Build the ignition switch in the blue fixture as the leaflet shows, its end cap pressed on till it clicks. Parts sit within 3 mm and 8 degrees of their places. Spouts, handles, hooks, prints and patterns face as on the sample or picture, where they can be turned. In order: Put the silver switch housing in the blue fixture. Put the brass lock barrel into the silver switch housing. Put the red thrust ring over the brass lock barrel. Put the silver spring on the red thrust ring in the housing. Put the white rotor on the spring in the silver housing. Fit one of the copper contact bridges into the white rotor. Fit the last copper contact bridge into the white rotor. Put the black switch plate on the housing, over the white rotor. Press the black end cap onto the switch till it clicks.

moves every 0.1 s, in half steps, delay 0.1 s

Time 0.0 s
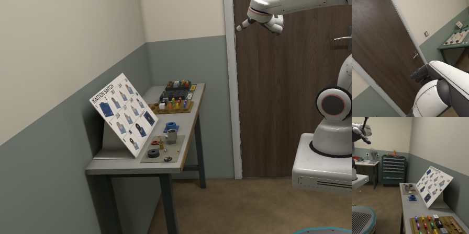C521 R580550632466543584593499537136t521485675i530648677m506649678r482650673l460647646e653523500

hold
Ri499500500m500497500
Ri497500500m500473498r500485502l500497502
Ri494500500m501438479r501441491l502469509
Ri493500499m502425446r502417458l509424494
Rm503447440r503432425l510415454
Rm502479459r502471436l506449436
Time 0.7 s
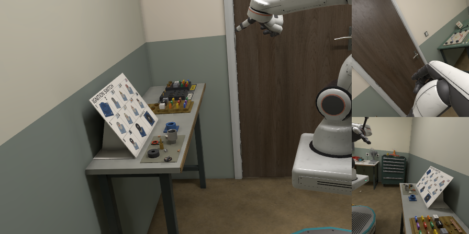C521 R580550632466543584593499537109t521484675i524647677m507583652r483586659l464606654e653523500

Rm501496485l501487452
Rm500499491r501500493l500502483
Rr501500498l501500495
Rl501500497 B505499500
Rl501500497 B519498500
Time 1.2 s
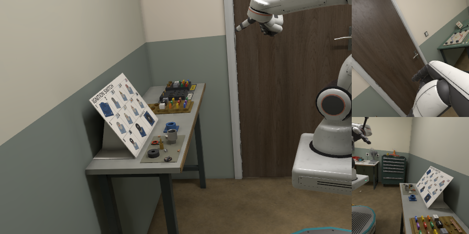C521 R580550632466543584593499537097t521484675i522643678m509562607r486557595l469554589e653523500

B534496500
Rl500501498 B542495500
B541495500
B529496500
B513498500
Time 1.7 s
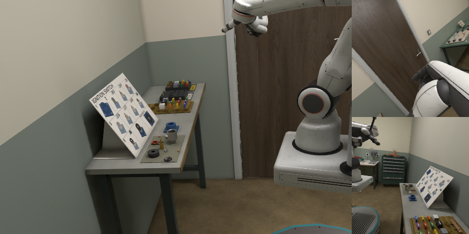C521 R564550642467543584593499537096t521484675i522643678m509561606r486557594l470555585e635523511

hold
hold
hold
hold
hold
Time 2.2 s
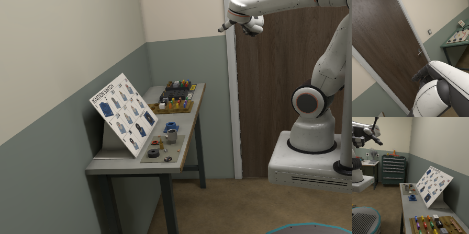C521 R563550642466543584593499537096t521484675i522643678m509561606r486557594l470555585e635523511

hold
hold
R500504500
R500516500e500516500
R500532500e500534500
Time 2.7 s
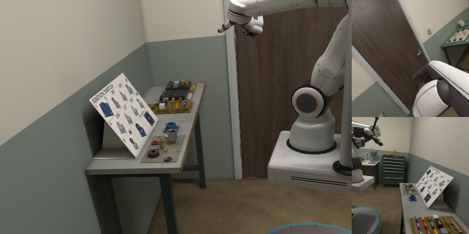C521 R563551642466543584593499537096t521484675i522643678m509561606r486557594l470555585e635523511

R500546500e500542500
R500548500e500540500
R499544502e500540500
R499540502e500540500
R500536500e500540500
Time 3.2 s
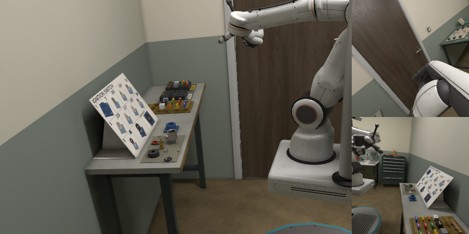C521 R563564643466543584593499538096t521484675i522643678m509561606r486557594l470555585e635536511

R500524500e501540498
hold
R500500500
hold
hold
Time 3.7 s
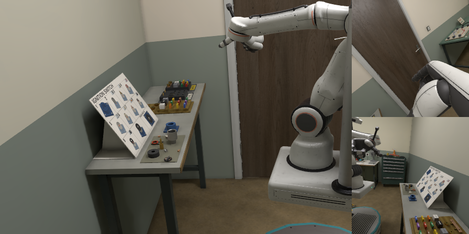C521 R563567642466543584593499537096t521484675i522643678m509561606r486557594l470555585e635541511

hold
R496504499497498498500t500504501i500498500
R491510498495494494500t500509501i500492500
R482518497491488488500t500513501i500492499
R475526493485482483500t500513500i500493498
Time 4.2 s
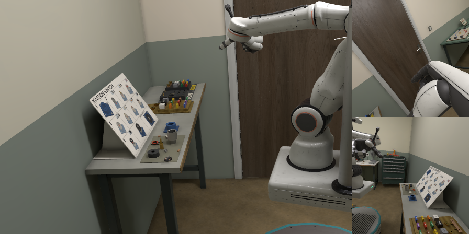C521 R561570642465548580591496542082t522494677i522634679m509561606r486557594l470555585e635541511

R469530491483478479500t500512500i500492499
R466534492481476478500t500512500i500488500
R464536490481476478500t500513500i500486500
R463534489483474479500t500512500i500486498
R464534488483472479500t500510500i500487490
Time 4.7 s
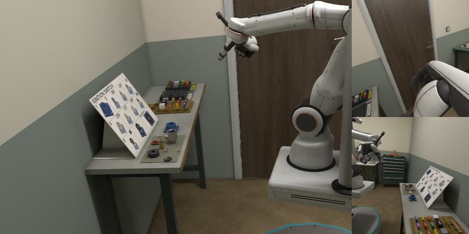C521 R551580638461568563578487562053t522514677i522615677m509561606r486557594l470555585e634540512

R465532486483472479500t500509495i499494495
R465532486485472481500t500508491i499498496
R464532485486472482500t501508499i501492498m500500498r499501498l501500499
R462534484486470482500t499496505i500499497m500500499r499500500l501500500
R462534484486468482500t500497503
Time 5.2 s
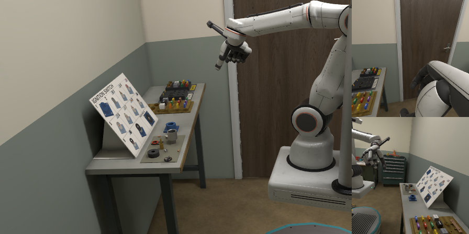C521 R541591633462583542556484582036t522525674i522603669m509561605r486557593l470555584e632539514

R464532485488468483500t500497499
R465532483491468483500t500502493i500501499
R465532480492468484500t500509494i501494499r500500499l500500499
R462534481491466486500t501519495i502484497m500500496r500501496l500501497
R462532481491466486500t500500497i500501500m500500501r500501500l500501500
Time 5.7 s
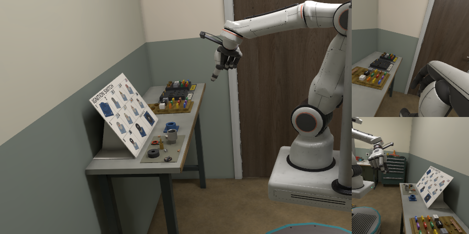C521 R531600627468592523526485596027t522532669i522600667m509561604r486557593l470556583e628537516

R463530479494466485500t499492499r500500501l500500501
R463530479495466486500t499490498
R463530479496466489500
R462530481497464490500i500501500
R462530481500464490500l501500500
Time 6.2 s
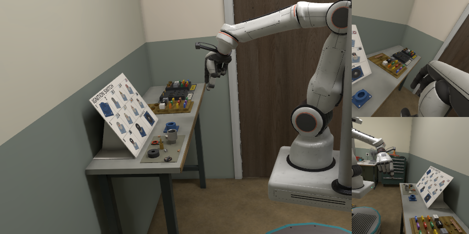C521 R522608621475596510495488599037t522526666i522607667m509561606r486557594l469556584e625536519

R463530479500464490500
R461530478502464491500
R460528480503464492500
R460528480505464494500
R460528480506464495500
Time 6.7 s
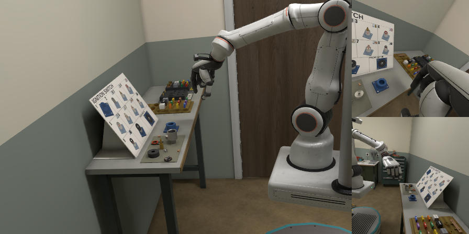C521 R511617615483598505461488591037t522525666i522607667m509561606r486557594l470556584e621535523

R460528480509464494500
R463526482510468497500
R468522483510472497500
R477516487507480498500
R486510492504488501500
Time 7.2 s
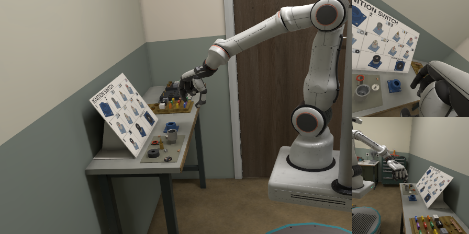C521 R502624610487599510435484574037t522525666i522607667m509561606r486557594l470556584e616534527

R494504498502494501500
hold
hold
hold
hold
hold
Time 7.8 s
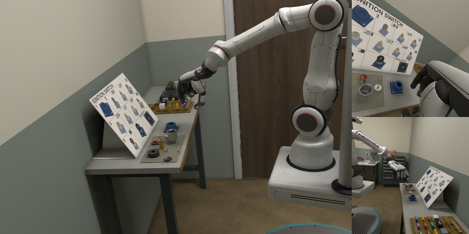C521 R500624610486599510432483571037t522525666i522607667m509561606r486557594l470556584e615533527

hold
R501498498e505512496
Re508526493
R500498500e508532493
Re508534493
Re508538493
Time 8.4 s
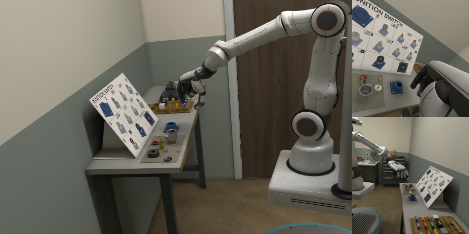C521 R500625610486599510432483571037t522525666i522607667m509561606r486557594l470556584e617540526

Re508538493
Re506536495
Re505532496
R500500500e504526498
Re501516498
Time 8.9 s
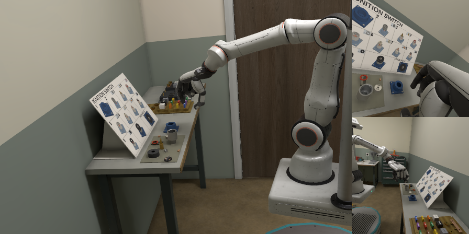C521 R500624610486599510432483571037t522525666i522607667m509561606r486557594l470556584e619549525

hold
hold
hold
hold
R493506492t500503497i500499499
R482512484497498498500t500508499i501492499m500500498r500500499l500500499
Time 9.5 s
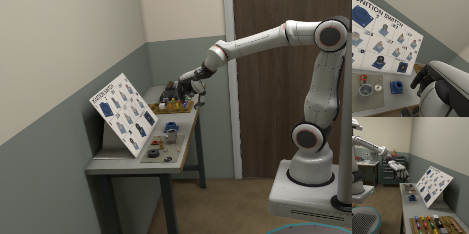C521 R500624610486599510432483571037t522526666i522607667m509561606r486557594l470556584e619550525

R465522470496498495500t500502497i500498496m500501500r500500501l501500500
R448528460495500494500t501506499i501494499m500500499r500500499l500500499
R435534450493500492500t501514496i502487496m500500496r500500496l500501497
R433538446493498490500t500499500i500500499m501500500r500501500l500500501
R437540447493498490500t500503499i500497498m500500498r500501499l501500499
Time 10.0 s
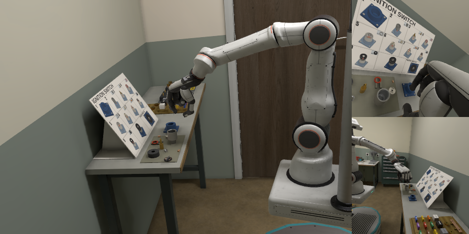C521 R487632599493600506431491571017t522539661i523594663m509562602r486557591l469556582e611549531

R446538456493500492500t499490500i498510501m500500503r500500503l501499502
R466532472495500496500t500494499i499507499
R485524486496500499500
R498512496i500502499
Rt499499500
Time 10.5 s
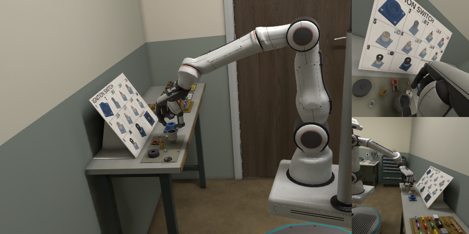C521 R477641590499600501430498572032t522529661i522605662m509562605r486557594l470555584e599549536

Rt500499500
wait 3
R502498501
R502496501
hold
hold
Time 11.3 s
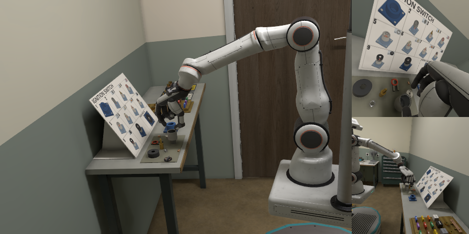C521 R477641590498600501430498571033t522528661i522605662m509562605r486557594l470555584e599549536

hold
R504508501
R507518500
R507526498
R507530498
R504530498
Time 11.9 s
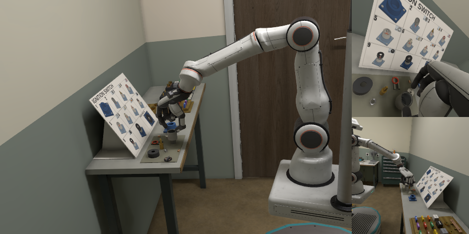C521 R478645590498600501430498571033t522528661i522605662m509562605r486557594l470555584e598549536

R503526500
R502520501
R502516501
hold
R503502500
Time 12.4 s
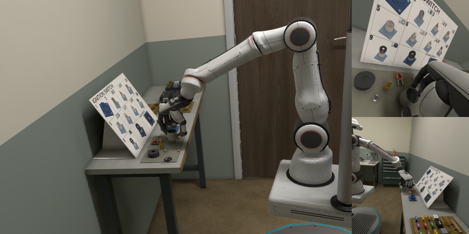C521 R479651590498600501430498571033t522528661i522605662m509562605r486557594l470555584e597549537

hold
Rt501505493i501495494
hold
Rt501504495i501496496
Ri500497499
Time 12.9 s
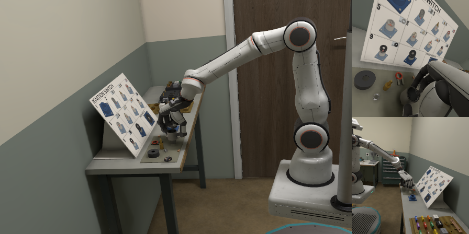C521 R479652590498600501430498571026t523533654i523600656m509562605r486557594l470555584e597549537

Rt501501500i501495500
Rt500502500
Rt500504500i500495500
Rt500503500i499500500
Rt500503499i500498499m500500499r500500499
Rt501505499i501495498m500500496r500500496l500501497
Rt501507498i501492497m500499495l501500496
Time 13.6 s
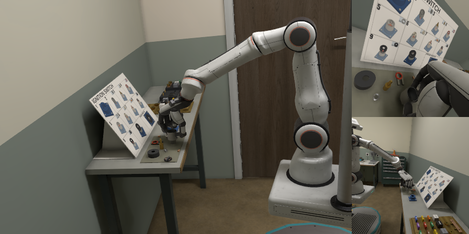C521 R479652590498600501430498571021t523536654i524595657m509562605r486557593l470555584e597549537

Rm500500495r500500496l501501496
Rt500508498i501492498m500500495r500500496l501501496
Rm500500496r500500496
Rt501508498m500500496r500501496l500501497
Rm500500496r500501496l500501497
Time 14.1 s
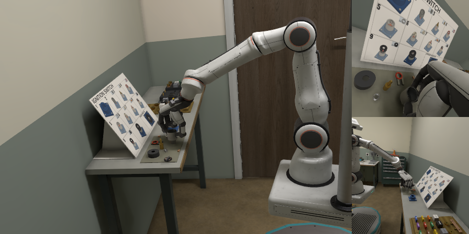C521 R479652590498600501430498571019t523537655i524594657m509561597r486557586l470557578e597549537

Rm500500496r500501496l500501497
R502492501500498500500m500501496r500501496l500501497
R502480501500494500500
R501470516500488500500i501492497m500502498r499502498l500501498
R500464540500480500500
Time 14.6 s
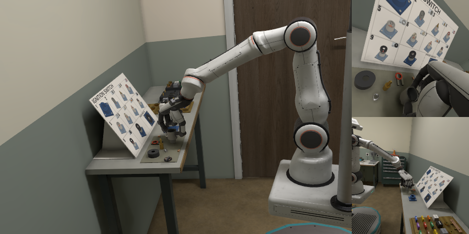C521 R479650590498600501429498570020t524537655i524594657m509562591r486558581l469558574e597549537

R498468559499472502500
R496478568499472502500m500501499r500502499
R495484572500472503500
R494488574502472501500
R496488575502470501500
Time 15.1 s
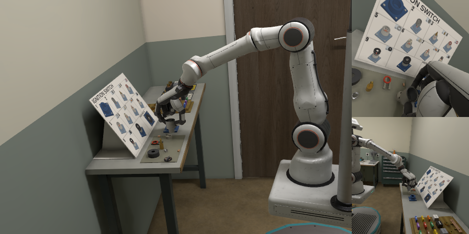C521 R478643605498600500414498551021t524537655i524594657m509564589r486561580l469559572e594550541

R496488578502470501500
R496490578500470503500
R498494569499472502500
R499502544500480500500
R500506523502488501500
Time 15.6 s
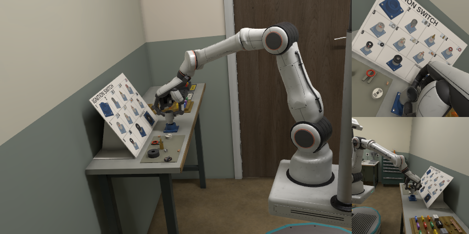C521 R476641626498600500403499526021t524537655i524594657m509564589r486561580l469559572e584554554

hold
R502498501
hold
hold
hold
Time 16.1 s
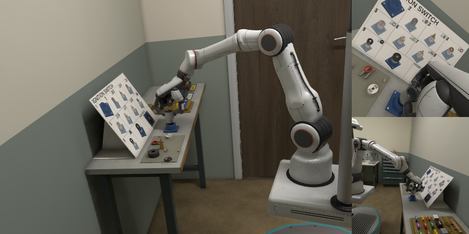C521 R476642629498600500402498520021t524537655i524594657m509564589r486561580l469559572e583555557

hold
R502498497
hold
hold
R503504500499500502500
R503514502
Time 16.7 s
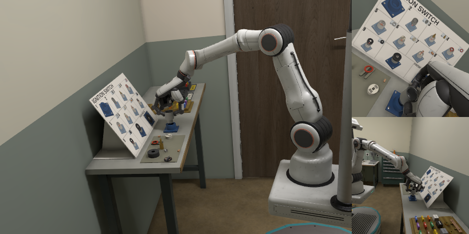C521 R476643628498600500402498520021t524537655i524594657m509564589r486561580l469559572e583555557

R503522502499500502500
R503524500
R503522500
R503518500
hold
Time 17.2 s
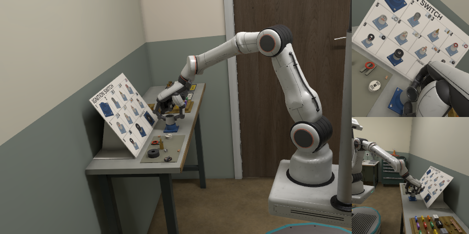C521 R476649629497600499402497520021t524537655i524594657m509564589r486561580l469559572e582556558

R501502498
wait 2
Rt500505499i501494498
Rt500502499i500498499
Rt500499500i500501500
Rt500499500i500501500
Rt500498500i500502500
Rt500498500i500502500
Rt498494503i499507500m500499502r500499502l500499502
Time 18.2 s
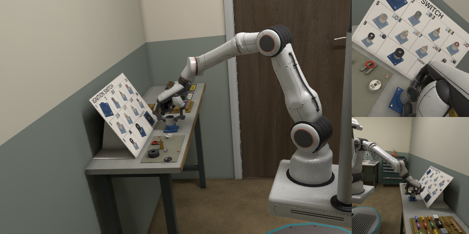C521 R476650629497600499402497520025t524534654i524597657m509564589r486561580l469559572e581556559

Rt499495505i499507503m500499508r500500505
Rt499497503i499504503m500499508r500498505l501497507
Rm500500509r500495506l501499505
Rm500499507r500497506l501499503
Rm500499507r500498505l500500502
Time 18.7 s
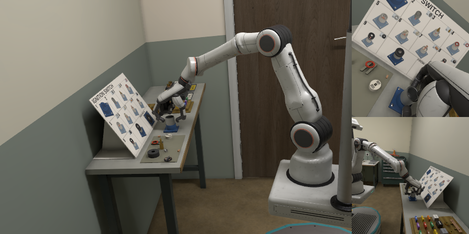C521 R476650629497600499402497520032t522530658i523603660m509563600r486557587l469557579e581556559

R503496500l500500502
R503486500r500500503l500500502
R501472498l501500502
R501456498r500501502l501500502
R501446498r500501502l501500502
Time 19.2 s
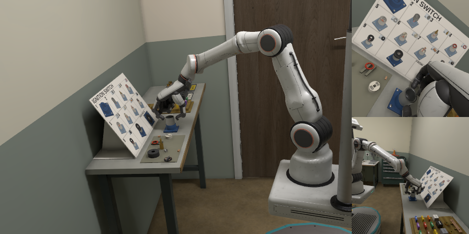C521 R476645629497600499402497520031t522530658i523603660m509562605r486556593l470556582e582555558

R501452498l500500502
R501466498l500499502
R501482498
hold
hold
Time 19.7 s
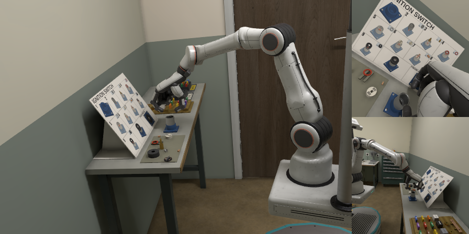C521 R476637629497600499402497520031t522530658i523603660m509562605r486557594l469555585e584555556

R498500486500498500500t501503496i501498496
R496502466500496503500t502509496i502492496
R489504439500494503500t502511498i502489498
R486504416500492503500t501509499i501489500
R481506400502490504500i500495500
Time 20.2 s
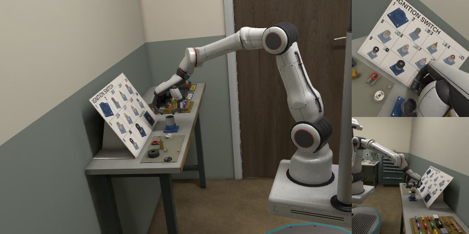C521 R473638616495600499401496516015t524541655i525592657m509562605r486557594l469555585e586553551

R482506393502490504500t500501500i500495500
R481506390500490503500
R480508391500490503500t500501500
R481510397499490504500t500503500
R485512408499490504500t500504500
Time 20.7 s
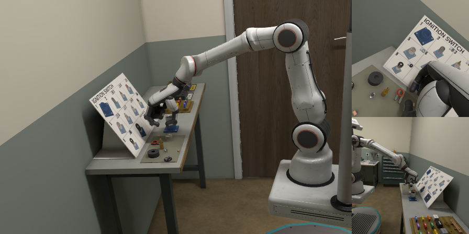C521 R467641587492600501401492507010t524543655i525588657m509562605r486557594l469555585e592550542

R491514440499492504500t500501499i500497499r500500499l501500499
R494518468t500501500i500499500r499500500l501500500
R499512489t500501499i500498499r500500499
Rt500501500i500501500r499500500
Rr500500501
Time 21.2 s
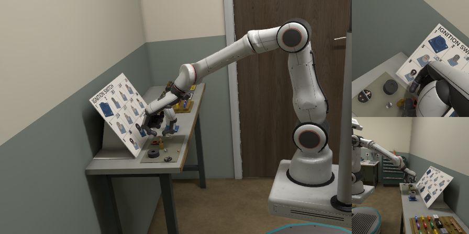C521 R466645578491600501401491503007t524546654i525586656m509562605r486557594l470555584e593550540

Rr500500501
hold
hold
R502498501r500500499
R500498503
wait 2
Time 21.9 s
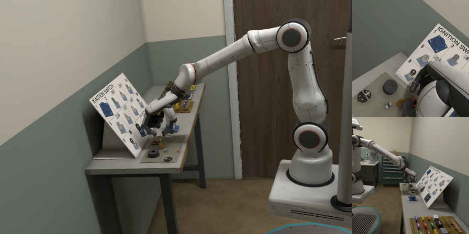C521 R465644579490600500401490503007t524546654i525587657m509562605r486557594l470555585e593550540

hold
R503508500
R503516500
R501524498
R501526498
R502524501
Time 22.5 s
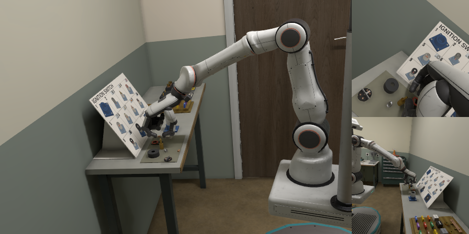C521 R465649579490600500401490503007t524546654i525587657m509562605r486557594l470555585e591550541

R502518501
R502508501
hold
R503498500
Rt500503500i500497500
Rt500505500i500495500
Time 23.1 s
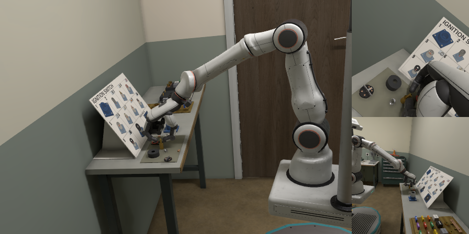C521 R466652579490600500401490503007t524546654i525587657m509562605r486557594l470555585e590550542

hold
Rt500503500i501495500
Rt500502500i501495500
Rt500502500i501495500
Rt500503500i500495500
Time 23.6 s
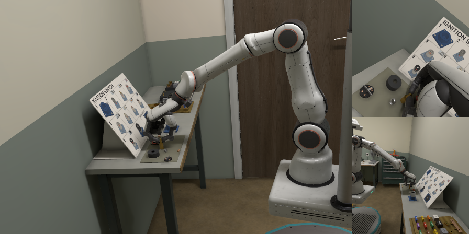C521 R466652579490600500401490503000t524551654i526581657m509562605r486557594l470555585e590550542

Rt500504500i500495500
Rt500500499i500498498
Rt501502498i501497497m500500497r500501497l500501497
Rt501505497i501495496m500500495r500500496l501500496
Rr500500496l501501496
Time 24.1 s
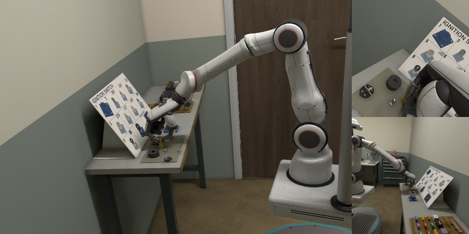C521 R466652579490600500401490503000t524553654i526577656m509562603r486557592l470556583e590550542

Ri501495498m500500495r500500496l501501496
Rm500500496r500500496
Rm500500496r500501496l500501497
Rt501505498m500500496r500501496l500501497
Rm500500496r500501496l500501497
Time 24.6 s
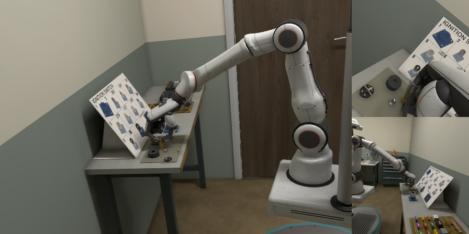C521 R466652579490600500401490503000t525553654i527577656m509562596r486558586l470558577e590550542

R501496498m500500496r499501496l500501497
R502486501m500501496r499501497l500501497
R502474507500502500500
R508462529500504500500m500502498r500502498
R513456553500508500500
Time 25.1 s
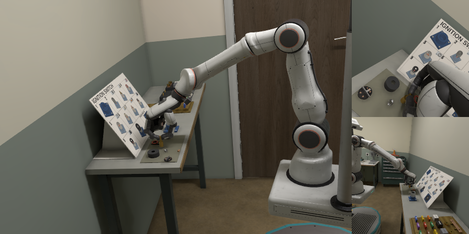C521 R466647581490600500401490505000t525553654i527577656m509564590r486559580l469559573e592550541

R517460576500510500500
R519468590500510500500
R520472596500510500500
R521472597500512500500
R521472597501512498500
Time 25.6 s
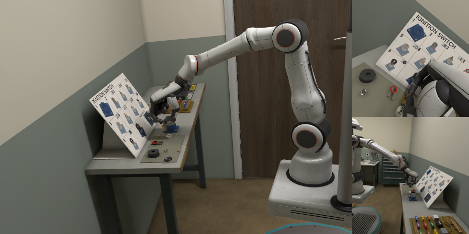C521 R471638605490599501402490515000t525553654i527577656m509564589r486560580l469559572e590551546

R520472596501512498500
R517474589503510500500
R516480578503510500500
R513492555
R508502529502504501500
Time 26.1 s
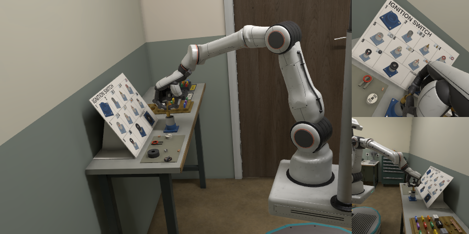C521 R475633628491600502403491523000t525553654i527577656m509564589r486560580l469559572e587553553

R503504510
hold
hold
hold
hold
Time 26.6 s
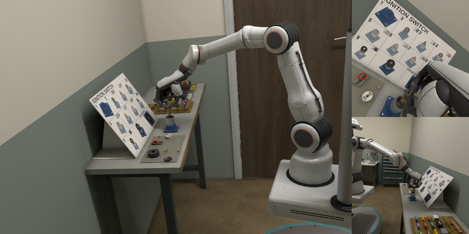C521 R475634629490600503403490524000t525553654i527577656m509564589r486560580l469559572e587553553

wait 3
R503506500498502499500
R503514500
R503520500
R503522500
R503526500
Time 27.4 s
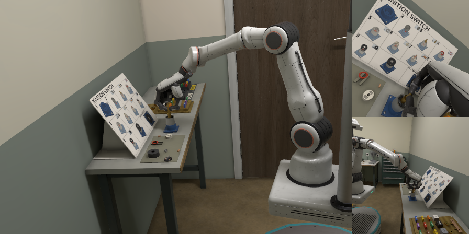C521 R475638629491600502404491525000t525553654i527577656m509564589r486560580l469559572e586553554

R501526498
R501522498
R501518498
hold
hold
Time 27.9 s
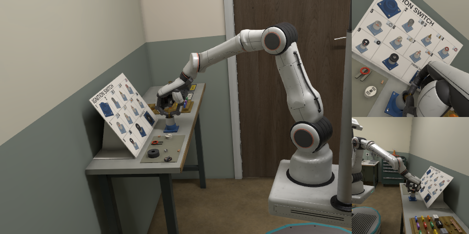C521 R475644629491600502404491525000t525553654i527577656m509564589r486560580l469559572e585554555

hold
Rt500504498i500496498
Rt500501500i500499500
Rt500499500i500501500
Rt500499500i500501500
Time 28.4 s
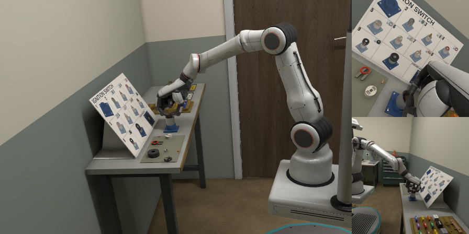C521 R475644629491600502404491525000t524553654i526578657m509564589r486560580l469559572e585554555

Rt500498500i500502500
Rt500497500i500502500
Rt500494500i499507499m500499502r500499502l500499502
R503500500t500493500m500499508r500496504l501497504
Rt500493501m500499508r500498508l501497507
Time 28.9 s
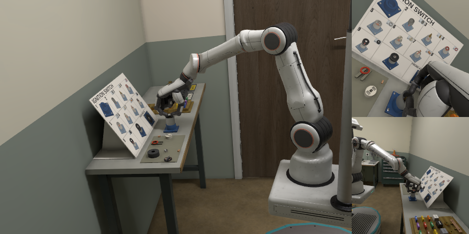C521 R475644629491600502404491525003t524548653i526583656m509564591r486559581l469558574e585554555

Rm500500509r500499506l501499505
Rt500495502m499501505r500500504l500500503
Rm499500503r500500503l500500502
R501500498t500497502m500500503r500500503l500500502
R501494498r500500503l501500502
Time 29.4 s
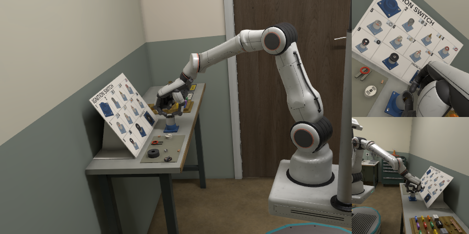C521 R475644629491600502404491525009t525544654i525586656m509563601r486557589l469556581e585554555

R501484498m500500503r500500503l501500502
R501468498t500500501r500500503l501500502
R501458498t500504500m500499502l500500502
R501464498t500505499
R501474498
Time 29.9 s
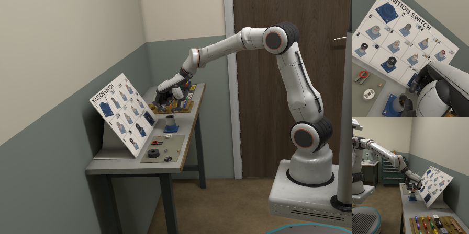C521 R475636629491600502404491525007t525545655i525586656m509562605r486557594l469556584e586553554

hold
hold
hold
hold
R499500492500504500500t500496500i499504500
R492504481500510500500t499491500i498510500
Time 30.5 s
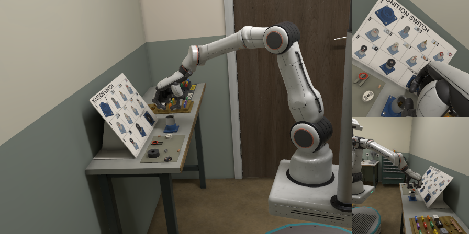C521 R475635629491600502404491525006t525546655i525586656m509562605r486557594l469556584e586553553

R484510462498520499500i499509500
R481518450500530497500
R477518445500532497500t500498500
R476514446500530497500
R476514449500528497500
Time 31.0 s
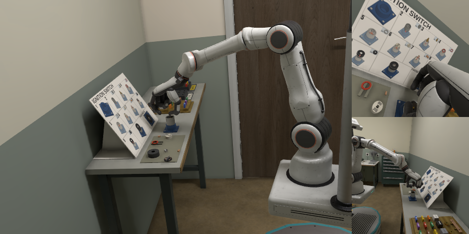C521 R470639617493600502412493547020t524537654i524596656m509562605r486557594l469556584e587552547

R479516449501528498500
R478516450500528500500
R477516447498530499500
R475520443498534496500
R472520441500534497500
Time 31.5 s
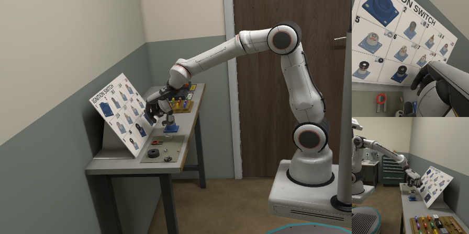C521 R464643605495600503426494567020t524537654i524596656m509562605r486557594l469556584e585552543

R474522445501534498500
R480524457498530499500
R488522473498520499500
R496518489498510499500
hold
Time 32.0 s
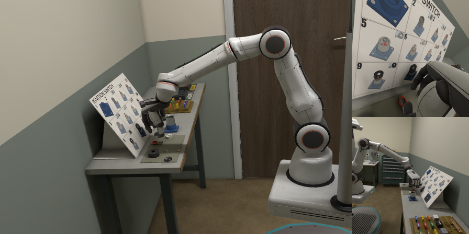C521 R458650592498600503448496586020t524537654i524596656m509562605r486557594l469556584e576554541

R503500500500500500500
hold
hold
R503506500
R503514500
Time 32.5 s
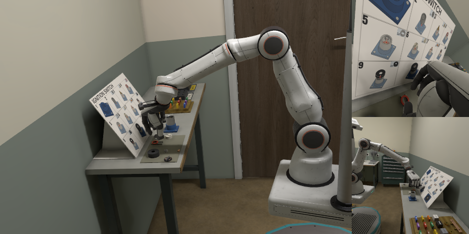C521 R458651592498600503449496586020t524537654i524596656m509562605r486557594l469556584e576554541

R503522500
R503524500
R503522500
R503516500
hold
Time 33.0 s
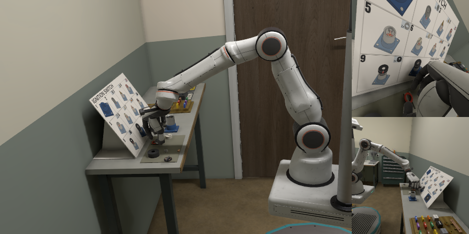C521 R458657592498600503449496586020t524537654i524596656m509562605r486557594l469556584e574555542

R502500501
hold
Rt501506500i501495500
R503498500
Ri500495500
Ri500495500
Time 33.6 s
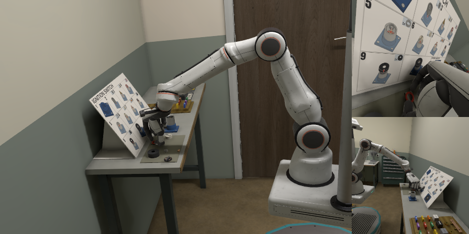C521 R458658592498600503449496586013t525542655i525592656m509562605r486557594l469556584e574555542

Ri500495500
Rt500501500i501495500
Rt500503500i501495500
Rt500500499i500499500
Rt500502498i500498498m500500498r500500498l501500499
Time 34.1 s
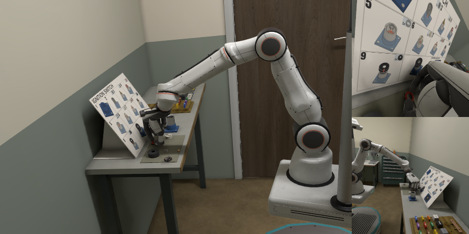C521 R458658592498600503449496586009t525543655i525587657m509562605r486557594l469556584e574555542

Rt500503498i500497497m500499495r500500496l501501496
Rt500505499i500496498r500500496
Rm500500495r500500496l501501496
Rm500500495r500500496l500501497
Rm500500496r500500496l500501497
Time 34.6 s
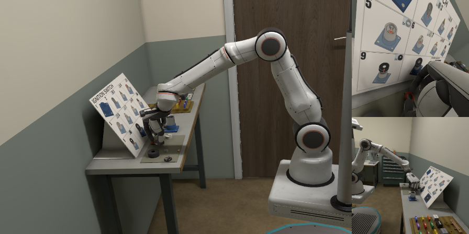C521 R458658592498600503449496586009t524543655i525587656m509561600r486557589l470557580e574555542

Rm500500496r500501496l500501497
hold
Rm500501497r499501497l500500497
R502498501
Rm500502498r499502498l500500499
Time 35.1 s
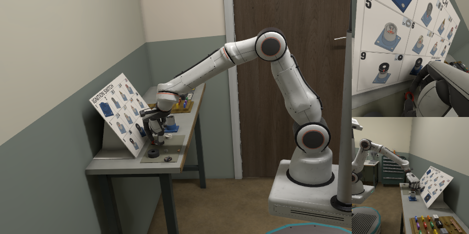C521 R458658592498600503449496586009t524543655i525587656m509562593r486558583l469558575e574555542

hold
hold
R502484501
R505468504500498500500
R511448516500496500500
R519436535500496500500
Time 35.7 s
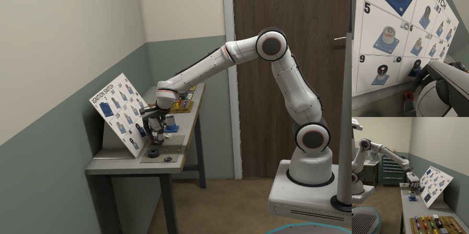C521 R459654592498600503448496585010t524543655i525587656m509564591r485560582l469558574e576554541

R533446563500494500500
R544464584498492499500
R548476595499492502500
R548478595500492503500
R547480589500492500500
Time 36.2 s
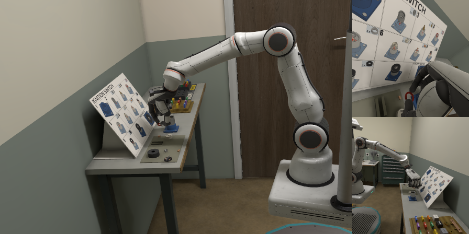C521 R468643613498600503442497582010t524543655i525587657m509564591r485560582l469558574e584552545

R542482580501494498500
R529494558503496500500
R518504532502498501500
R509506512
hold
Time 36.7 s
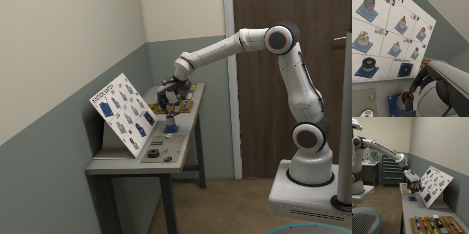C521 R476641628498600502439497579010t524543655i525587657m509564591r485560582l469558574e585552548

hold
R503498500
hold
R501504498
R500508497
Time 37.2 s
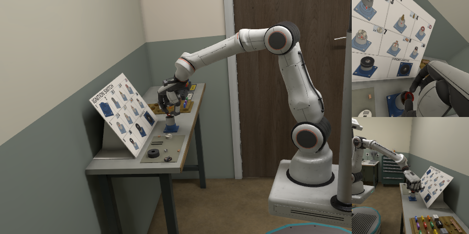C521 R476641629497600503439496579010t524543655i525587657m509564591r485560582l469558574e585552548

R500510497
R501508498
hold
hold
hold
Rt501503499i500497499
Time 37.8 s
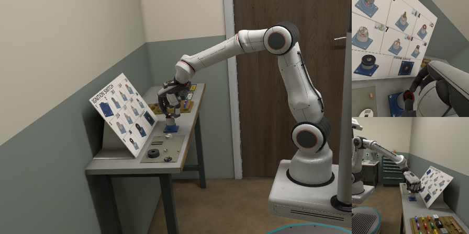C521 R476644628498600503439496579010t524543655i525587657m509564591r485560582l469558574e585552548

Rt500501500i500499500
Rt500499500i500501500
Rt500498500i500502500
Rt500497500i500503500
Rt500497500i500504500m500500501r500500501l500500501
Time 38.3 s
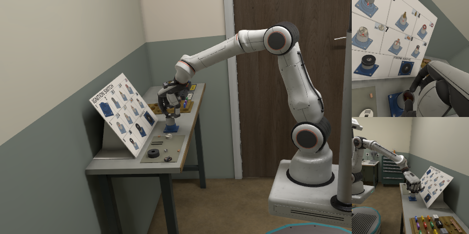C521 R476644628498600503439496579013t524542655i525589657m509564591r485560582l469558574e585552548

Rt500499500i499503500
hold
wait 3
R502492501
R502482501
R503466500m500499505r500498504l501498503
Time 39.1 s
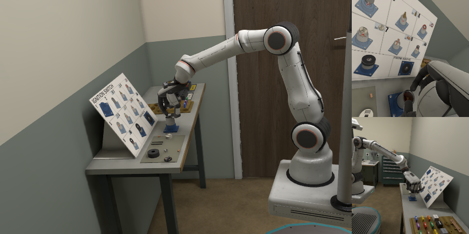C521 R476643628498600503439496579015t524541655i524592657m509564592r486560583l469558575e585552548

R503458500m500499508r500497505l501498505
R501464498t500501500m500500508r500497505l500500504
R501476498m500499507r500498504l500501504
Rm500500503r500500503l501500502
R503496500m499500503r500500503l501500502
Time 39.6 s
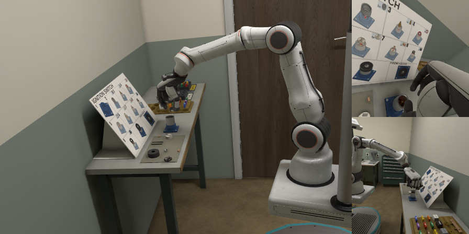C521 R476635628497600503439496579014t524541655i524592657m509562603r486556590l469557581e586552547

Rr500501502l500499502
Rm500500502r500501502l500499502
R501498498t500503500i500497500r500501502l501499502
R500502487t500505500i501495500m500500501
R499506472i501495500
R497512445t500503500
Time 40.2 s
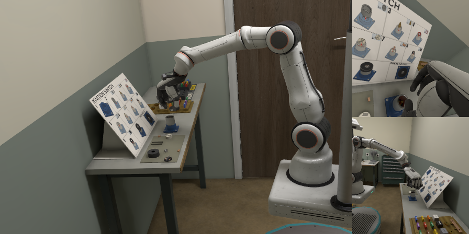C521 R476635627498600503439496579009t524545655i525589657m509562605r486557594l470556584e587552546

R497516422t500500499i500498499m500500499r500500499l500500499
R495520405500498500500t500499500i500499500m500500501r500501500l500499500
R494522400i500498499m500500501r500501500
R493524397500498500500t500502499i500496499m500500497r500500497l500500498
R493526397t500502500i499500500m500501500r500499500l501500500
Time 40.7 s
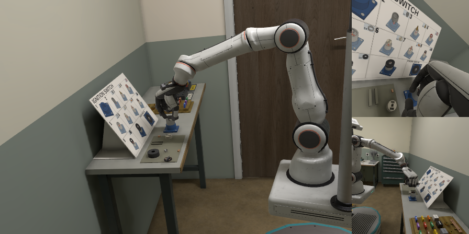C521 R474640606497600503438495578007t524545655i525586657m509562605r486557594l470555584e592550540

R494526400500500500500i500501500m500500501r500500501
R494526400r500500502
R493524407l500500501
R495524418497498500500
R497526448
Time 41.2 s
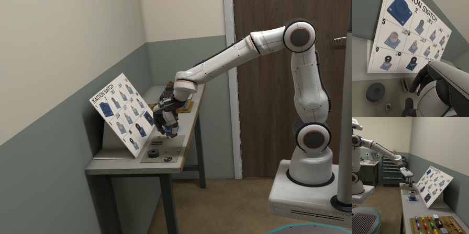C521 R472647579496600505438494578005t524547655i525586656m509562605r486557594l470555585e595549536

R499522474
R500514493
hold
hold
hold
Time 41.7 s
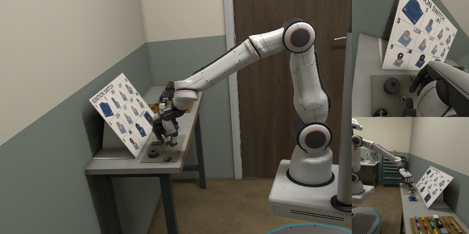C521 R472652571496600504438495578005t524547655i525586656m509562605r486557594l470555585e593549535

R500506500
R498516499
R497524498
R498526499
R501522498
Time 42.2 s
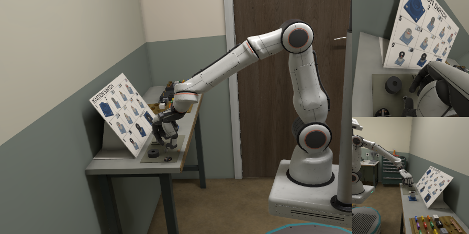C521 R471655571496600504437495578005t524547655i525586656m509562605r486557594l470555585e591550535

R503516500
R502508501
R502502501
hold
Rt500503500i500498500
Rt500505500i500496500
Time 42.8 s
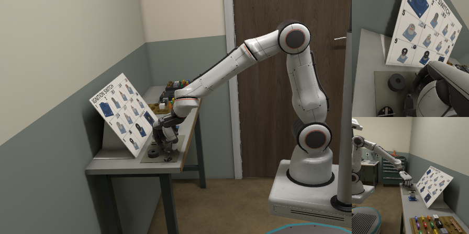C521 R471659571496600504437495578004t524548655i525586656m509562605r486557594l470555585e590550535

Ri500496500
Rt500503500i500495500
Rt500498500i500499500
Rt500500499i500499499m500500499r500500499l500500499
Rt500502498i500498498m500500496r500500496l501500496
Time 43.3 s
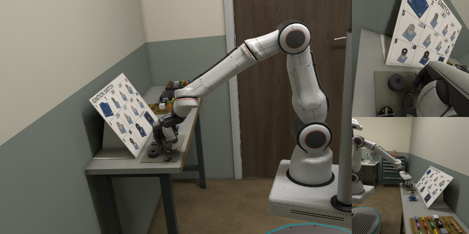C521 R471659571496600504437495578000t524551655i526582656m509561605r486557594l470555585e590550535

Rt500503499i500497499m500499495
Rm500500495r500500496l501501496
Rt500501500i500498500m500500496r500500496l500501497
Rm500501497r500501497
Rm500501498r500501498l500501498
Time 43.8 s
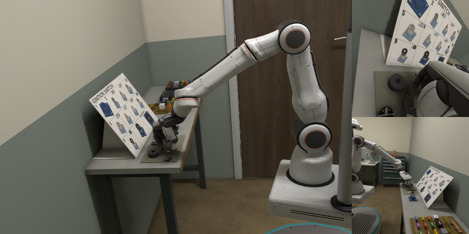C521 R471659571496600504437495578000t524552654i526581656m509562598r486557587l470556579e590550535

R502490501r499502499
R502478504
R505462524
R506456548
R508460572
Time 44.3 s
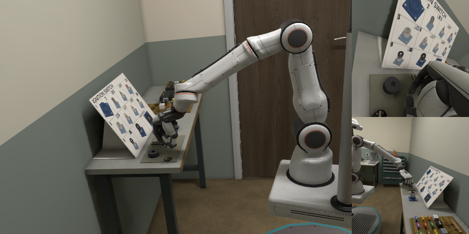C521 R471653574496600504437495578000t524551654i526581656m509562597r486559586l469557578e592550536

R509470587
R511474594
R511476594
R511474594502502501500t500502499i500498499
R511474594t500503499m500500499r500500499
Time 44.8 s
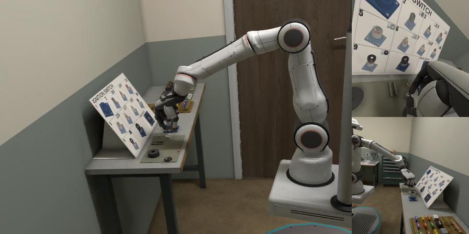C521 R474646598497600503437496578000t524551654i526581656m509562597r486559586l469557578e592550539

R511474594l501500499
R511476594i501497499m500500498r500501498
R508478584503502500500
R510484573l500501499
R507494550
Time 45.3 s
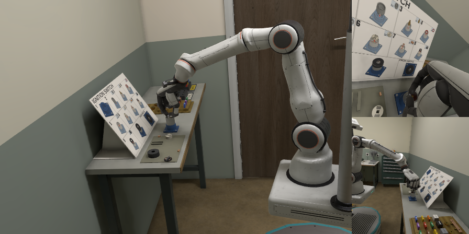C521 R476640623497600503438496578000t524552654i526581657m509562595r486559585l470557577e588551545

R505502526
R503502510
hold
R501500498t501502499i500498498l501499501
Rm500500501r500499501
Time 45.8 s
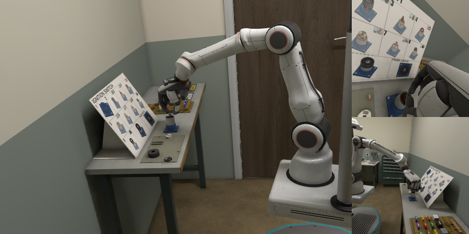C521 R476640629497600504438495579000t524552654i526581657m509562595r486559584l469558576e586552547

Ri500498499
hold
hold
R501498498
hold
R501498498
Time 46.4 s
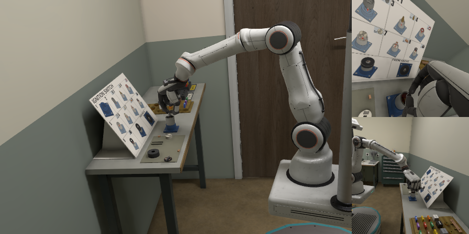C521 R476640628497600504439495579000t525552654i526581656m509562595r486558585l470557577e586552547

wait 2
R503504500
R503512500
R502516501
R502516501
hold
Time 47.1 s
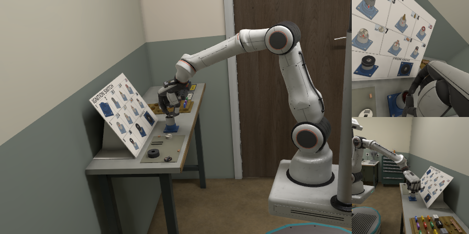C521 R476643628497600504438495579000t525552654i526581656m509562595r486558585l470557577e585552548

hold
R501500498
hold
Ri500498499m500500501l500500501
Rt500501500i500499500l500500501
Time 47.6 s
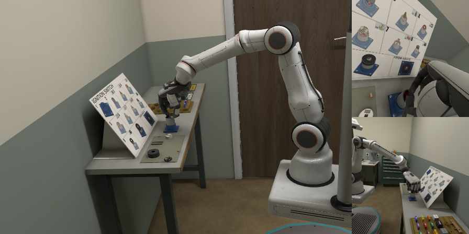C521 R476644628497600504439495579000t525552654i526581657m509562596r486558585l470557577e585552548

Rt500499500i500501500m500500499l500500499
Rt500498500i500502500m500500499l500500499
Rt500497500i500503500
Rt500496500i500503500
Ri499503500l501500500
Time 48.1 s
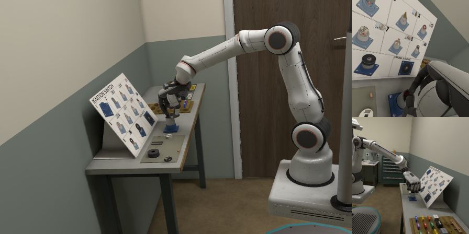C521 R476644628497600504438495579001t525550654i526583656m509562595r486558585l469557577e585552548

Rt500496501i499503500
hold
hold
R503498500
R503492500t500498501i500499500
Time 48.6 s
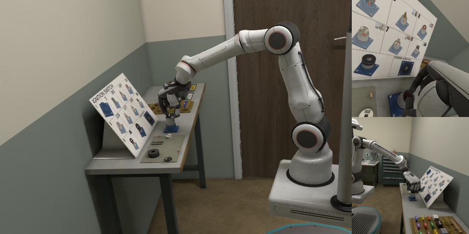C521 R476644628497600504438495579005t525548654i525587656m509562595r486558585l469557577e585552548

R501482498
R500466500t500500501m500500502r500500502l500500502
R500458500t500501500m500500506r500498504l501498503
R503464500m500500503r500498504l501499506
R503476500m500500503r500499504
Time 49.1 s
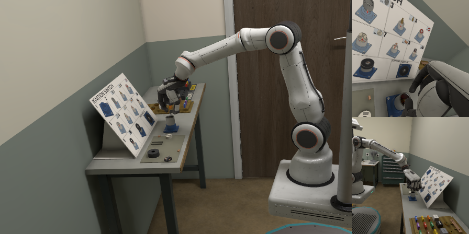C521 R476638628497600504439495579006t525546655i525586656m509562598r486558587l469556579e586552547

Rm499500503r500500503l500500503
R500494500r500500503l500500502
Rm500500503
Rm500500503
R502500497t500497500i500503500m500500503r500501501
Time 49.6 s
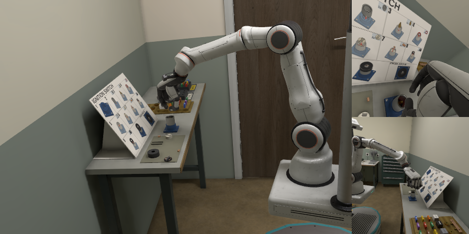C521 R476635628497600504439495579005t525547655i525586656m509561603r486556593l469556584e587552547

R502502491500502500500t499492500i499509500
R499506482500506500500t499490500i499510500
R496516462500512500500i499507500
R494526445500516500500
R492532431500520500500
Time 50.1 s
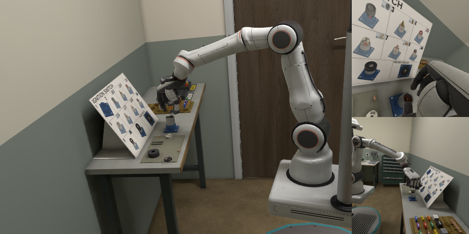C521 R475639621497600504445495584021t524536655i524597656m509562605r486557594l469556584e587551544

R493536424498524499500
R494538430498522499500
R495536444498518499500
R497530465498512499500
R499522484498506499500
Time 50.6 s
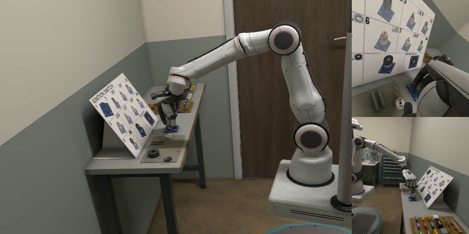C521 R473648604498600504461495592022t524536655i524597656m509562605r486557594l469556584e585552541

R501512496
hold
R502498501499500502500
hold
R503498500
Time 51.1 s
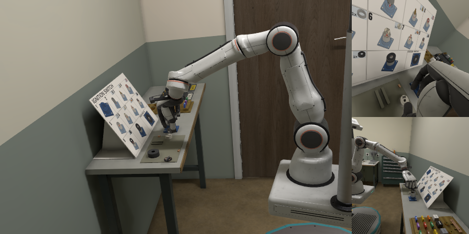C521 R473650604498600504462496593022t524536655i524597656m509562605r486557594l469556584e584552541

hold
R503506500
R503516500
R502524501
R500526500
R503524500
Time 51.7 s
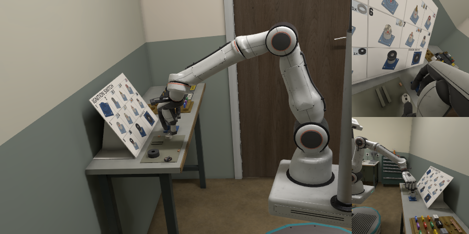C521 R473654604498600503462496593022t524536655i524597656m509562605r486557594l469556584e582552542

R503516500
R503508500
hold
hold
Rt501506500i500497500
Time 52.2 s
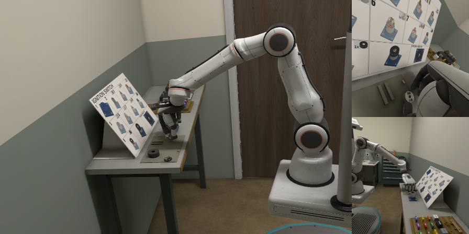C521 R473657604498600503462496592022t524536655i524597656m509562605r486557594l469556584e582552542

Rt501508500i501495500
Rt500506500
Rt500502500i501495500
Ri500495500
Ri500495500
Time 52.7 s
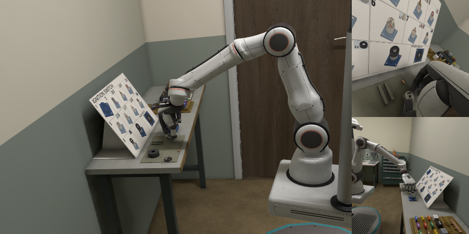C521 R473657604498600503462496592011t524543655i525591657m509562605r486557594l469556584e582552542

Rt500502500i500495500
Rt500504500i500498500
Rt500501499i500499499
Rt500503498i500497498m500500497r500500497l501500498
Ri501496498m500500495r500500496l501501496
Rt501504498i501495498r500500496
Rm500500495r500500496l501501496
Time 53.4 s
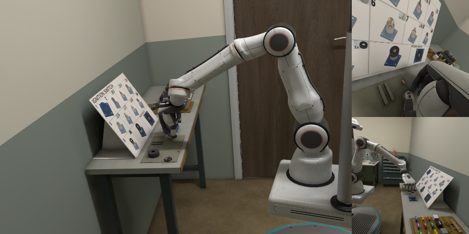C521 R473657604498600503462496592009t524544654i525588656m509562601r486557590l470556581e582552542

Rm500500496r500500496l501501497
Rm500500496r500501496l501501497
R500496500m500500496r500501496l500501497
R500484500m500500496r499501496l500500497
R502468501500496500500m500500496r499501496l500501497
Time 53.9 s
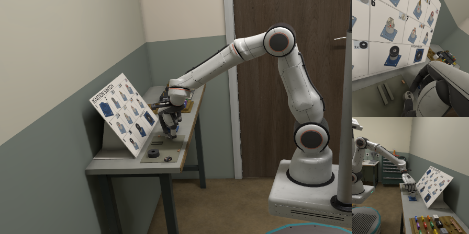C521 R473657604498600503462496592010t525543654i525587656m509562594r486558584l470558576e582552542

R504444508500490500500m500501496r499501497l500501497
R506426522500484500500
R508428549500476500500m500502498r500502498l500501498
R510444576500470500500
R512464590499470502500
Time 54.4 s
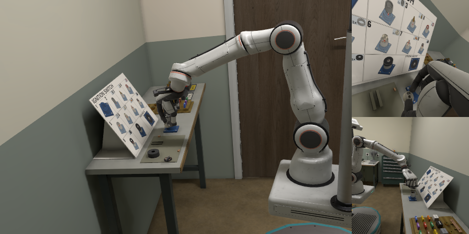C521 R474641611498600503448496586010t525543654i525587656m509563589r486560580l469560572e588551543

R512480587499474502500
R509496564502480501500
R505506539502488501500
R505506516
hold
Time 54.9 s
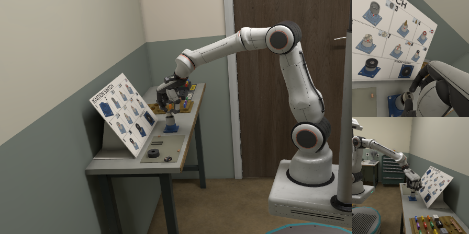C521 R476638628498600502433497574011t525543654i525587656m509564589r486560580l469560572e586552548

R501500498502500501500
hold
hold
R503506500
R504516498497502500500
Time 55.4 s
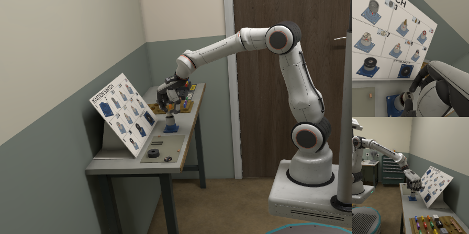C521 R476639629497600503433496574011t525543654i525587656m509564589r486560580l469560572e586552548

R503522500
R501520498
R501510498
hold
hold
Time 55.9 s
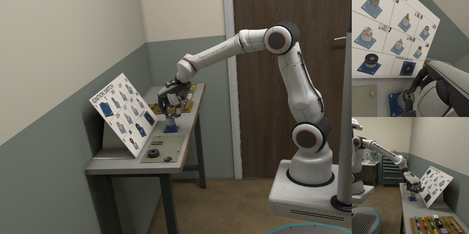C521 R476644628497600502434497575011t525543654i525587656m509564589r486560580l469560572e585552549

Rt500502499i500498499
Rt500501500i500499500
Rt500499500i500501500
Rt500498500i500502500
Rt500497500i500503500
Rt500497500i500503500
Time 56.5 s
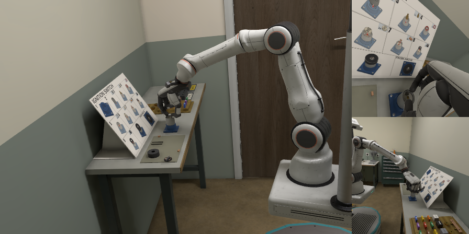C521 R476644628497600502434497575013t525542654i525588656m509564589r486560580l469560572e585552549

Rt500497500
hold
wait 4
R503494500r501500500l499500500
R503486500
R501474498t500501500i499502500m500499505r500499502l500498503
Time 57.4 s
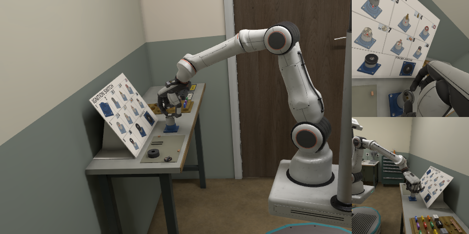C521 R476643628497600501434497575017t524538654i525591656m509564589r487560580l468560572e585552549

R501462498t500502500m500499508r499499505l501499505
R501462498m500499508r499498505l501499506
R501470498m500500508r500498509l502496505
R500482500m500499508l502497505
Rr500499506l501498504
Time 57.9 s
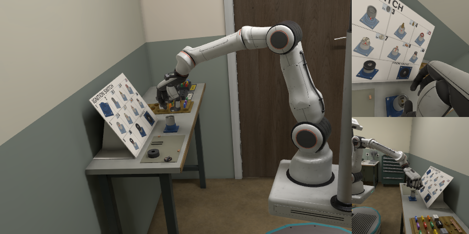C521 R476635628497600502434497575016t525540654i524593656m509562600r486557589l469556580e587552548

R503498500m500500503l500501504
Rr500500503l500500502
Rm500500501l500500502
R500500497500498500500t500505500i501495500
R498502493500494500500t500510500i501490500
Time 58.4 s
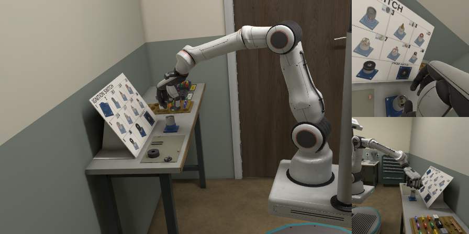C521 R476635628497600502433497575014t525541654i524592656m509562605r486557594l469555585e587552548

R491508486502486501500t500502499i500498499m500500499r499500499l501500499
R484516478502476501500t500498500i500499500m500500501r499500500l501500500
R479522471500468503500t500500501i501496500
R479524469500464503500i501496501
R477524467500462503500t500505500i500496500
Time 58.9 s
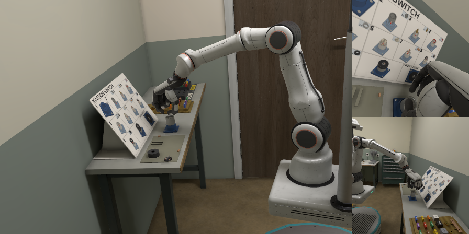C521 R472639623496600502420496560006t525545655i526585657m509561606r486557594l470555585e586552548

R477524465500462503500t500501499i500499499
R477524465500462503500t500503499i500497499m500500498r500500498l500500498
R476526466499462504500t500502500i500499500m500501500r501500500l500501500
R476528469499464504500t500501500i500498500m500500499r500500499
R479528471499466504500t500501500i500500501m500500501r500500501l501500501
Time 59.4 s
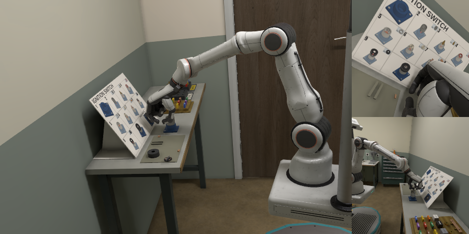C521 R464647613494600502403494524001t525550654i526582656m509562605r486557593l470556584e581554552

R486524479498472503500
R494520488498482503500i500501500
R500512497499490502500
R501504498
hold
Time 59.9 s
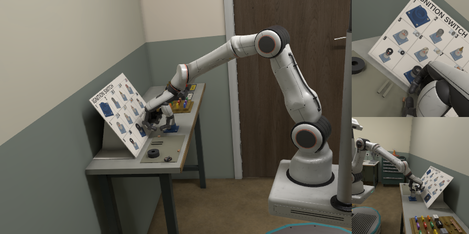C521 R462652610493600501401493508001t525550654i526583657m509561605r486557594l470556585e578556554

hold
hold
R502506497500502500500
R500514493500504500500
R500522490500504500500
R500524493500504500500
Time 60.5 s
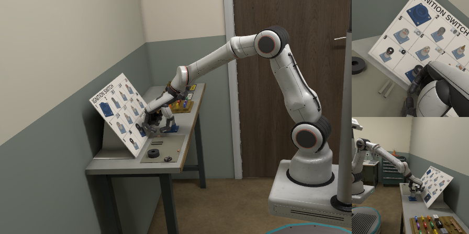C521 R462655609493600501401493511001t525550654i526583657m509562605r486557594l470556585e578556554

R501522496
R501516498
hold
hold
hold
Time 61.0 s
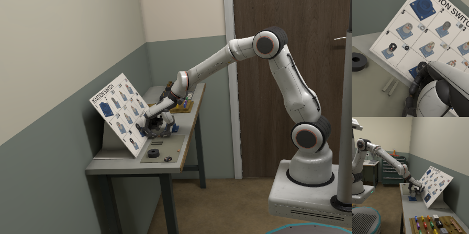C521 R462659608493600500401493512001t525550654i526583657m509562605r486557594l470556585e577556555

Rt500502500i500497500
Rt500505500i500495500
hold
Rt500499500i500498500
Rt500501499i501497498m500500499r500501499l500500499
Rm500500496r500501496l500500497
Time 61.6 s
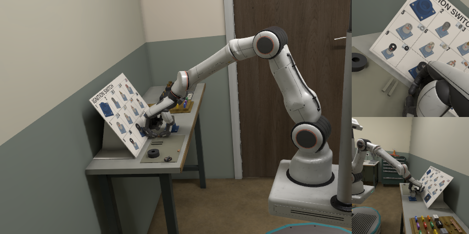C521 R462659608493600500401493512000t525553655i526580658m509561605r486557594l470556585e577556555

Rt500503499m500500495r500500496l500500496
Rm500500495r500500496
Rm500500496r500501496l501501497
Rm500501497
Rl500501498
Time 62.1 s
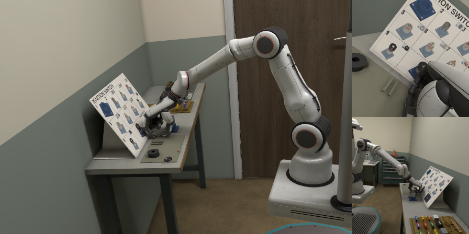C521 R462659608493600500401493512000t524552655i526580657m509562598r486558588l470556579e577556555

hold
R503494500500504500500
R503486500500510500500
R503474500500518500500
R502468501500526500500
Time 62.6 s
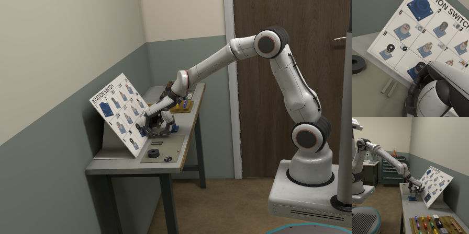C521 R462656608493600500402494520000t524552655i526580657m509563597r486558587l469557578e579555553

R504466505502532501500
R505466506502536501500
R507470508501536498500
R508474509501536498500
R510478513501536498500
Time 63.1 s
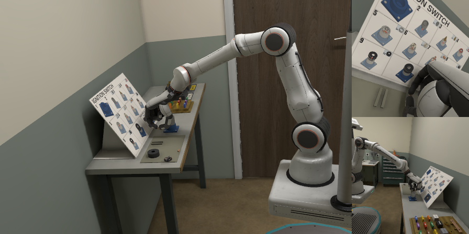C521 R463649610493600502412493547000t524552655i526580657m509563597r486558587l469557578e582553548

R512482514501536498500
R511484516501538498500
R511484519501538498500
R511486519503536500500
R511490519503536500500
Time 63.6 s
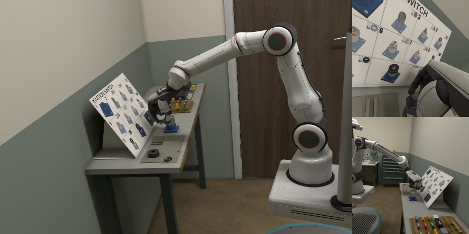C521 R465644615494600504436493577000t524552655i526580657m509563597r486558587l469557578e583553546

R514490518501536498500
R514490518500538497500
R513490520501538498500
R511492519502536497500
R511490519501536498500
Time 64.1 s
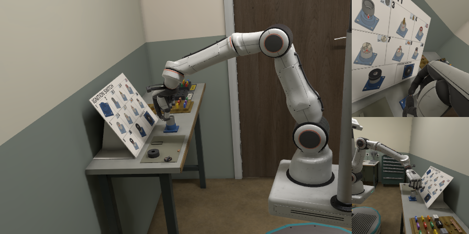C521 R468642620496600506466493594000t524552655i526580657m509563597r486558587l469557578e578554546

R513492520500538497500
R514492518500536497500
R512492517500536497500
R512492517501536498500
R512494517501536498500
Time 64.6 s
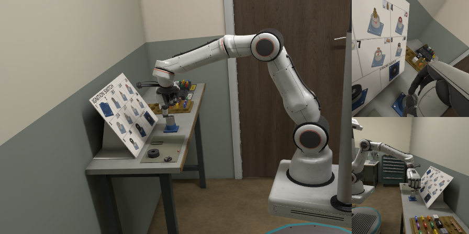C521 R471639625498600507497493600000t524552655i526580657m509563597r486558587l469557578e572557548

R511498516500534497500
R509500512500530497500
R507504508500522497500
R503504502500514500500
R502504501
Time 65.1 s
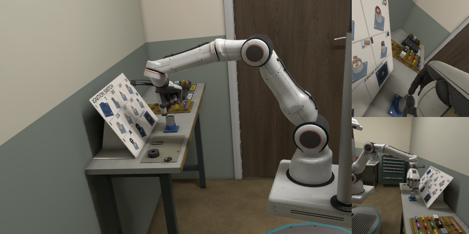C521 R473640628500600507525493597000t524552655i526580657m509563597r486558587l469557578e564561551

hold
hold
hold
R504506501
R503512502
R503516502
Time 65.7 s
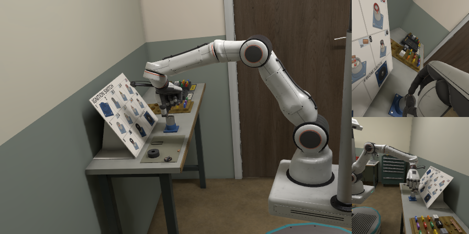C521 R473642629501600507525493597000t524552655i526580657m509563597r486558587l469557578e563562552

R503514500
R503508500
hold
hold
Rt501501500i500499500
Rt500500501i500499500
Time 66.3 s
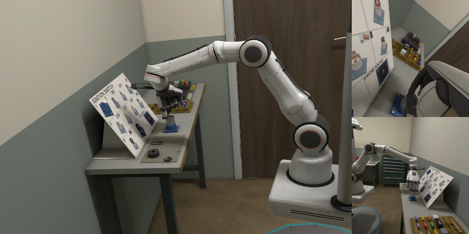C521 R473643629500600507525493597000t524552655i526580657m509563597r486558587l469557578e563562552

Rt500499500i500501500
Rt500498500i500502500
hold
hold
R501500498
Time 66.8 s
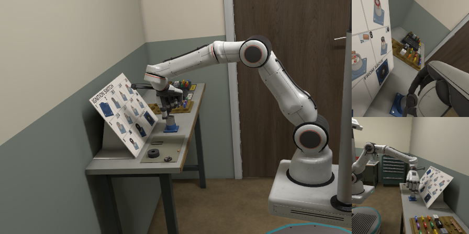C521 R473644629500600507525493597000t524552654i526582657m509563597r486558587l469557578e563562552

Rt500498501
R503492500i500501500
R503478500t500497501
R506464499t500499500m500500501r500500501l500500501
R510460497t500501500m500499504r500500503l500500502
R508470499i499500500m500499506r500498504l501498504
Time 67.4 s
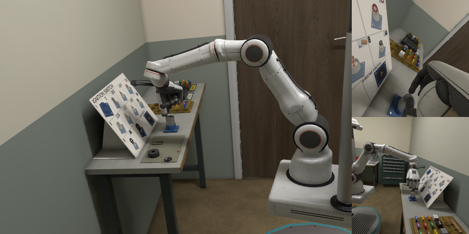C521 R474639629500600508525493597001t524549655i526582657m509562598r486558587l469557579e564561551

R506486499m499500506r500499504l501498504
Rl501499503
Rr500500503l500500502
Rm500500501
R502496501t500495500i499505500m500500501
R502492501504498498500t500489500i499511499
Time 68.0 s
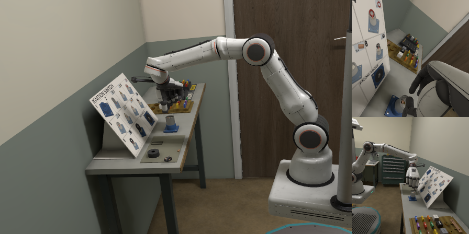C521 R475636629501600508525493597002t524550655i525584657m509562605r486557594l469555584e566560551

R502488507512498497500t499484500i498515499
R503486515518496496500t498483506i497516506
R504486521521494496500t496485514i497516516
R506488522524494495500t498487518i498509516
R504492518521496496500i500503509
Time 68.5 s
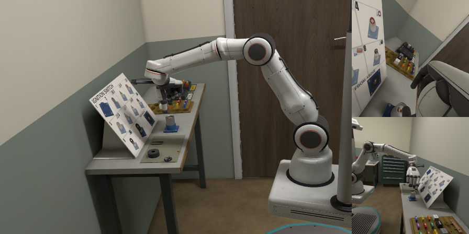C521 R475632634504597524520476595040t521524669i521609672m509562605r486557594l469555584e566560549

R503498510515498497500i500502504
R502502504
R503500502503500500500
Rt500501499
hold
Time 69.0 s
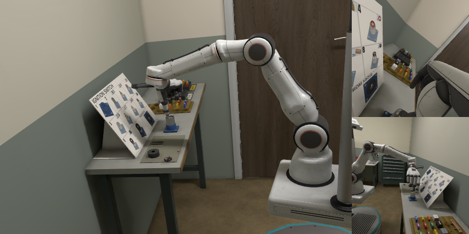C521 R476632636505595531519469593043t521522675i521611676m509562605r486557594l469555584e566560549

Rt500499500
R501500498t499499500
hold
Rt499500500
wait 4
R504498501
hold
hold
hold
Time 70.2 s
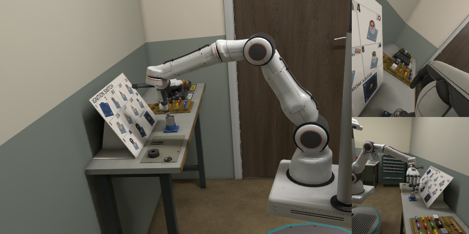C521 R476632636505595531519469593043t520522674i521611676m509562605r486557594l469555584e566560549

R502506501
R502512501
R502516501
R502512501
R502506501
Rt498501500
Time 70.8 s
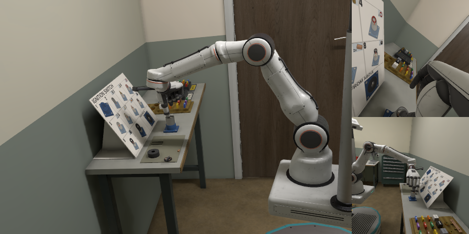C521 R476636636505595531519469593043t520522674i521611676m509562605r486557594l469555584e565560549

hold
Rt498501500
hold
Rt499501499
Rt500502499
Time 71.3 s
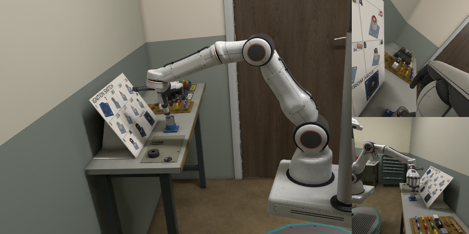C521 R476636636505595530519469593042t518523674i521611676m509562605r486557594l469555584e565560549

Rt500502498
R502498504t502499501
R504496508t502497501
R504496511t502497502
R503494510t500499501
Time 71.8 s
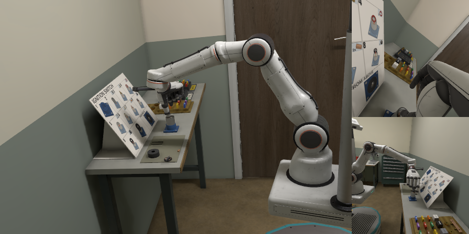C521 R476636637505595530519469593041t519524674i521611676m509562605r486557594l469555584e565560550

R502490507t498500500
R504486505t502499500
R504478498497498500500t502499500
R504476488492498501500t501499500
R502490474482500504500
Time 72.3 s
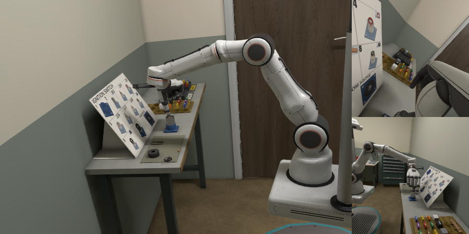C521 R476633638505595530518470594043t521522675i521611676m509562605r486557594l469555584e566560550

R502510464472502507500
R503518460470500507500
R503516460471500505500
R502510468478500503500t501500500
R502506481486500502500
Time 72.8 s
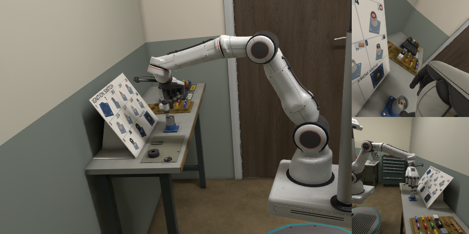C521 R476636627500600505520495598043t520521674i521611676m509562605r486557594l469555584e569559550

R502502491493500502500
Rt499500500
R502498501
hold
Rt501500500
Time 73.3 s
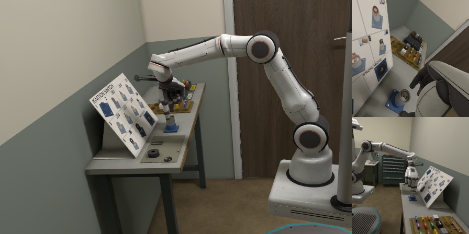C521 R476636625499600501520500598044t520521674i521611676m509562605r486557594l469555584e569558550

R502496504506500499500
R501494511511500499500
R500490523519502495500t499500500
R500488533528504493500
R499486534532504494500
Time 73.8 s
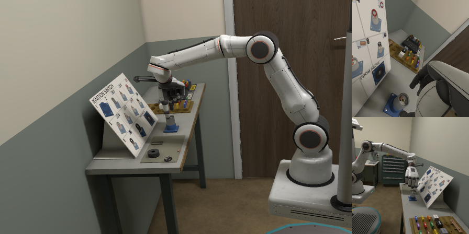C521 R476635629502599512521488597044t520521674i521611676m509562605r486557594l469555584e567559550

R500488533529502495500
R501500521521502496500
R501512508512500497500
R502516501
R502514501
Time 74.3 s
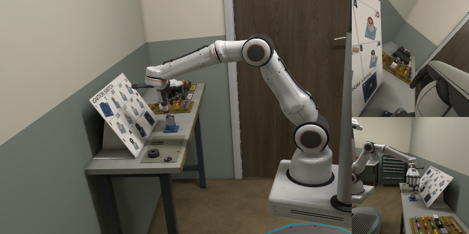C521 R476635636506595530521469593044t520521674i521611676m509562605r486557594l469555584e565561550

hold
R503502500t500501500
hold
Rt499501500
Rt499501499
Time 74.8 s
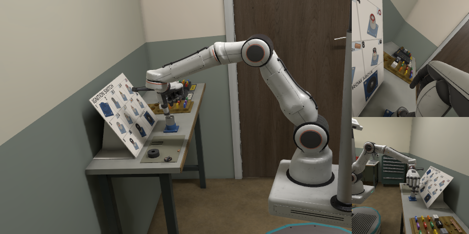C521 R476636636506595531521469593043t520522674i521611676m509562605r486557594l469555584e564561550

hold
Rt500502498
Rt501499500
R502498501
R504498505t501498502
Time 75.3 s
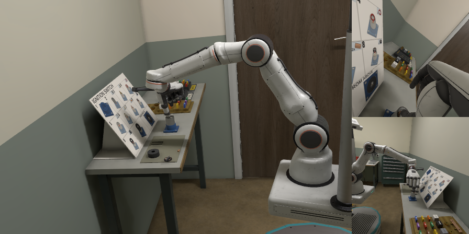C521 R476636636506595531521469593041t519524673i521611676m509562605r486557594l469555584e564561550

R504496508t502499501
R504494508t500500501
R504494508
R504496508t499500500
R503488502499500502500
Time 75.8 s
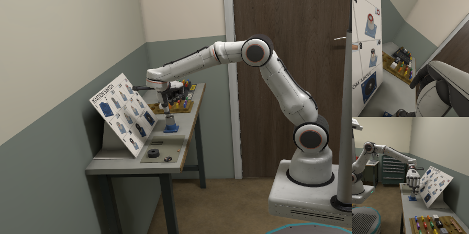C521 R476635638506595530521469593043t520522675i521611676m509562605r486557594l469555584e564561550

R501476496496500502500t500501499
R502480481488502503500t500499500
R503498467476502505500t502499500
R503510460470500507500t502499500
R502512458468500508500
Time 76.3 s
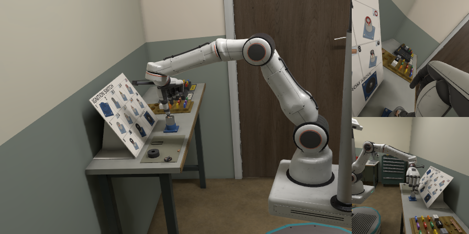C521 R476633634504598521522479595043t520521674i521611676m509562605r486557594l469555584e566560550

R501510466475500506500t499500500
R501508476482498504500
R501502486490498503500
hold
hold
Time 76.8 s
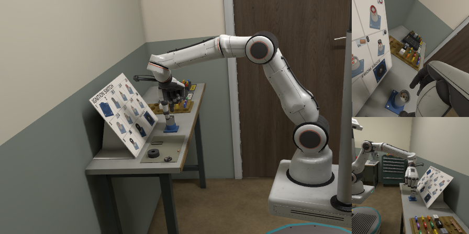C521 R476636625499600501522499598044t520521674i521611676m509562605r486557594l469555584e569559550

hold
R500498500494502501500
R498494499490502503500t501500500
R497490498485504503500
R495486496478506506500
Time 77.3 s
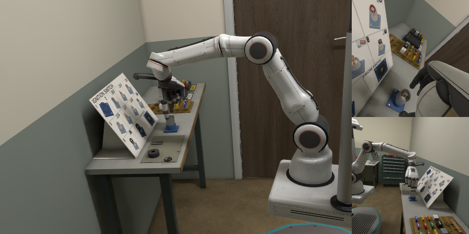C521 R476636625498600496523504597044t520521674i521611676m509562605r486557594l469555584e568559551

R491486496474506508500t499500500
R491484496471506508500
R491486496472506507500
R494492498478506506500t501500500
R497502498486502505500
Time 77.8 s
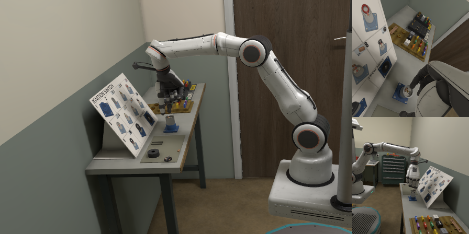C521 R472632622491595471529531591044t520521674i521611676m509562605r486557594l469555584e564563558

R501512498493502502500
R503516500t499500500
R503512500499500502500
R503506500
Rt501500500
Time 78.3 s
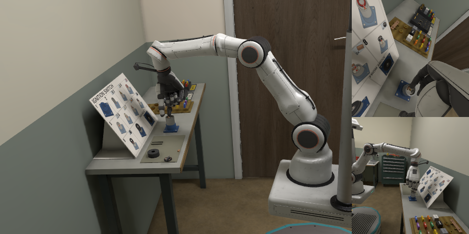C521 R472635622489594467529534589044t520521674i521611676m509562605r486557594l469555584e564564559

hold
hold
R501500498t499501500i500501500
R500502497
R499502494
R499502494
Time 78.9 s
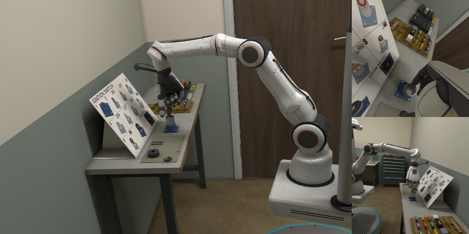C521 R472636621489594468529534590043t520522674i521611676m509562605r486557594l469555584e564564559

Ri501502500
hold
R502490501
R503482502501500498500i500502500
R505480504507500498500i499500500
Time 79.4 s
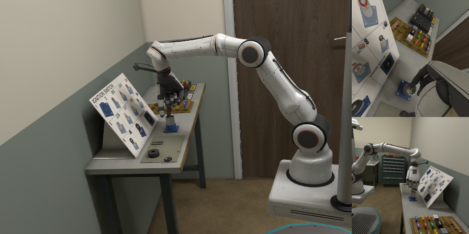C521 R472635621489594468529534590044t520522674i522612675m509562605r486557594l469555584e564564559

R508484503515500497500
R512498504523500493500i500499500
R512508507530500490500
R511514506530500490500
R512512504529500492500
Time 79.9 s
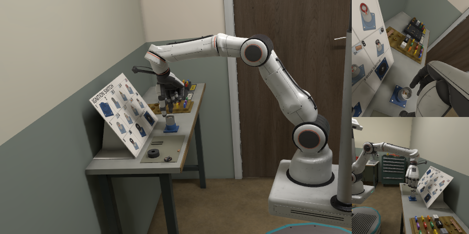C521 R475635624496599489530511595043t520522674i521612675m509562605r486557594l469555584e565561554

R509508502522500494500
R506506502514500495500
hold
hold
hold
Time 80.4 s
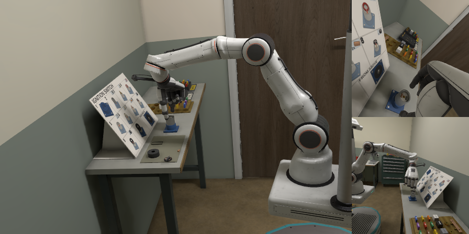C521 R476636625499600501530499595043t520522674i521612675m509562605r486557594l469555584e566560551

R504502485t502500499i500497495
R506506469t502504494i501492485
R510508444500504500500t503509485i502489482
R514514423501506498500t502508482i502490488
R516518407501506498500t501509488i501490496
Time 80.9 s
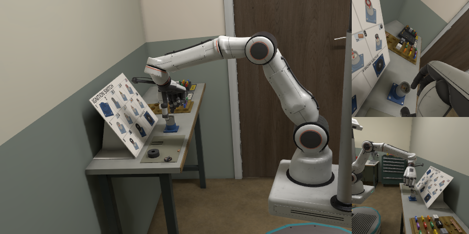C521 R477638616499600501532499595030t523530663i523600658m509562605r486557594l469555584e567559549

R518520401500506500500t501510495i501490500
R519522396500506500500i502488500
R519522393500506497500t501505499i502488499
R517520395500506497500t500503500i500494500
R518520398498506499500t500507500i500496500
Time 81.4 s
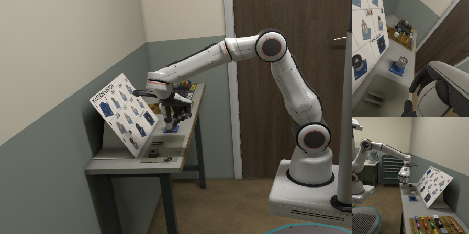C521 R482645586500600504538497592009t524542655i526583657m509562605r486557594l469555584e574555538

R517522405498506499500t500509500
R516524417498506499500t500499499i500498499
R510524444t500499499i500497499m500500497r499501497l501501498
R506522472497502498500t500503500i500499500m500500501r499500500l501500500
R503514492r500500501
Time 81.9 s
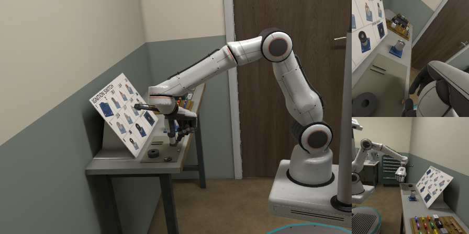C521 R485651567500600504542496591003t524547654i526581657m509561603r486557592l470556583e574555533

Rt500506500
Rt500501499i500498499m500501499r500501499
Rt500501500i500500499m500501500r500501500
hold
R499506502499502502500i500501500r500500501
R493514502499506502500
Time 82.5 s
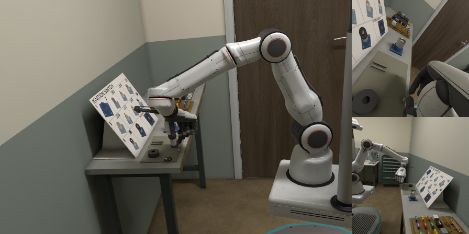C521 R485652567501600503542497591000t524551654i526581656m509562605r486558593l470555584e573555534

R493522502500508500500
R495524504
R498522503500502500500
R502516501
R502508501
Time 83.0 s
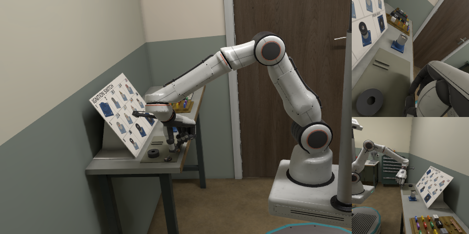C521 R483658568501600503546497589000t524552655i526582656m509562605r486557594l470555584e568557534

hold
hold
Rt500503500i500498500
Rt500505500i500496500
Ri500495500
Rt500500499i500499499
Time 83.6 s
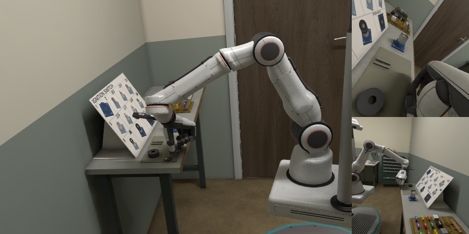C521 R483659568501600503546497589000t524554655i526581657m509562605r486557594l470555584e568557534

Rt501501498i501498498m500500497r500500497l500501498
Rt501503498i501496498m500499495r500500496l500501497
Ri500497499m500500495r500500496l501500496
Rm500500496r500500496l501501497
Rm500501497r500501497l500501497
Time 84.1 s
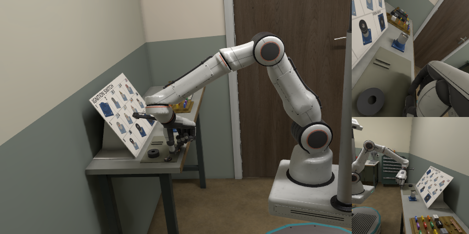C521 R483659568501600503546497589000t525553655i526580657m509562600r486557590l470556581e568557534

R503496500r499501497
R502488501
R502476507
R499464527500496500500
R498458552500494500500
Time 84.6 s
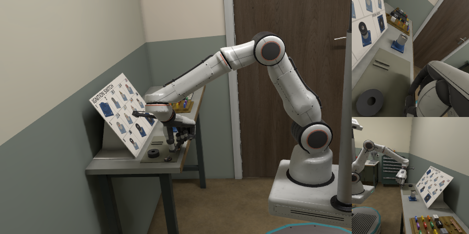C521 R483657568501600503546497589000t525553655i526580657m509563598r486558586l469557578e569557534

R496462575500492500500
R493470591502492501500
R491476597503492500500
R491476597503492500500
R491476597503492500500
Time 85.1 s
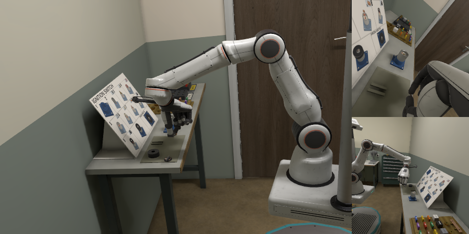C521 R481647591501600503539497592000t525553655i526580657m509563598r486558586l469557578e570557541

R491474597503490502500
R493474598503490502500
R493476595504492501500
R492478590504494501500
R494484576503494502500
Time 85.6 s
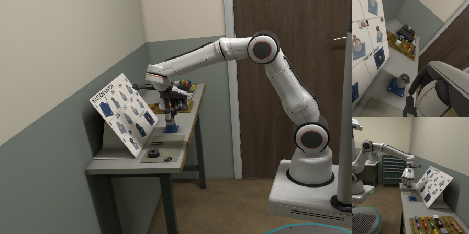C521 R479641615501600504532496595000t525553655i526580657m509563598r486558586l469557578e568558547

R497494553503494502500
R498504529
R499504512
hold
hold
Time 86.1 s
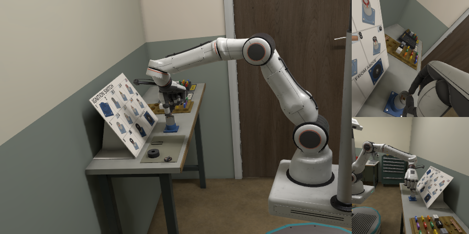C521 R477640628501600505528495596000t525553655i526580657m509563598r486558586l469557578e566560551

hold
hold
hold
R501506498
R501514498
R502516501
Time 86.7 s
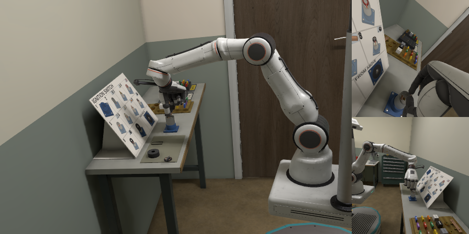C521 R477641628500600505528495596000t525553655i526580657m509563598r486558586l469557578e566560551

R502514501
R503508500
Rt500503499i501497498m500500499
hold
hold
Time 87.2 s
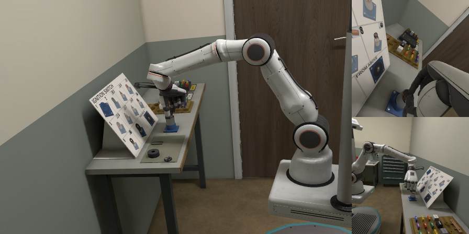C521 R477644628500600505528495596000t525553655i526580657m509563597r486558586l469557578e566560551

hold
R501500498
hold
hold
hold
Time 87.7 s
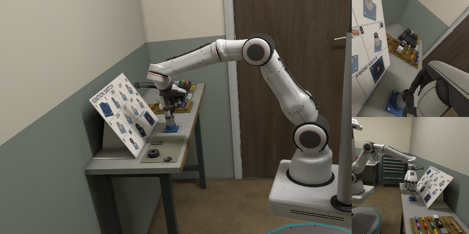C521 R477644628500600505528495596000t524553655i526580657m509563597r486558586l469557578e566560551

Rt500501499i500498499
Rt500499500i500499500
Ri500501500
Rt500498500i500502500
hold
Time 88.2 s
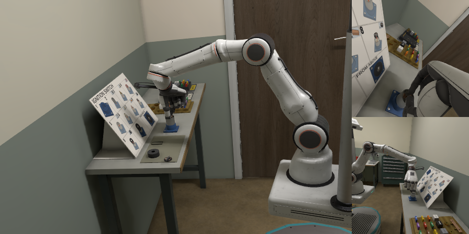C521 R477644628500600505528495596000t524553654i526581657m509563597r486558586l469557578e566560551

hold
Ri500501500
Rt500498501i500501500
R503492500i500501500
R503476500
R506464499m500500502r500500502l500500501
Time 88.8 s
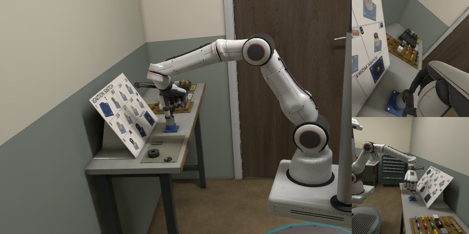C521 R477643628500600505528495596001t524550655i526583657m509563597r486558586l469557578e566560551

R510462497m500499505r500500503l500500502
R510472497t500501500m500499506l500500502
R506486499i499500500m500499505r500500503l500500502
Rm500500503r500500503l501500502
Rm500501502r500500503l501500502
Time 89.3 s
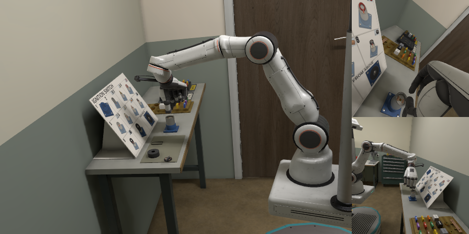C521 R479636627500600505528495596000t524551655i526583657m509561603r486558590l469557581e568559550

Rr500500503l501500502
R503498500500498500500t500494500i499505500m499500501r500499502l500499502
R502498501500494500500t500488500i499511500
R502498501500486500500t499485501i498513500l501499501
R502496501499478502500i499509500
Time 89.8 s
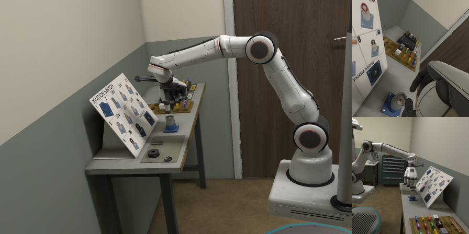C521 R478636628500600505525495597012t524543655i525591657m509562605r486557594l469556584e568559550

R502496501499472502500t499496500
R502496501500470500500t500499499
R502496501500466500500
R500494503499464502500
R500494503499466502500
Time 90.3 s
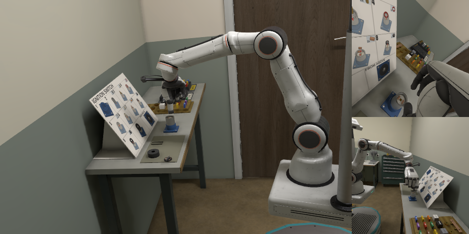C521 R478636628499600504493496600023t524535655i524598657m508562605r486557594l470556584e577555548

R502496501500466503500
R502496501500466503500
R502496501500470500500
R502496501500478500500
R502496501499486502500
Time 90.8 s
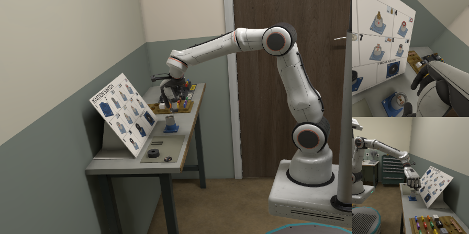C521 R478635628499600504465496594023t524535655i524598657m508562605r486557594l470556584e583553547

R502496501500492503500
hold
hold
R503498500500500500500t500498500i500502500
Rt499495503i499506503
hold
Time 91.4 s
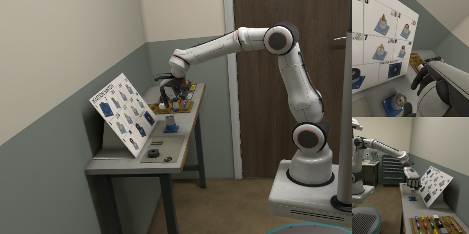C521 R478635629498600504461496592024t524534655i524599657m508562605r486557594l470556584e584552547

Ri499503502
R501500498
R497512498497500500500
R494526498
R496534499498502499500
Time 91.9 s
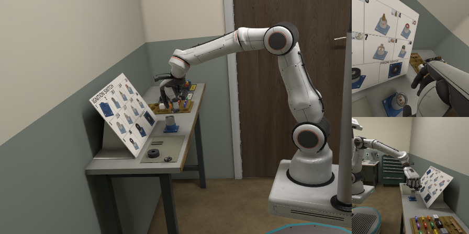C521 R477637628498600503461497592031t523530658i523603660m508562605r486557594l470556584e583553547

R498536499498502499500
R500530500
R502522501
R503510500
hold
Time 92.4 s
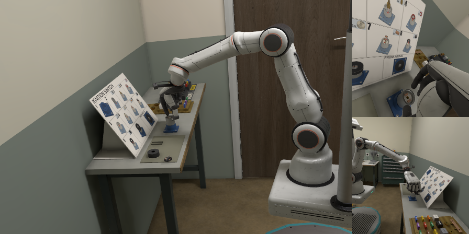C521 R476645628499600502462498593031t523530658i523603660m508562605r486557594l470556584e581554549

hold
Rt501504497i501497497
Rt501506497i501495497
hold
Rt500502499i500497499
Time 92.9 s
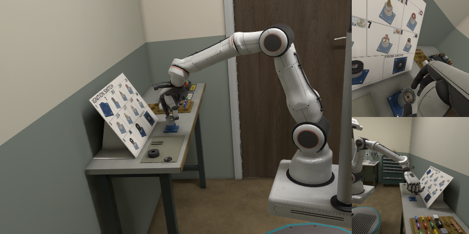C521 R476645628499600502462498593024t524535655i524599657m508561605r486557594l470556584e581554549

Ri501495500
Ri501495500
Rt501505500i501495500
Ri500499500
Rt500501499i500498499
Rt500502499i500496498m500500497r500501497l500500498
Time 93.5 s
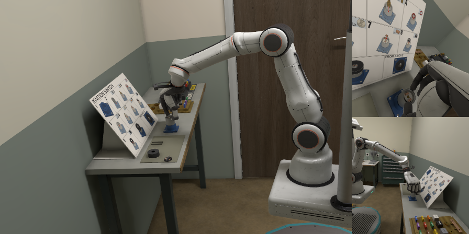C521 R477645628499600502462498593019t524537655i524595657m508561605r486557594l470556584e581554549

Rm501500495r500500496l501500496
Rt500504499i500495499r500500496
Ri501496499m500500496r500500496l501501496
Rm500500496r500501496
Rm500501497l500501498
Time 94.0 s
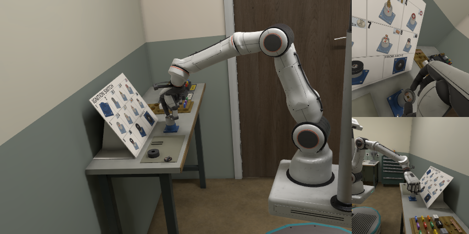C521 R476645628499600502462498593019t524537654i524593656m509562598r486557587l470557579e581554549

hold
R501500498500496500500m500501499r500502498l500500499
R501500498500494500500
R502500501500490500500
R502500501500486500500
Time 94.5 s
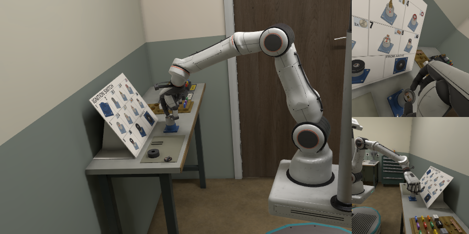C521 R476645628499600502458498591019t523537654i525593656m509563596r486559585l469557577e581553549

R502498501500488500500
R503498500499492502500t500503499i500497499
Rt500501500i500499500
Rt500499500i500501500
Rt500498500
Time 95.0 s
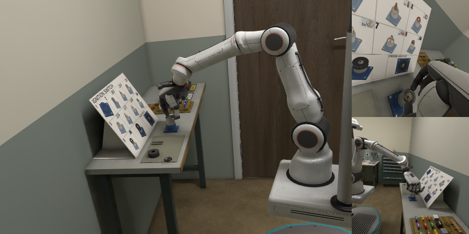C521 R476645628498600501452498588022t523536654i524595656m509563596r486559585l469557577e582553549

Rt500498500i500502500
Rt500497500i500503500
Rt499495502i499507500m500500502r500500501l500500501
Rt499495503i498507503m500499505r500500503l501499503
Rt499497503m500499507l501498504
Rt500499502m500499506r499500503l501498504
Rm500500504r499500503l500500503
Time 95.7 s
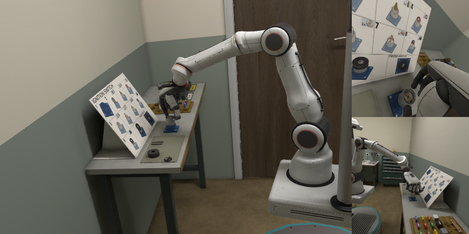C521 R476645628498600501452498588031t522530657i523603659m509562601r486559588l470556580e582553549

Rr500500503l500500502
Rr500500503l500500502
R501490498r500499502
R501482498
R500470500r500499501
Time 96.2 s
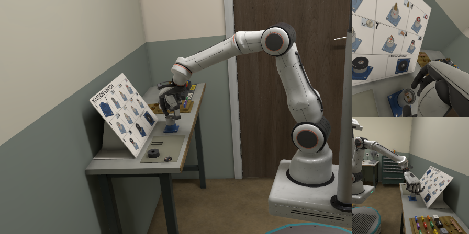C521 R476644628498600501452498588031t523530658i523603660m509562605r486558592l469555584e583553548

R502464501m500500501r500499501
R503466500r500499501
R503478500
R500488500
hold
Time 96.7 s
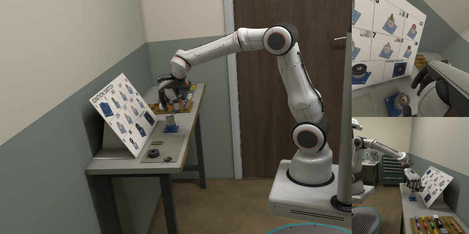C521 R476637629498600501452498588031t523530658i523603660m509562606r486557594l469555584e584553548

hold
R502500484500494500500t501503496i501497497
R502504468502488501500t501505496i501495497
R500506447502482501500
R498510430500478500500t500500501i500501500
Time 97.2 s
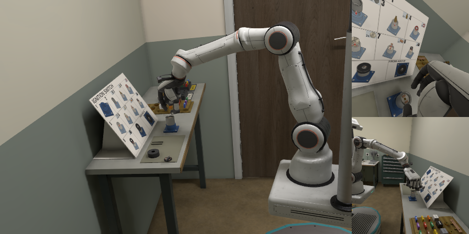C521 R476637625498600501448498586026t523533655i523600657m509562606r486557594l469555584e585552546

R499510416500472500500t500501500i500499499m500500499r500500499l501501500
R497514405500468500500t500499500i500498500m499500500r500500501
R497514402499466502500t500500499r500500501
R497514402499466502500t500501500i500499500
R498514400497466500500
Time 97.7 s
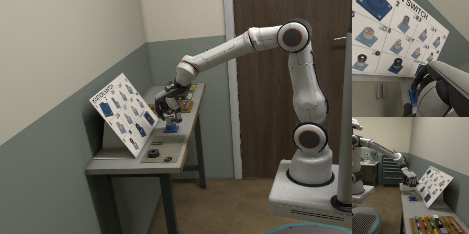C521 R475642600498600502425497566024t523534655i524598657m508562605r486557594l470556584e596549538

R497516399497466500500m501500500
R495516401497466500500
R495514401497466500500
R498514400496466502500
R498516400496466502500
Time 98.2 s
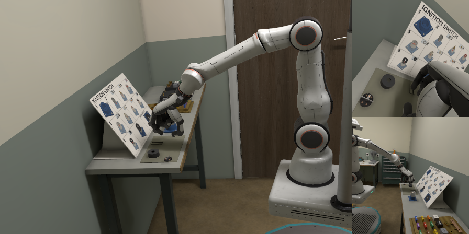C521 R474646572497600502408496539023t523535655i524597656m509562605r486557594l470556584e602549535

R497516412497468500500
R496518424497472500500
R498520450497480500500
R500520477497488500500
R500510493
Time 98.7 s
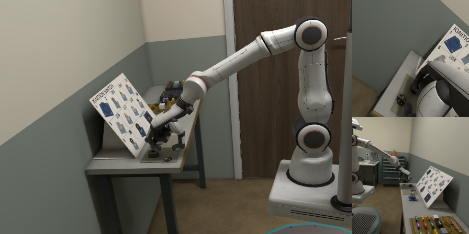C521 R473651553497600502401497515023t523535655i524597656m509562605r486557594l470556584e602549534

hold
hold
hold
hold
hold
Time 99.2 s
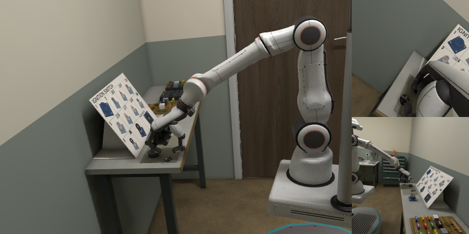C521 R473652552497600500401497514023t523535655i524597656m509562605r486557594l470556584e602549534

R500500500
hold
hold
hold
R502506501
R500516500
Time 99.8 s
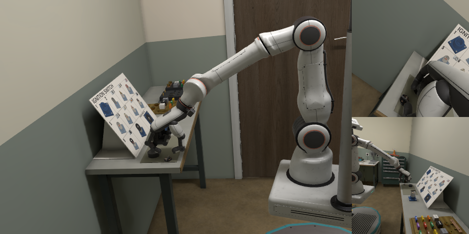C521 R473652552496600500401496514023t523535655i524597656m509562605r486557594l470556584e602549534

R500524500
R502528501
R502524501
R503518500
hold
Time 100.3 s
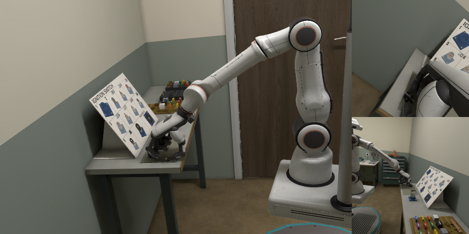C521 R473659552497600500401497514023t523535655i524597656m509562605r486557594l470556584e599549535

R502502501
hold
Rt501505500i501495500
hold
Ri501495500
Rt500502500i500495500
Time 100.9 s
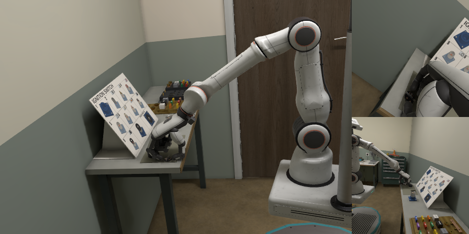C521 R473660552497600500401497514016t524539655i525593656m509562605r486557594l470556584e598549535

Rt500502500i500495500
Rt500502500i500495500
Rt500503500i500499500
Rt500500499i500499499r500500499
Rt500502498i501496498m500500496r500500496l500500497
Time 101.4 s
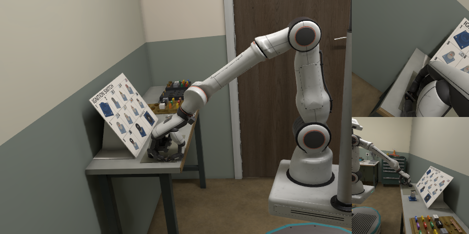C521 R473660552496600500401496514012t524542655i525589657m509562605r486557594l470556584e598549535

Rm500499495l501500496
Rt501504499i501496499m500500495r500500496
Rm500500495r500500496l501501496
Rm500500495r500500496
Rt500504499m500500496r500501496l500501497
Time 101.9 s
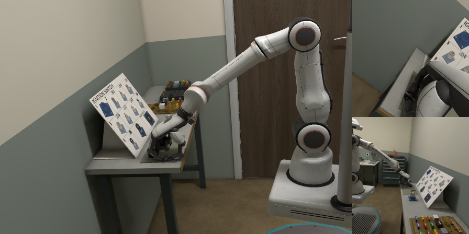C521 R473660552496600500401496514012t524541655i525588656m509561597r486557587l470557578e598549535

Rm500500496r500501496l500501497
R502492501
R502480501m500501497r500501497l500501498
R502468517500496500500
R503460545500494500500m500502499r499502498
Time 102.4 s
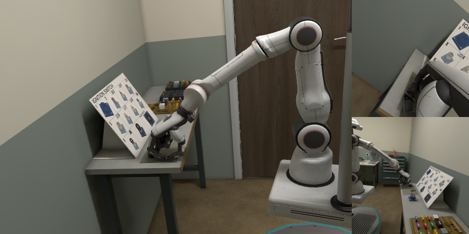C521 R473656553497600500401497513012t524541655i525588657m509562592r486558582l469558575e600549535

R502462572500492500500
R503470591500492500500
R505478602500492500500
R505480605500490500500
R505480605500490500500
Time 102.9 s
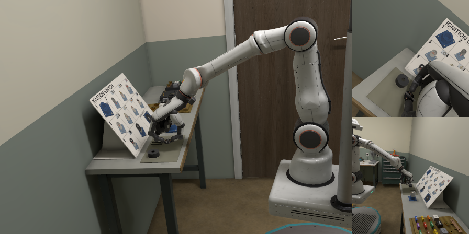C521 R474649575497600500400497506013t524541655i525588657m509564592r486559582l469558574e598549537

R505480602500492500500
R505480602503492500500
R505480602503492500500
R505480605500492500500
R505480605500492500500
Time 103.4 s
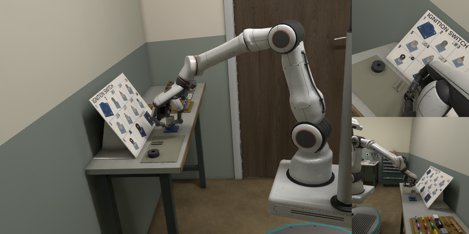C521 R474643606497600499400497497013t524541655i525588657m509564592r486559582l469558574e586552550

R506480598502492501500
R505482589503492500500
R505492569501494498500
R503502545500496500500
R501506521
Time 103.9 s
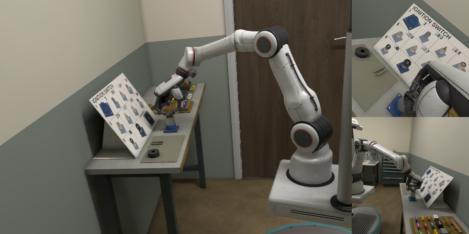C521 R475641627497600499401497490013t524541655i525588657m509564592r486559582l469558574e579558563

hold
hold
hold
hold
R501500498500502500500
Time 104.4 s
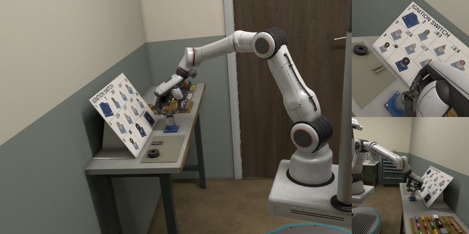C521 R475641628497600499401497490013t524541655i525588657m509564592r486559582l469558574e579558564

R501504498498504499500
R501510498498504499500
R503514500
R503508500t501504499
R501500498499500502500
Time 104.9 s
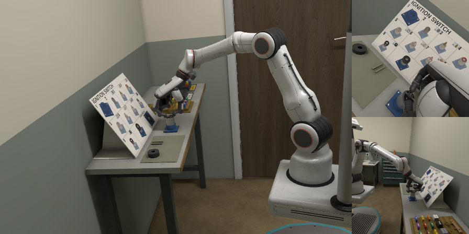C521 R475644628498600498400498492013t524541655i525588657m509564592r486559582l469558574e579559564

R501498498
hold
hold
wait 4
Rt501502499i500498499
Rt500501500i500499500
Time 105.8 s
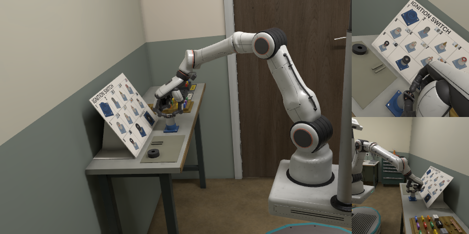C521 R475644628497600498400497492013t525542655i525588657m509564592r486559582l469558574e579559564

Rt500499500i500501500
Rt500498500i500502500
Rt500497500i500503500
Rt500496500i500503500
Rt500496500i500503500
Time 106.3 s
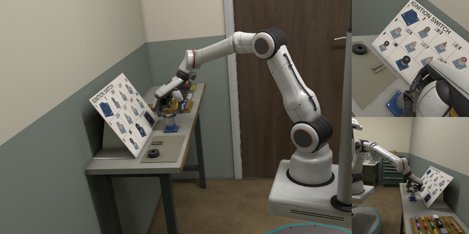C521 R475644628497600498400497492017t525539655i525591657m509564592r486559582l469558574e578559564

Rt500496500
Rt499497500
hold
Rt500500501i500501500m500499502r500499502l500499502
Rt500503500i499501500m500499507r500497504l500500504
R501494498t500504500m500500508r501496505l500500505
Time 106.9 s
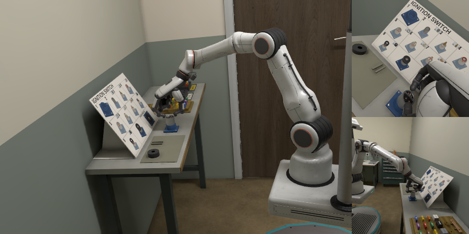C521 R475644628497600498400497492021t524535655i525593657m509563593r486558583l469558576e578559564

R502486497m500500508r500499507l501498507
R502474497m500499505r500501505l501497505
R503462500m499499504r500501505l501498503
R502462501l501500502
R501470498m500500502r500500502
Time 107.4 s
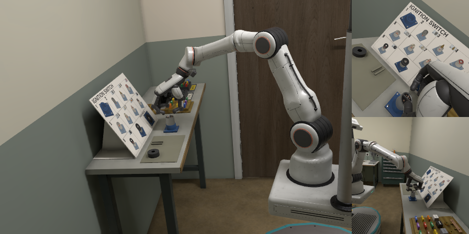C521 R475638628497600498400497492017t524539655i524594657m509562604r486557592l470555583e580558563

R501482498
Rr500500501
hold
hold
R498500486t499495500i499505500
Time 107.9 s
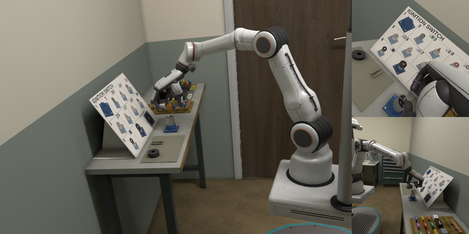C521 R475635628497600498400497492017t524539655i524594657m509562605r486557594l470556585e580558563

R493502472t499493500i499507500
R488504450
R482508431
R479510416
R476510406501500498500
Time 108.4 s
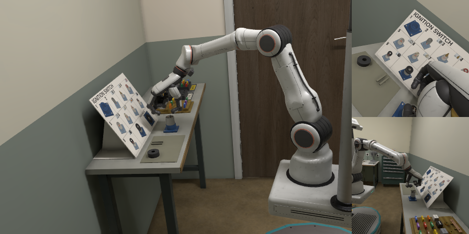C521 R472637616497600498400497492027t523532655i523601657m509562605r486557594l470556585e581556558

R474512402
R474514402
R476512403500502500500
R476510403
R476512403
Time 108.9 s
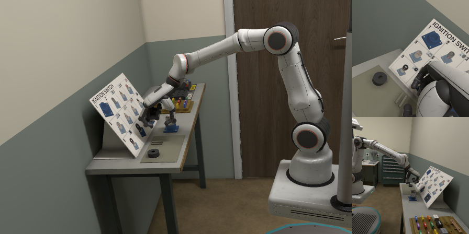C521 R464641587499600499400499493027t523532655i523601657m509562605r486557594l470556585e585552546

R476514406
R477514412502500501500
R482514425
R489518451
R495518476
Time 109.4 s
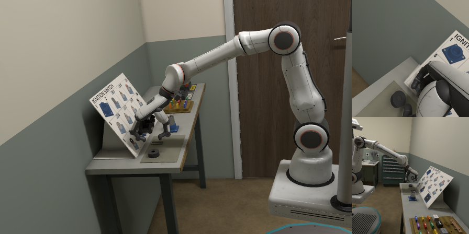C521 R458646566499600500400499493027t523532655i523601657m509562605r486557594l470556585e585551541

R500510493
hold
hold
R502498501
hold
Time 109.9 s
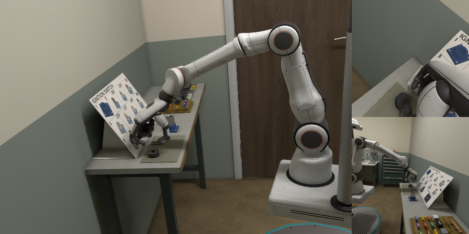C521 R458647564498600500400498493027t523532655i523601657m509562605r486557594l470556585e585551541

hold
R502510501
R502520501
R502528501
R502530501500502500500
R503528500
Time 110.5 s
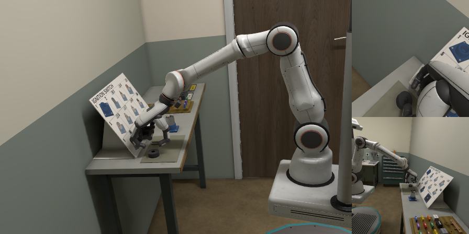C521 R458651565498600500400498493027t523532655i523601657m509562605r486557594l470556585e583552541

R503522500
hold
R503502500
hold
Rt501508500i501496500
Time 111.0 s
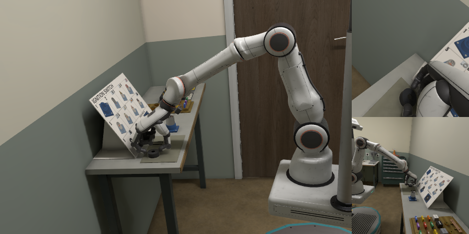C521 R458656565499600500400498494027t523532655i523601657m509562605r486557594l470556585e582552542

hold
Ri501495500
R502498501t500501499i500497499
Rt500505497i501492497m500500497r500501497l500500497
Rt501510496i502489495m500499495r500500496
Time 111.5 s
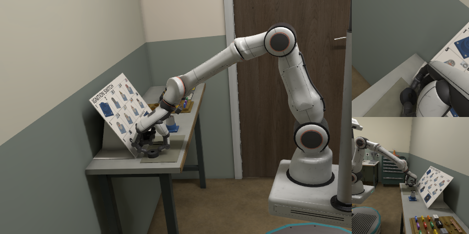C521 R458656565498600500400498494022t524537655i524599657m509562605r486557594l470556585e582552542

Rt501512496i502489496r500500496l501500496
Rm500500495r500500496l501501496
Rm500500495r500500496
Rm500500496r500501496l501501497
Rm500500496r499501496l500501497
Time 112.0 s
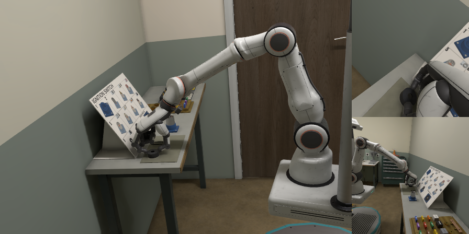C521 R458656565498600500400498494022t523536655i524598657m509561597r486557587l470557579e582552542

R503492500m500500496r499501496l500501497
R502478501m500500496r499501496l500501497
R507466518m500501497l500501497
R514458544
R522460570m500502498r500502498l500501498
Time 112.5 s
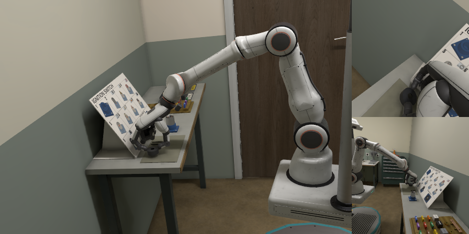C521 R458652566498600500400498494022t523536655i524598657m509562591r486558581l469559574e583552542

R527466589
R530474599
R529476600r500502499
R531474602
R530474599
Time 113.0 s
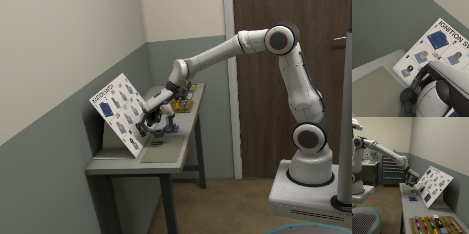C521 R466643592498600499400498494023t523536655i524598657m509564589r486561579l469560572e584553548

R531474602
R530476599
R529476598
R526480588
R520488569
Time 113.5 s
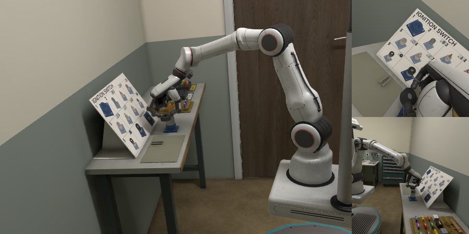C521 R473637620498600499400498494023t523536655i524598657m509563589r486561579l469560572e581556559

R514498544
R507504520
hold
hold
hold
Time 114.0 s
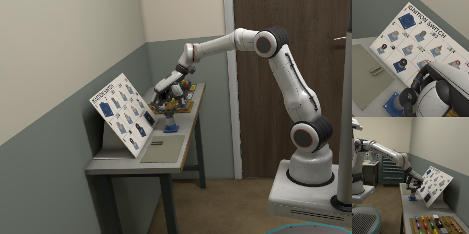C521 R476637628499600499400499494023t523536655i524598657m509563589r486561579l469560572e580558562

hold
R504504498
R504510498
R504514498
R503516500
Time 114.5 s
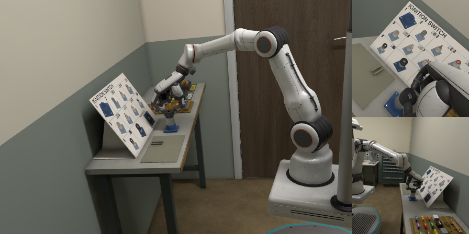C521 R476638628499600499400499494023t523536655i524598657m509564589r486561579l469560572e580557562

R503514500
R501510498
R501506498
hold
R501498498499500502500
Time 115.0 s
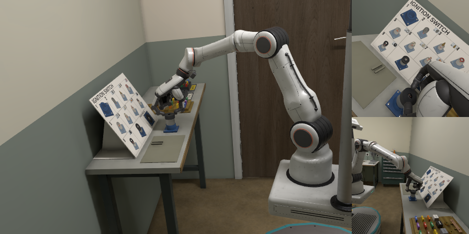C521 R476642628499600499400499494023t523536655i524598657m509563589r486561579l469560572e580558562

hold
R503498500
Rt503514495i502487495
R503504500t503516495i502486495
R501512498t502516494i502485494
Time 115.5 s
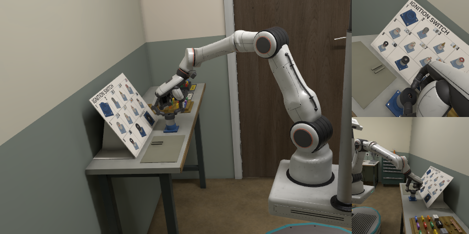C521 R476642628498600499400498494023t524536655i524598657m509564589r486561579l469560572e580558563

R501520498
R501528498i502485495
R503536500
R504542498
R504548498
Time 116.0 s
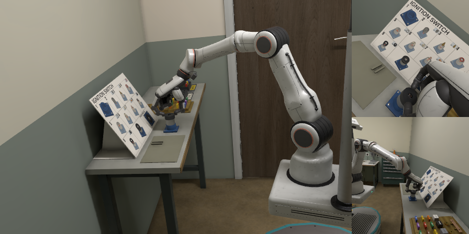C521 R476643628497600499400497494024t524535653i524598655m509564589r486561579l469560572e580558563

R502552497
hold
hold
hold
R504532498
R504520498
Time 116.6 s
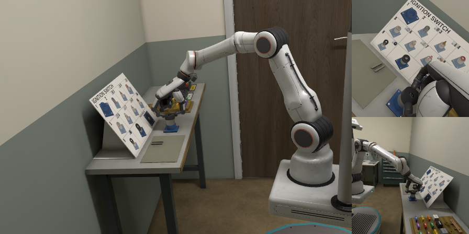C521 R476644628497600499400497495024t524535653i524598654m509564589r486561579l469560572e579558563

R502504497
R502490497
R502480497
R504476498
R503480500i503484494
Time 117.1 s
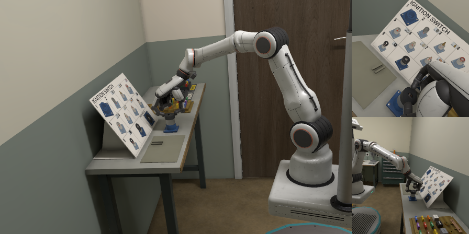C521 R476642628498600499400498494023t524536655i524598657m509564589r486561579l469560572e580558562

hold
hold
hold
R501502498500504500500
R501506498500506500500
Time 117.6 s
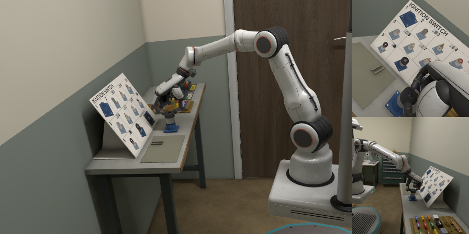C521 R476640628498600499400498495023t524536655i524598657m509564589r486561579l469560572e580557562

R501508498500508500500
R503506500500506500500
R501502498500504500500
Rt501512496i502488495
Rt500504499i500496499
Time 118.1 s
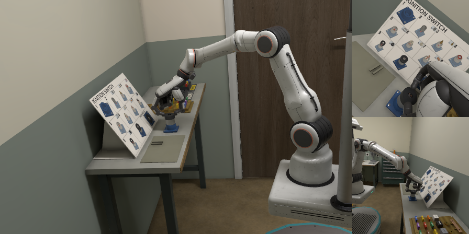C521 R476642628498600499400498500023t524536655i524598657m509564589r486561579l469560572e580557561

Rt500499500i500501500
Rt500498500
Rt500497500i500503500
Rt500497500i500503500
Rt497495504i498506506m500499506r500498505l501498505
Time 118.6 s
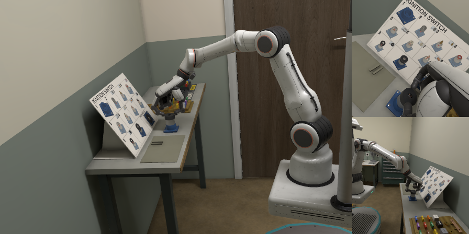C521 R476642628498600499400498500027t523534655i524601657m509564589r486561579l469560572e580557561

Rm500498510l500498504
Rt497498503i499502503m500498511r500497510l501497508
R503498500t499499502i500499500m500500508l500499505
Ri500499500m500501506r499500505l500500504
Rt501499501r500500503l500500502
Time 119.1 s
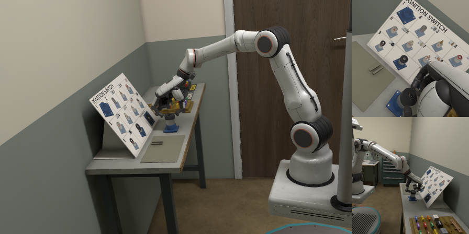C521 R476642628498600499400498500032t520530660i522605662m509562602r486557590l469557580e580557561

Rt502499501r500500503l501500502
Rl501500502
R501496498r500499502l501500502
R501484498
R501468498l500499501
R505448496503500502500l500499501
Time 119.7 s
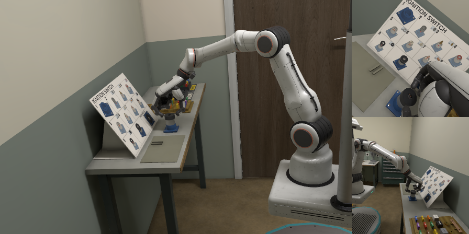C521 R476640628498600499400498500033t522529661i522604662m509562605r486557594l470556584e581557561

R509434494505500506500
R520430487512498514500
R529436479519496522500
R532442474522496527500
R533454477522496524500
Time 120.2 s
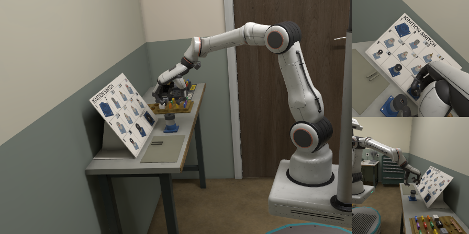C521 R479625626487599508401487498033t522529661i522604662m509562605r486557594l469555585e590552552

R525472484515496517500
R514484491510498510500
R505492496504500505500
hold
hold
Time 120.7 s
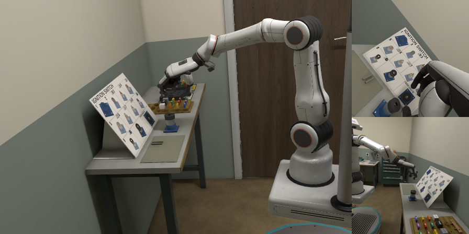C521 R483617622472594520404473493033t522528661i522604662m509562605r486557594l469555585e600549541

hold
hold
hold
hold
hold
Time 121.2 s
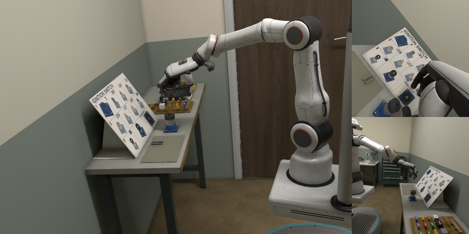C521 R483617623473594519404473493033t522528661i522604662m509562605r486557594l469555585e600549541

hold
hold
hold
hold
hold
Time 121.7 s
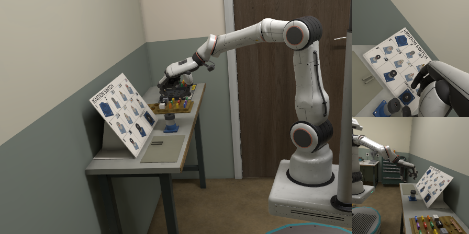C521 R483617623473594519404473493033t522528661i522604662m509562605r486557594l469555585e600549541

done
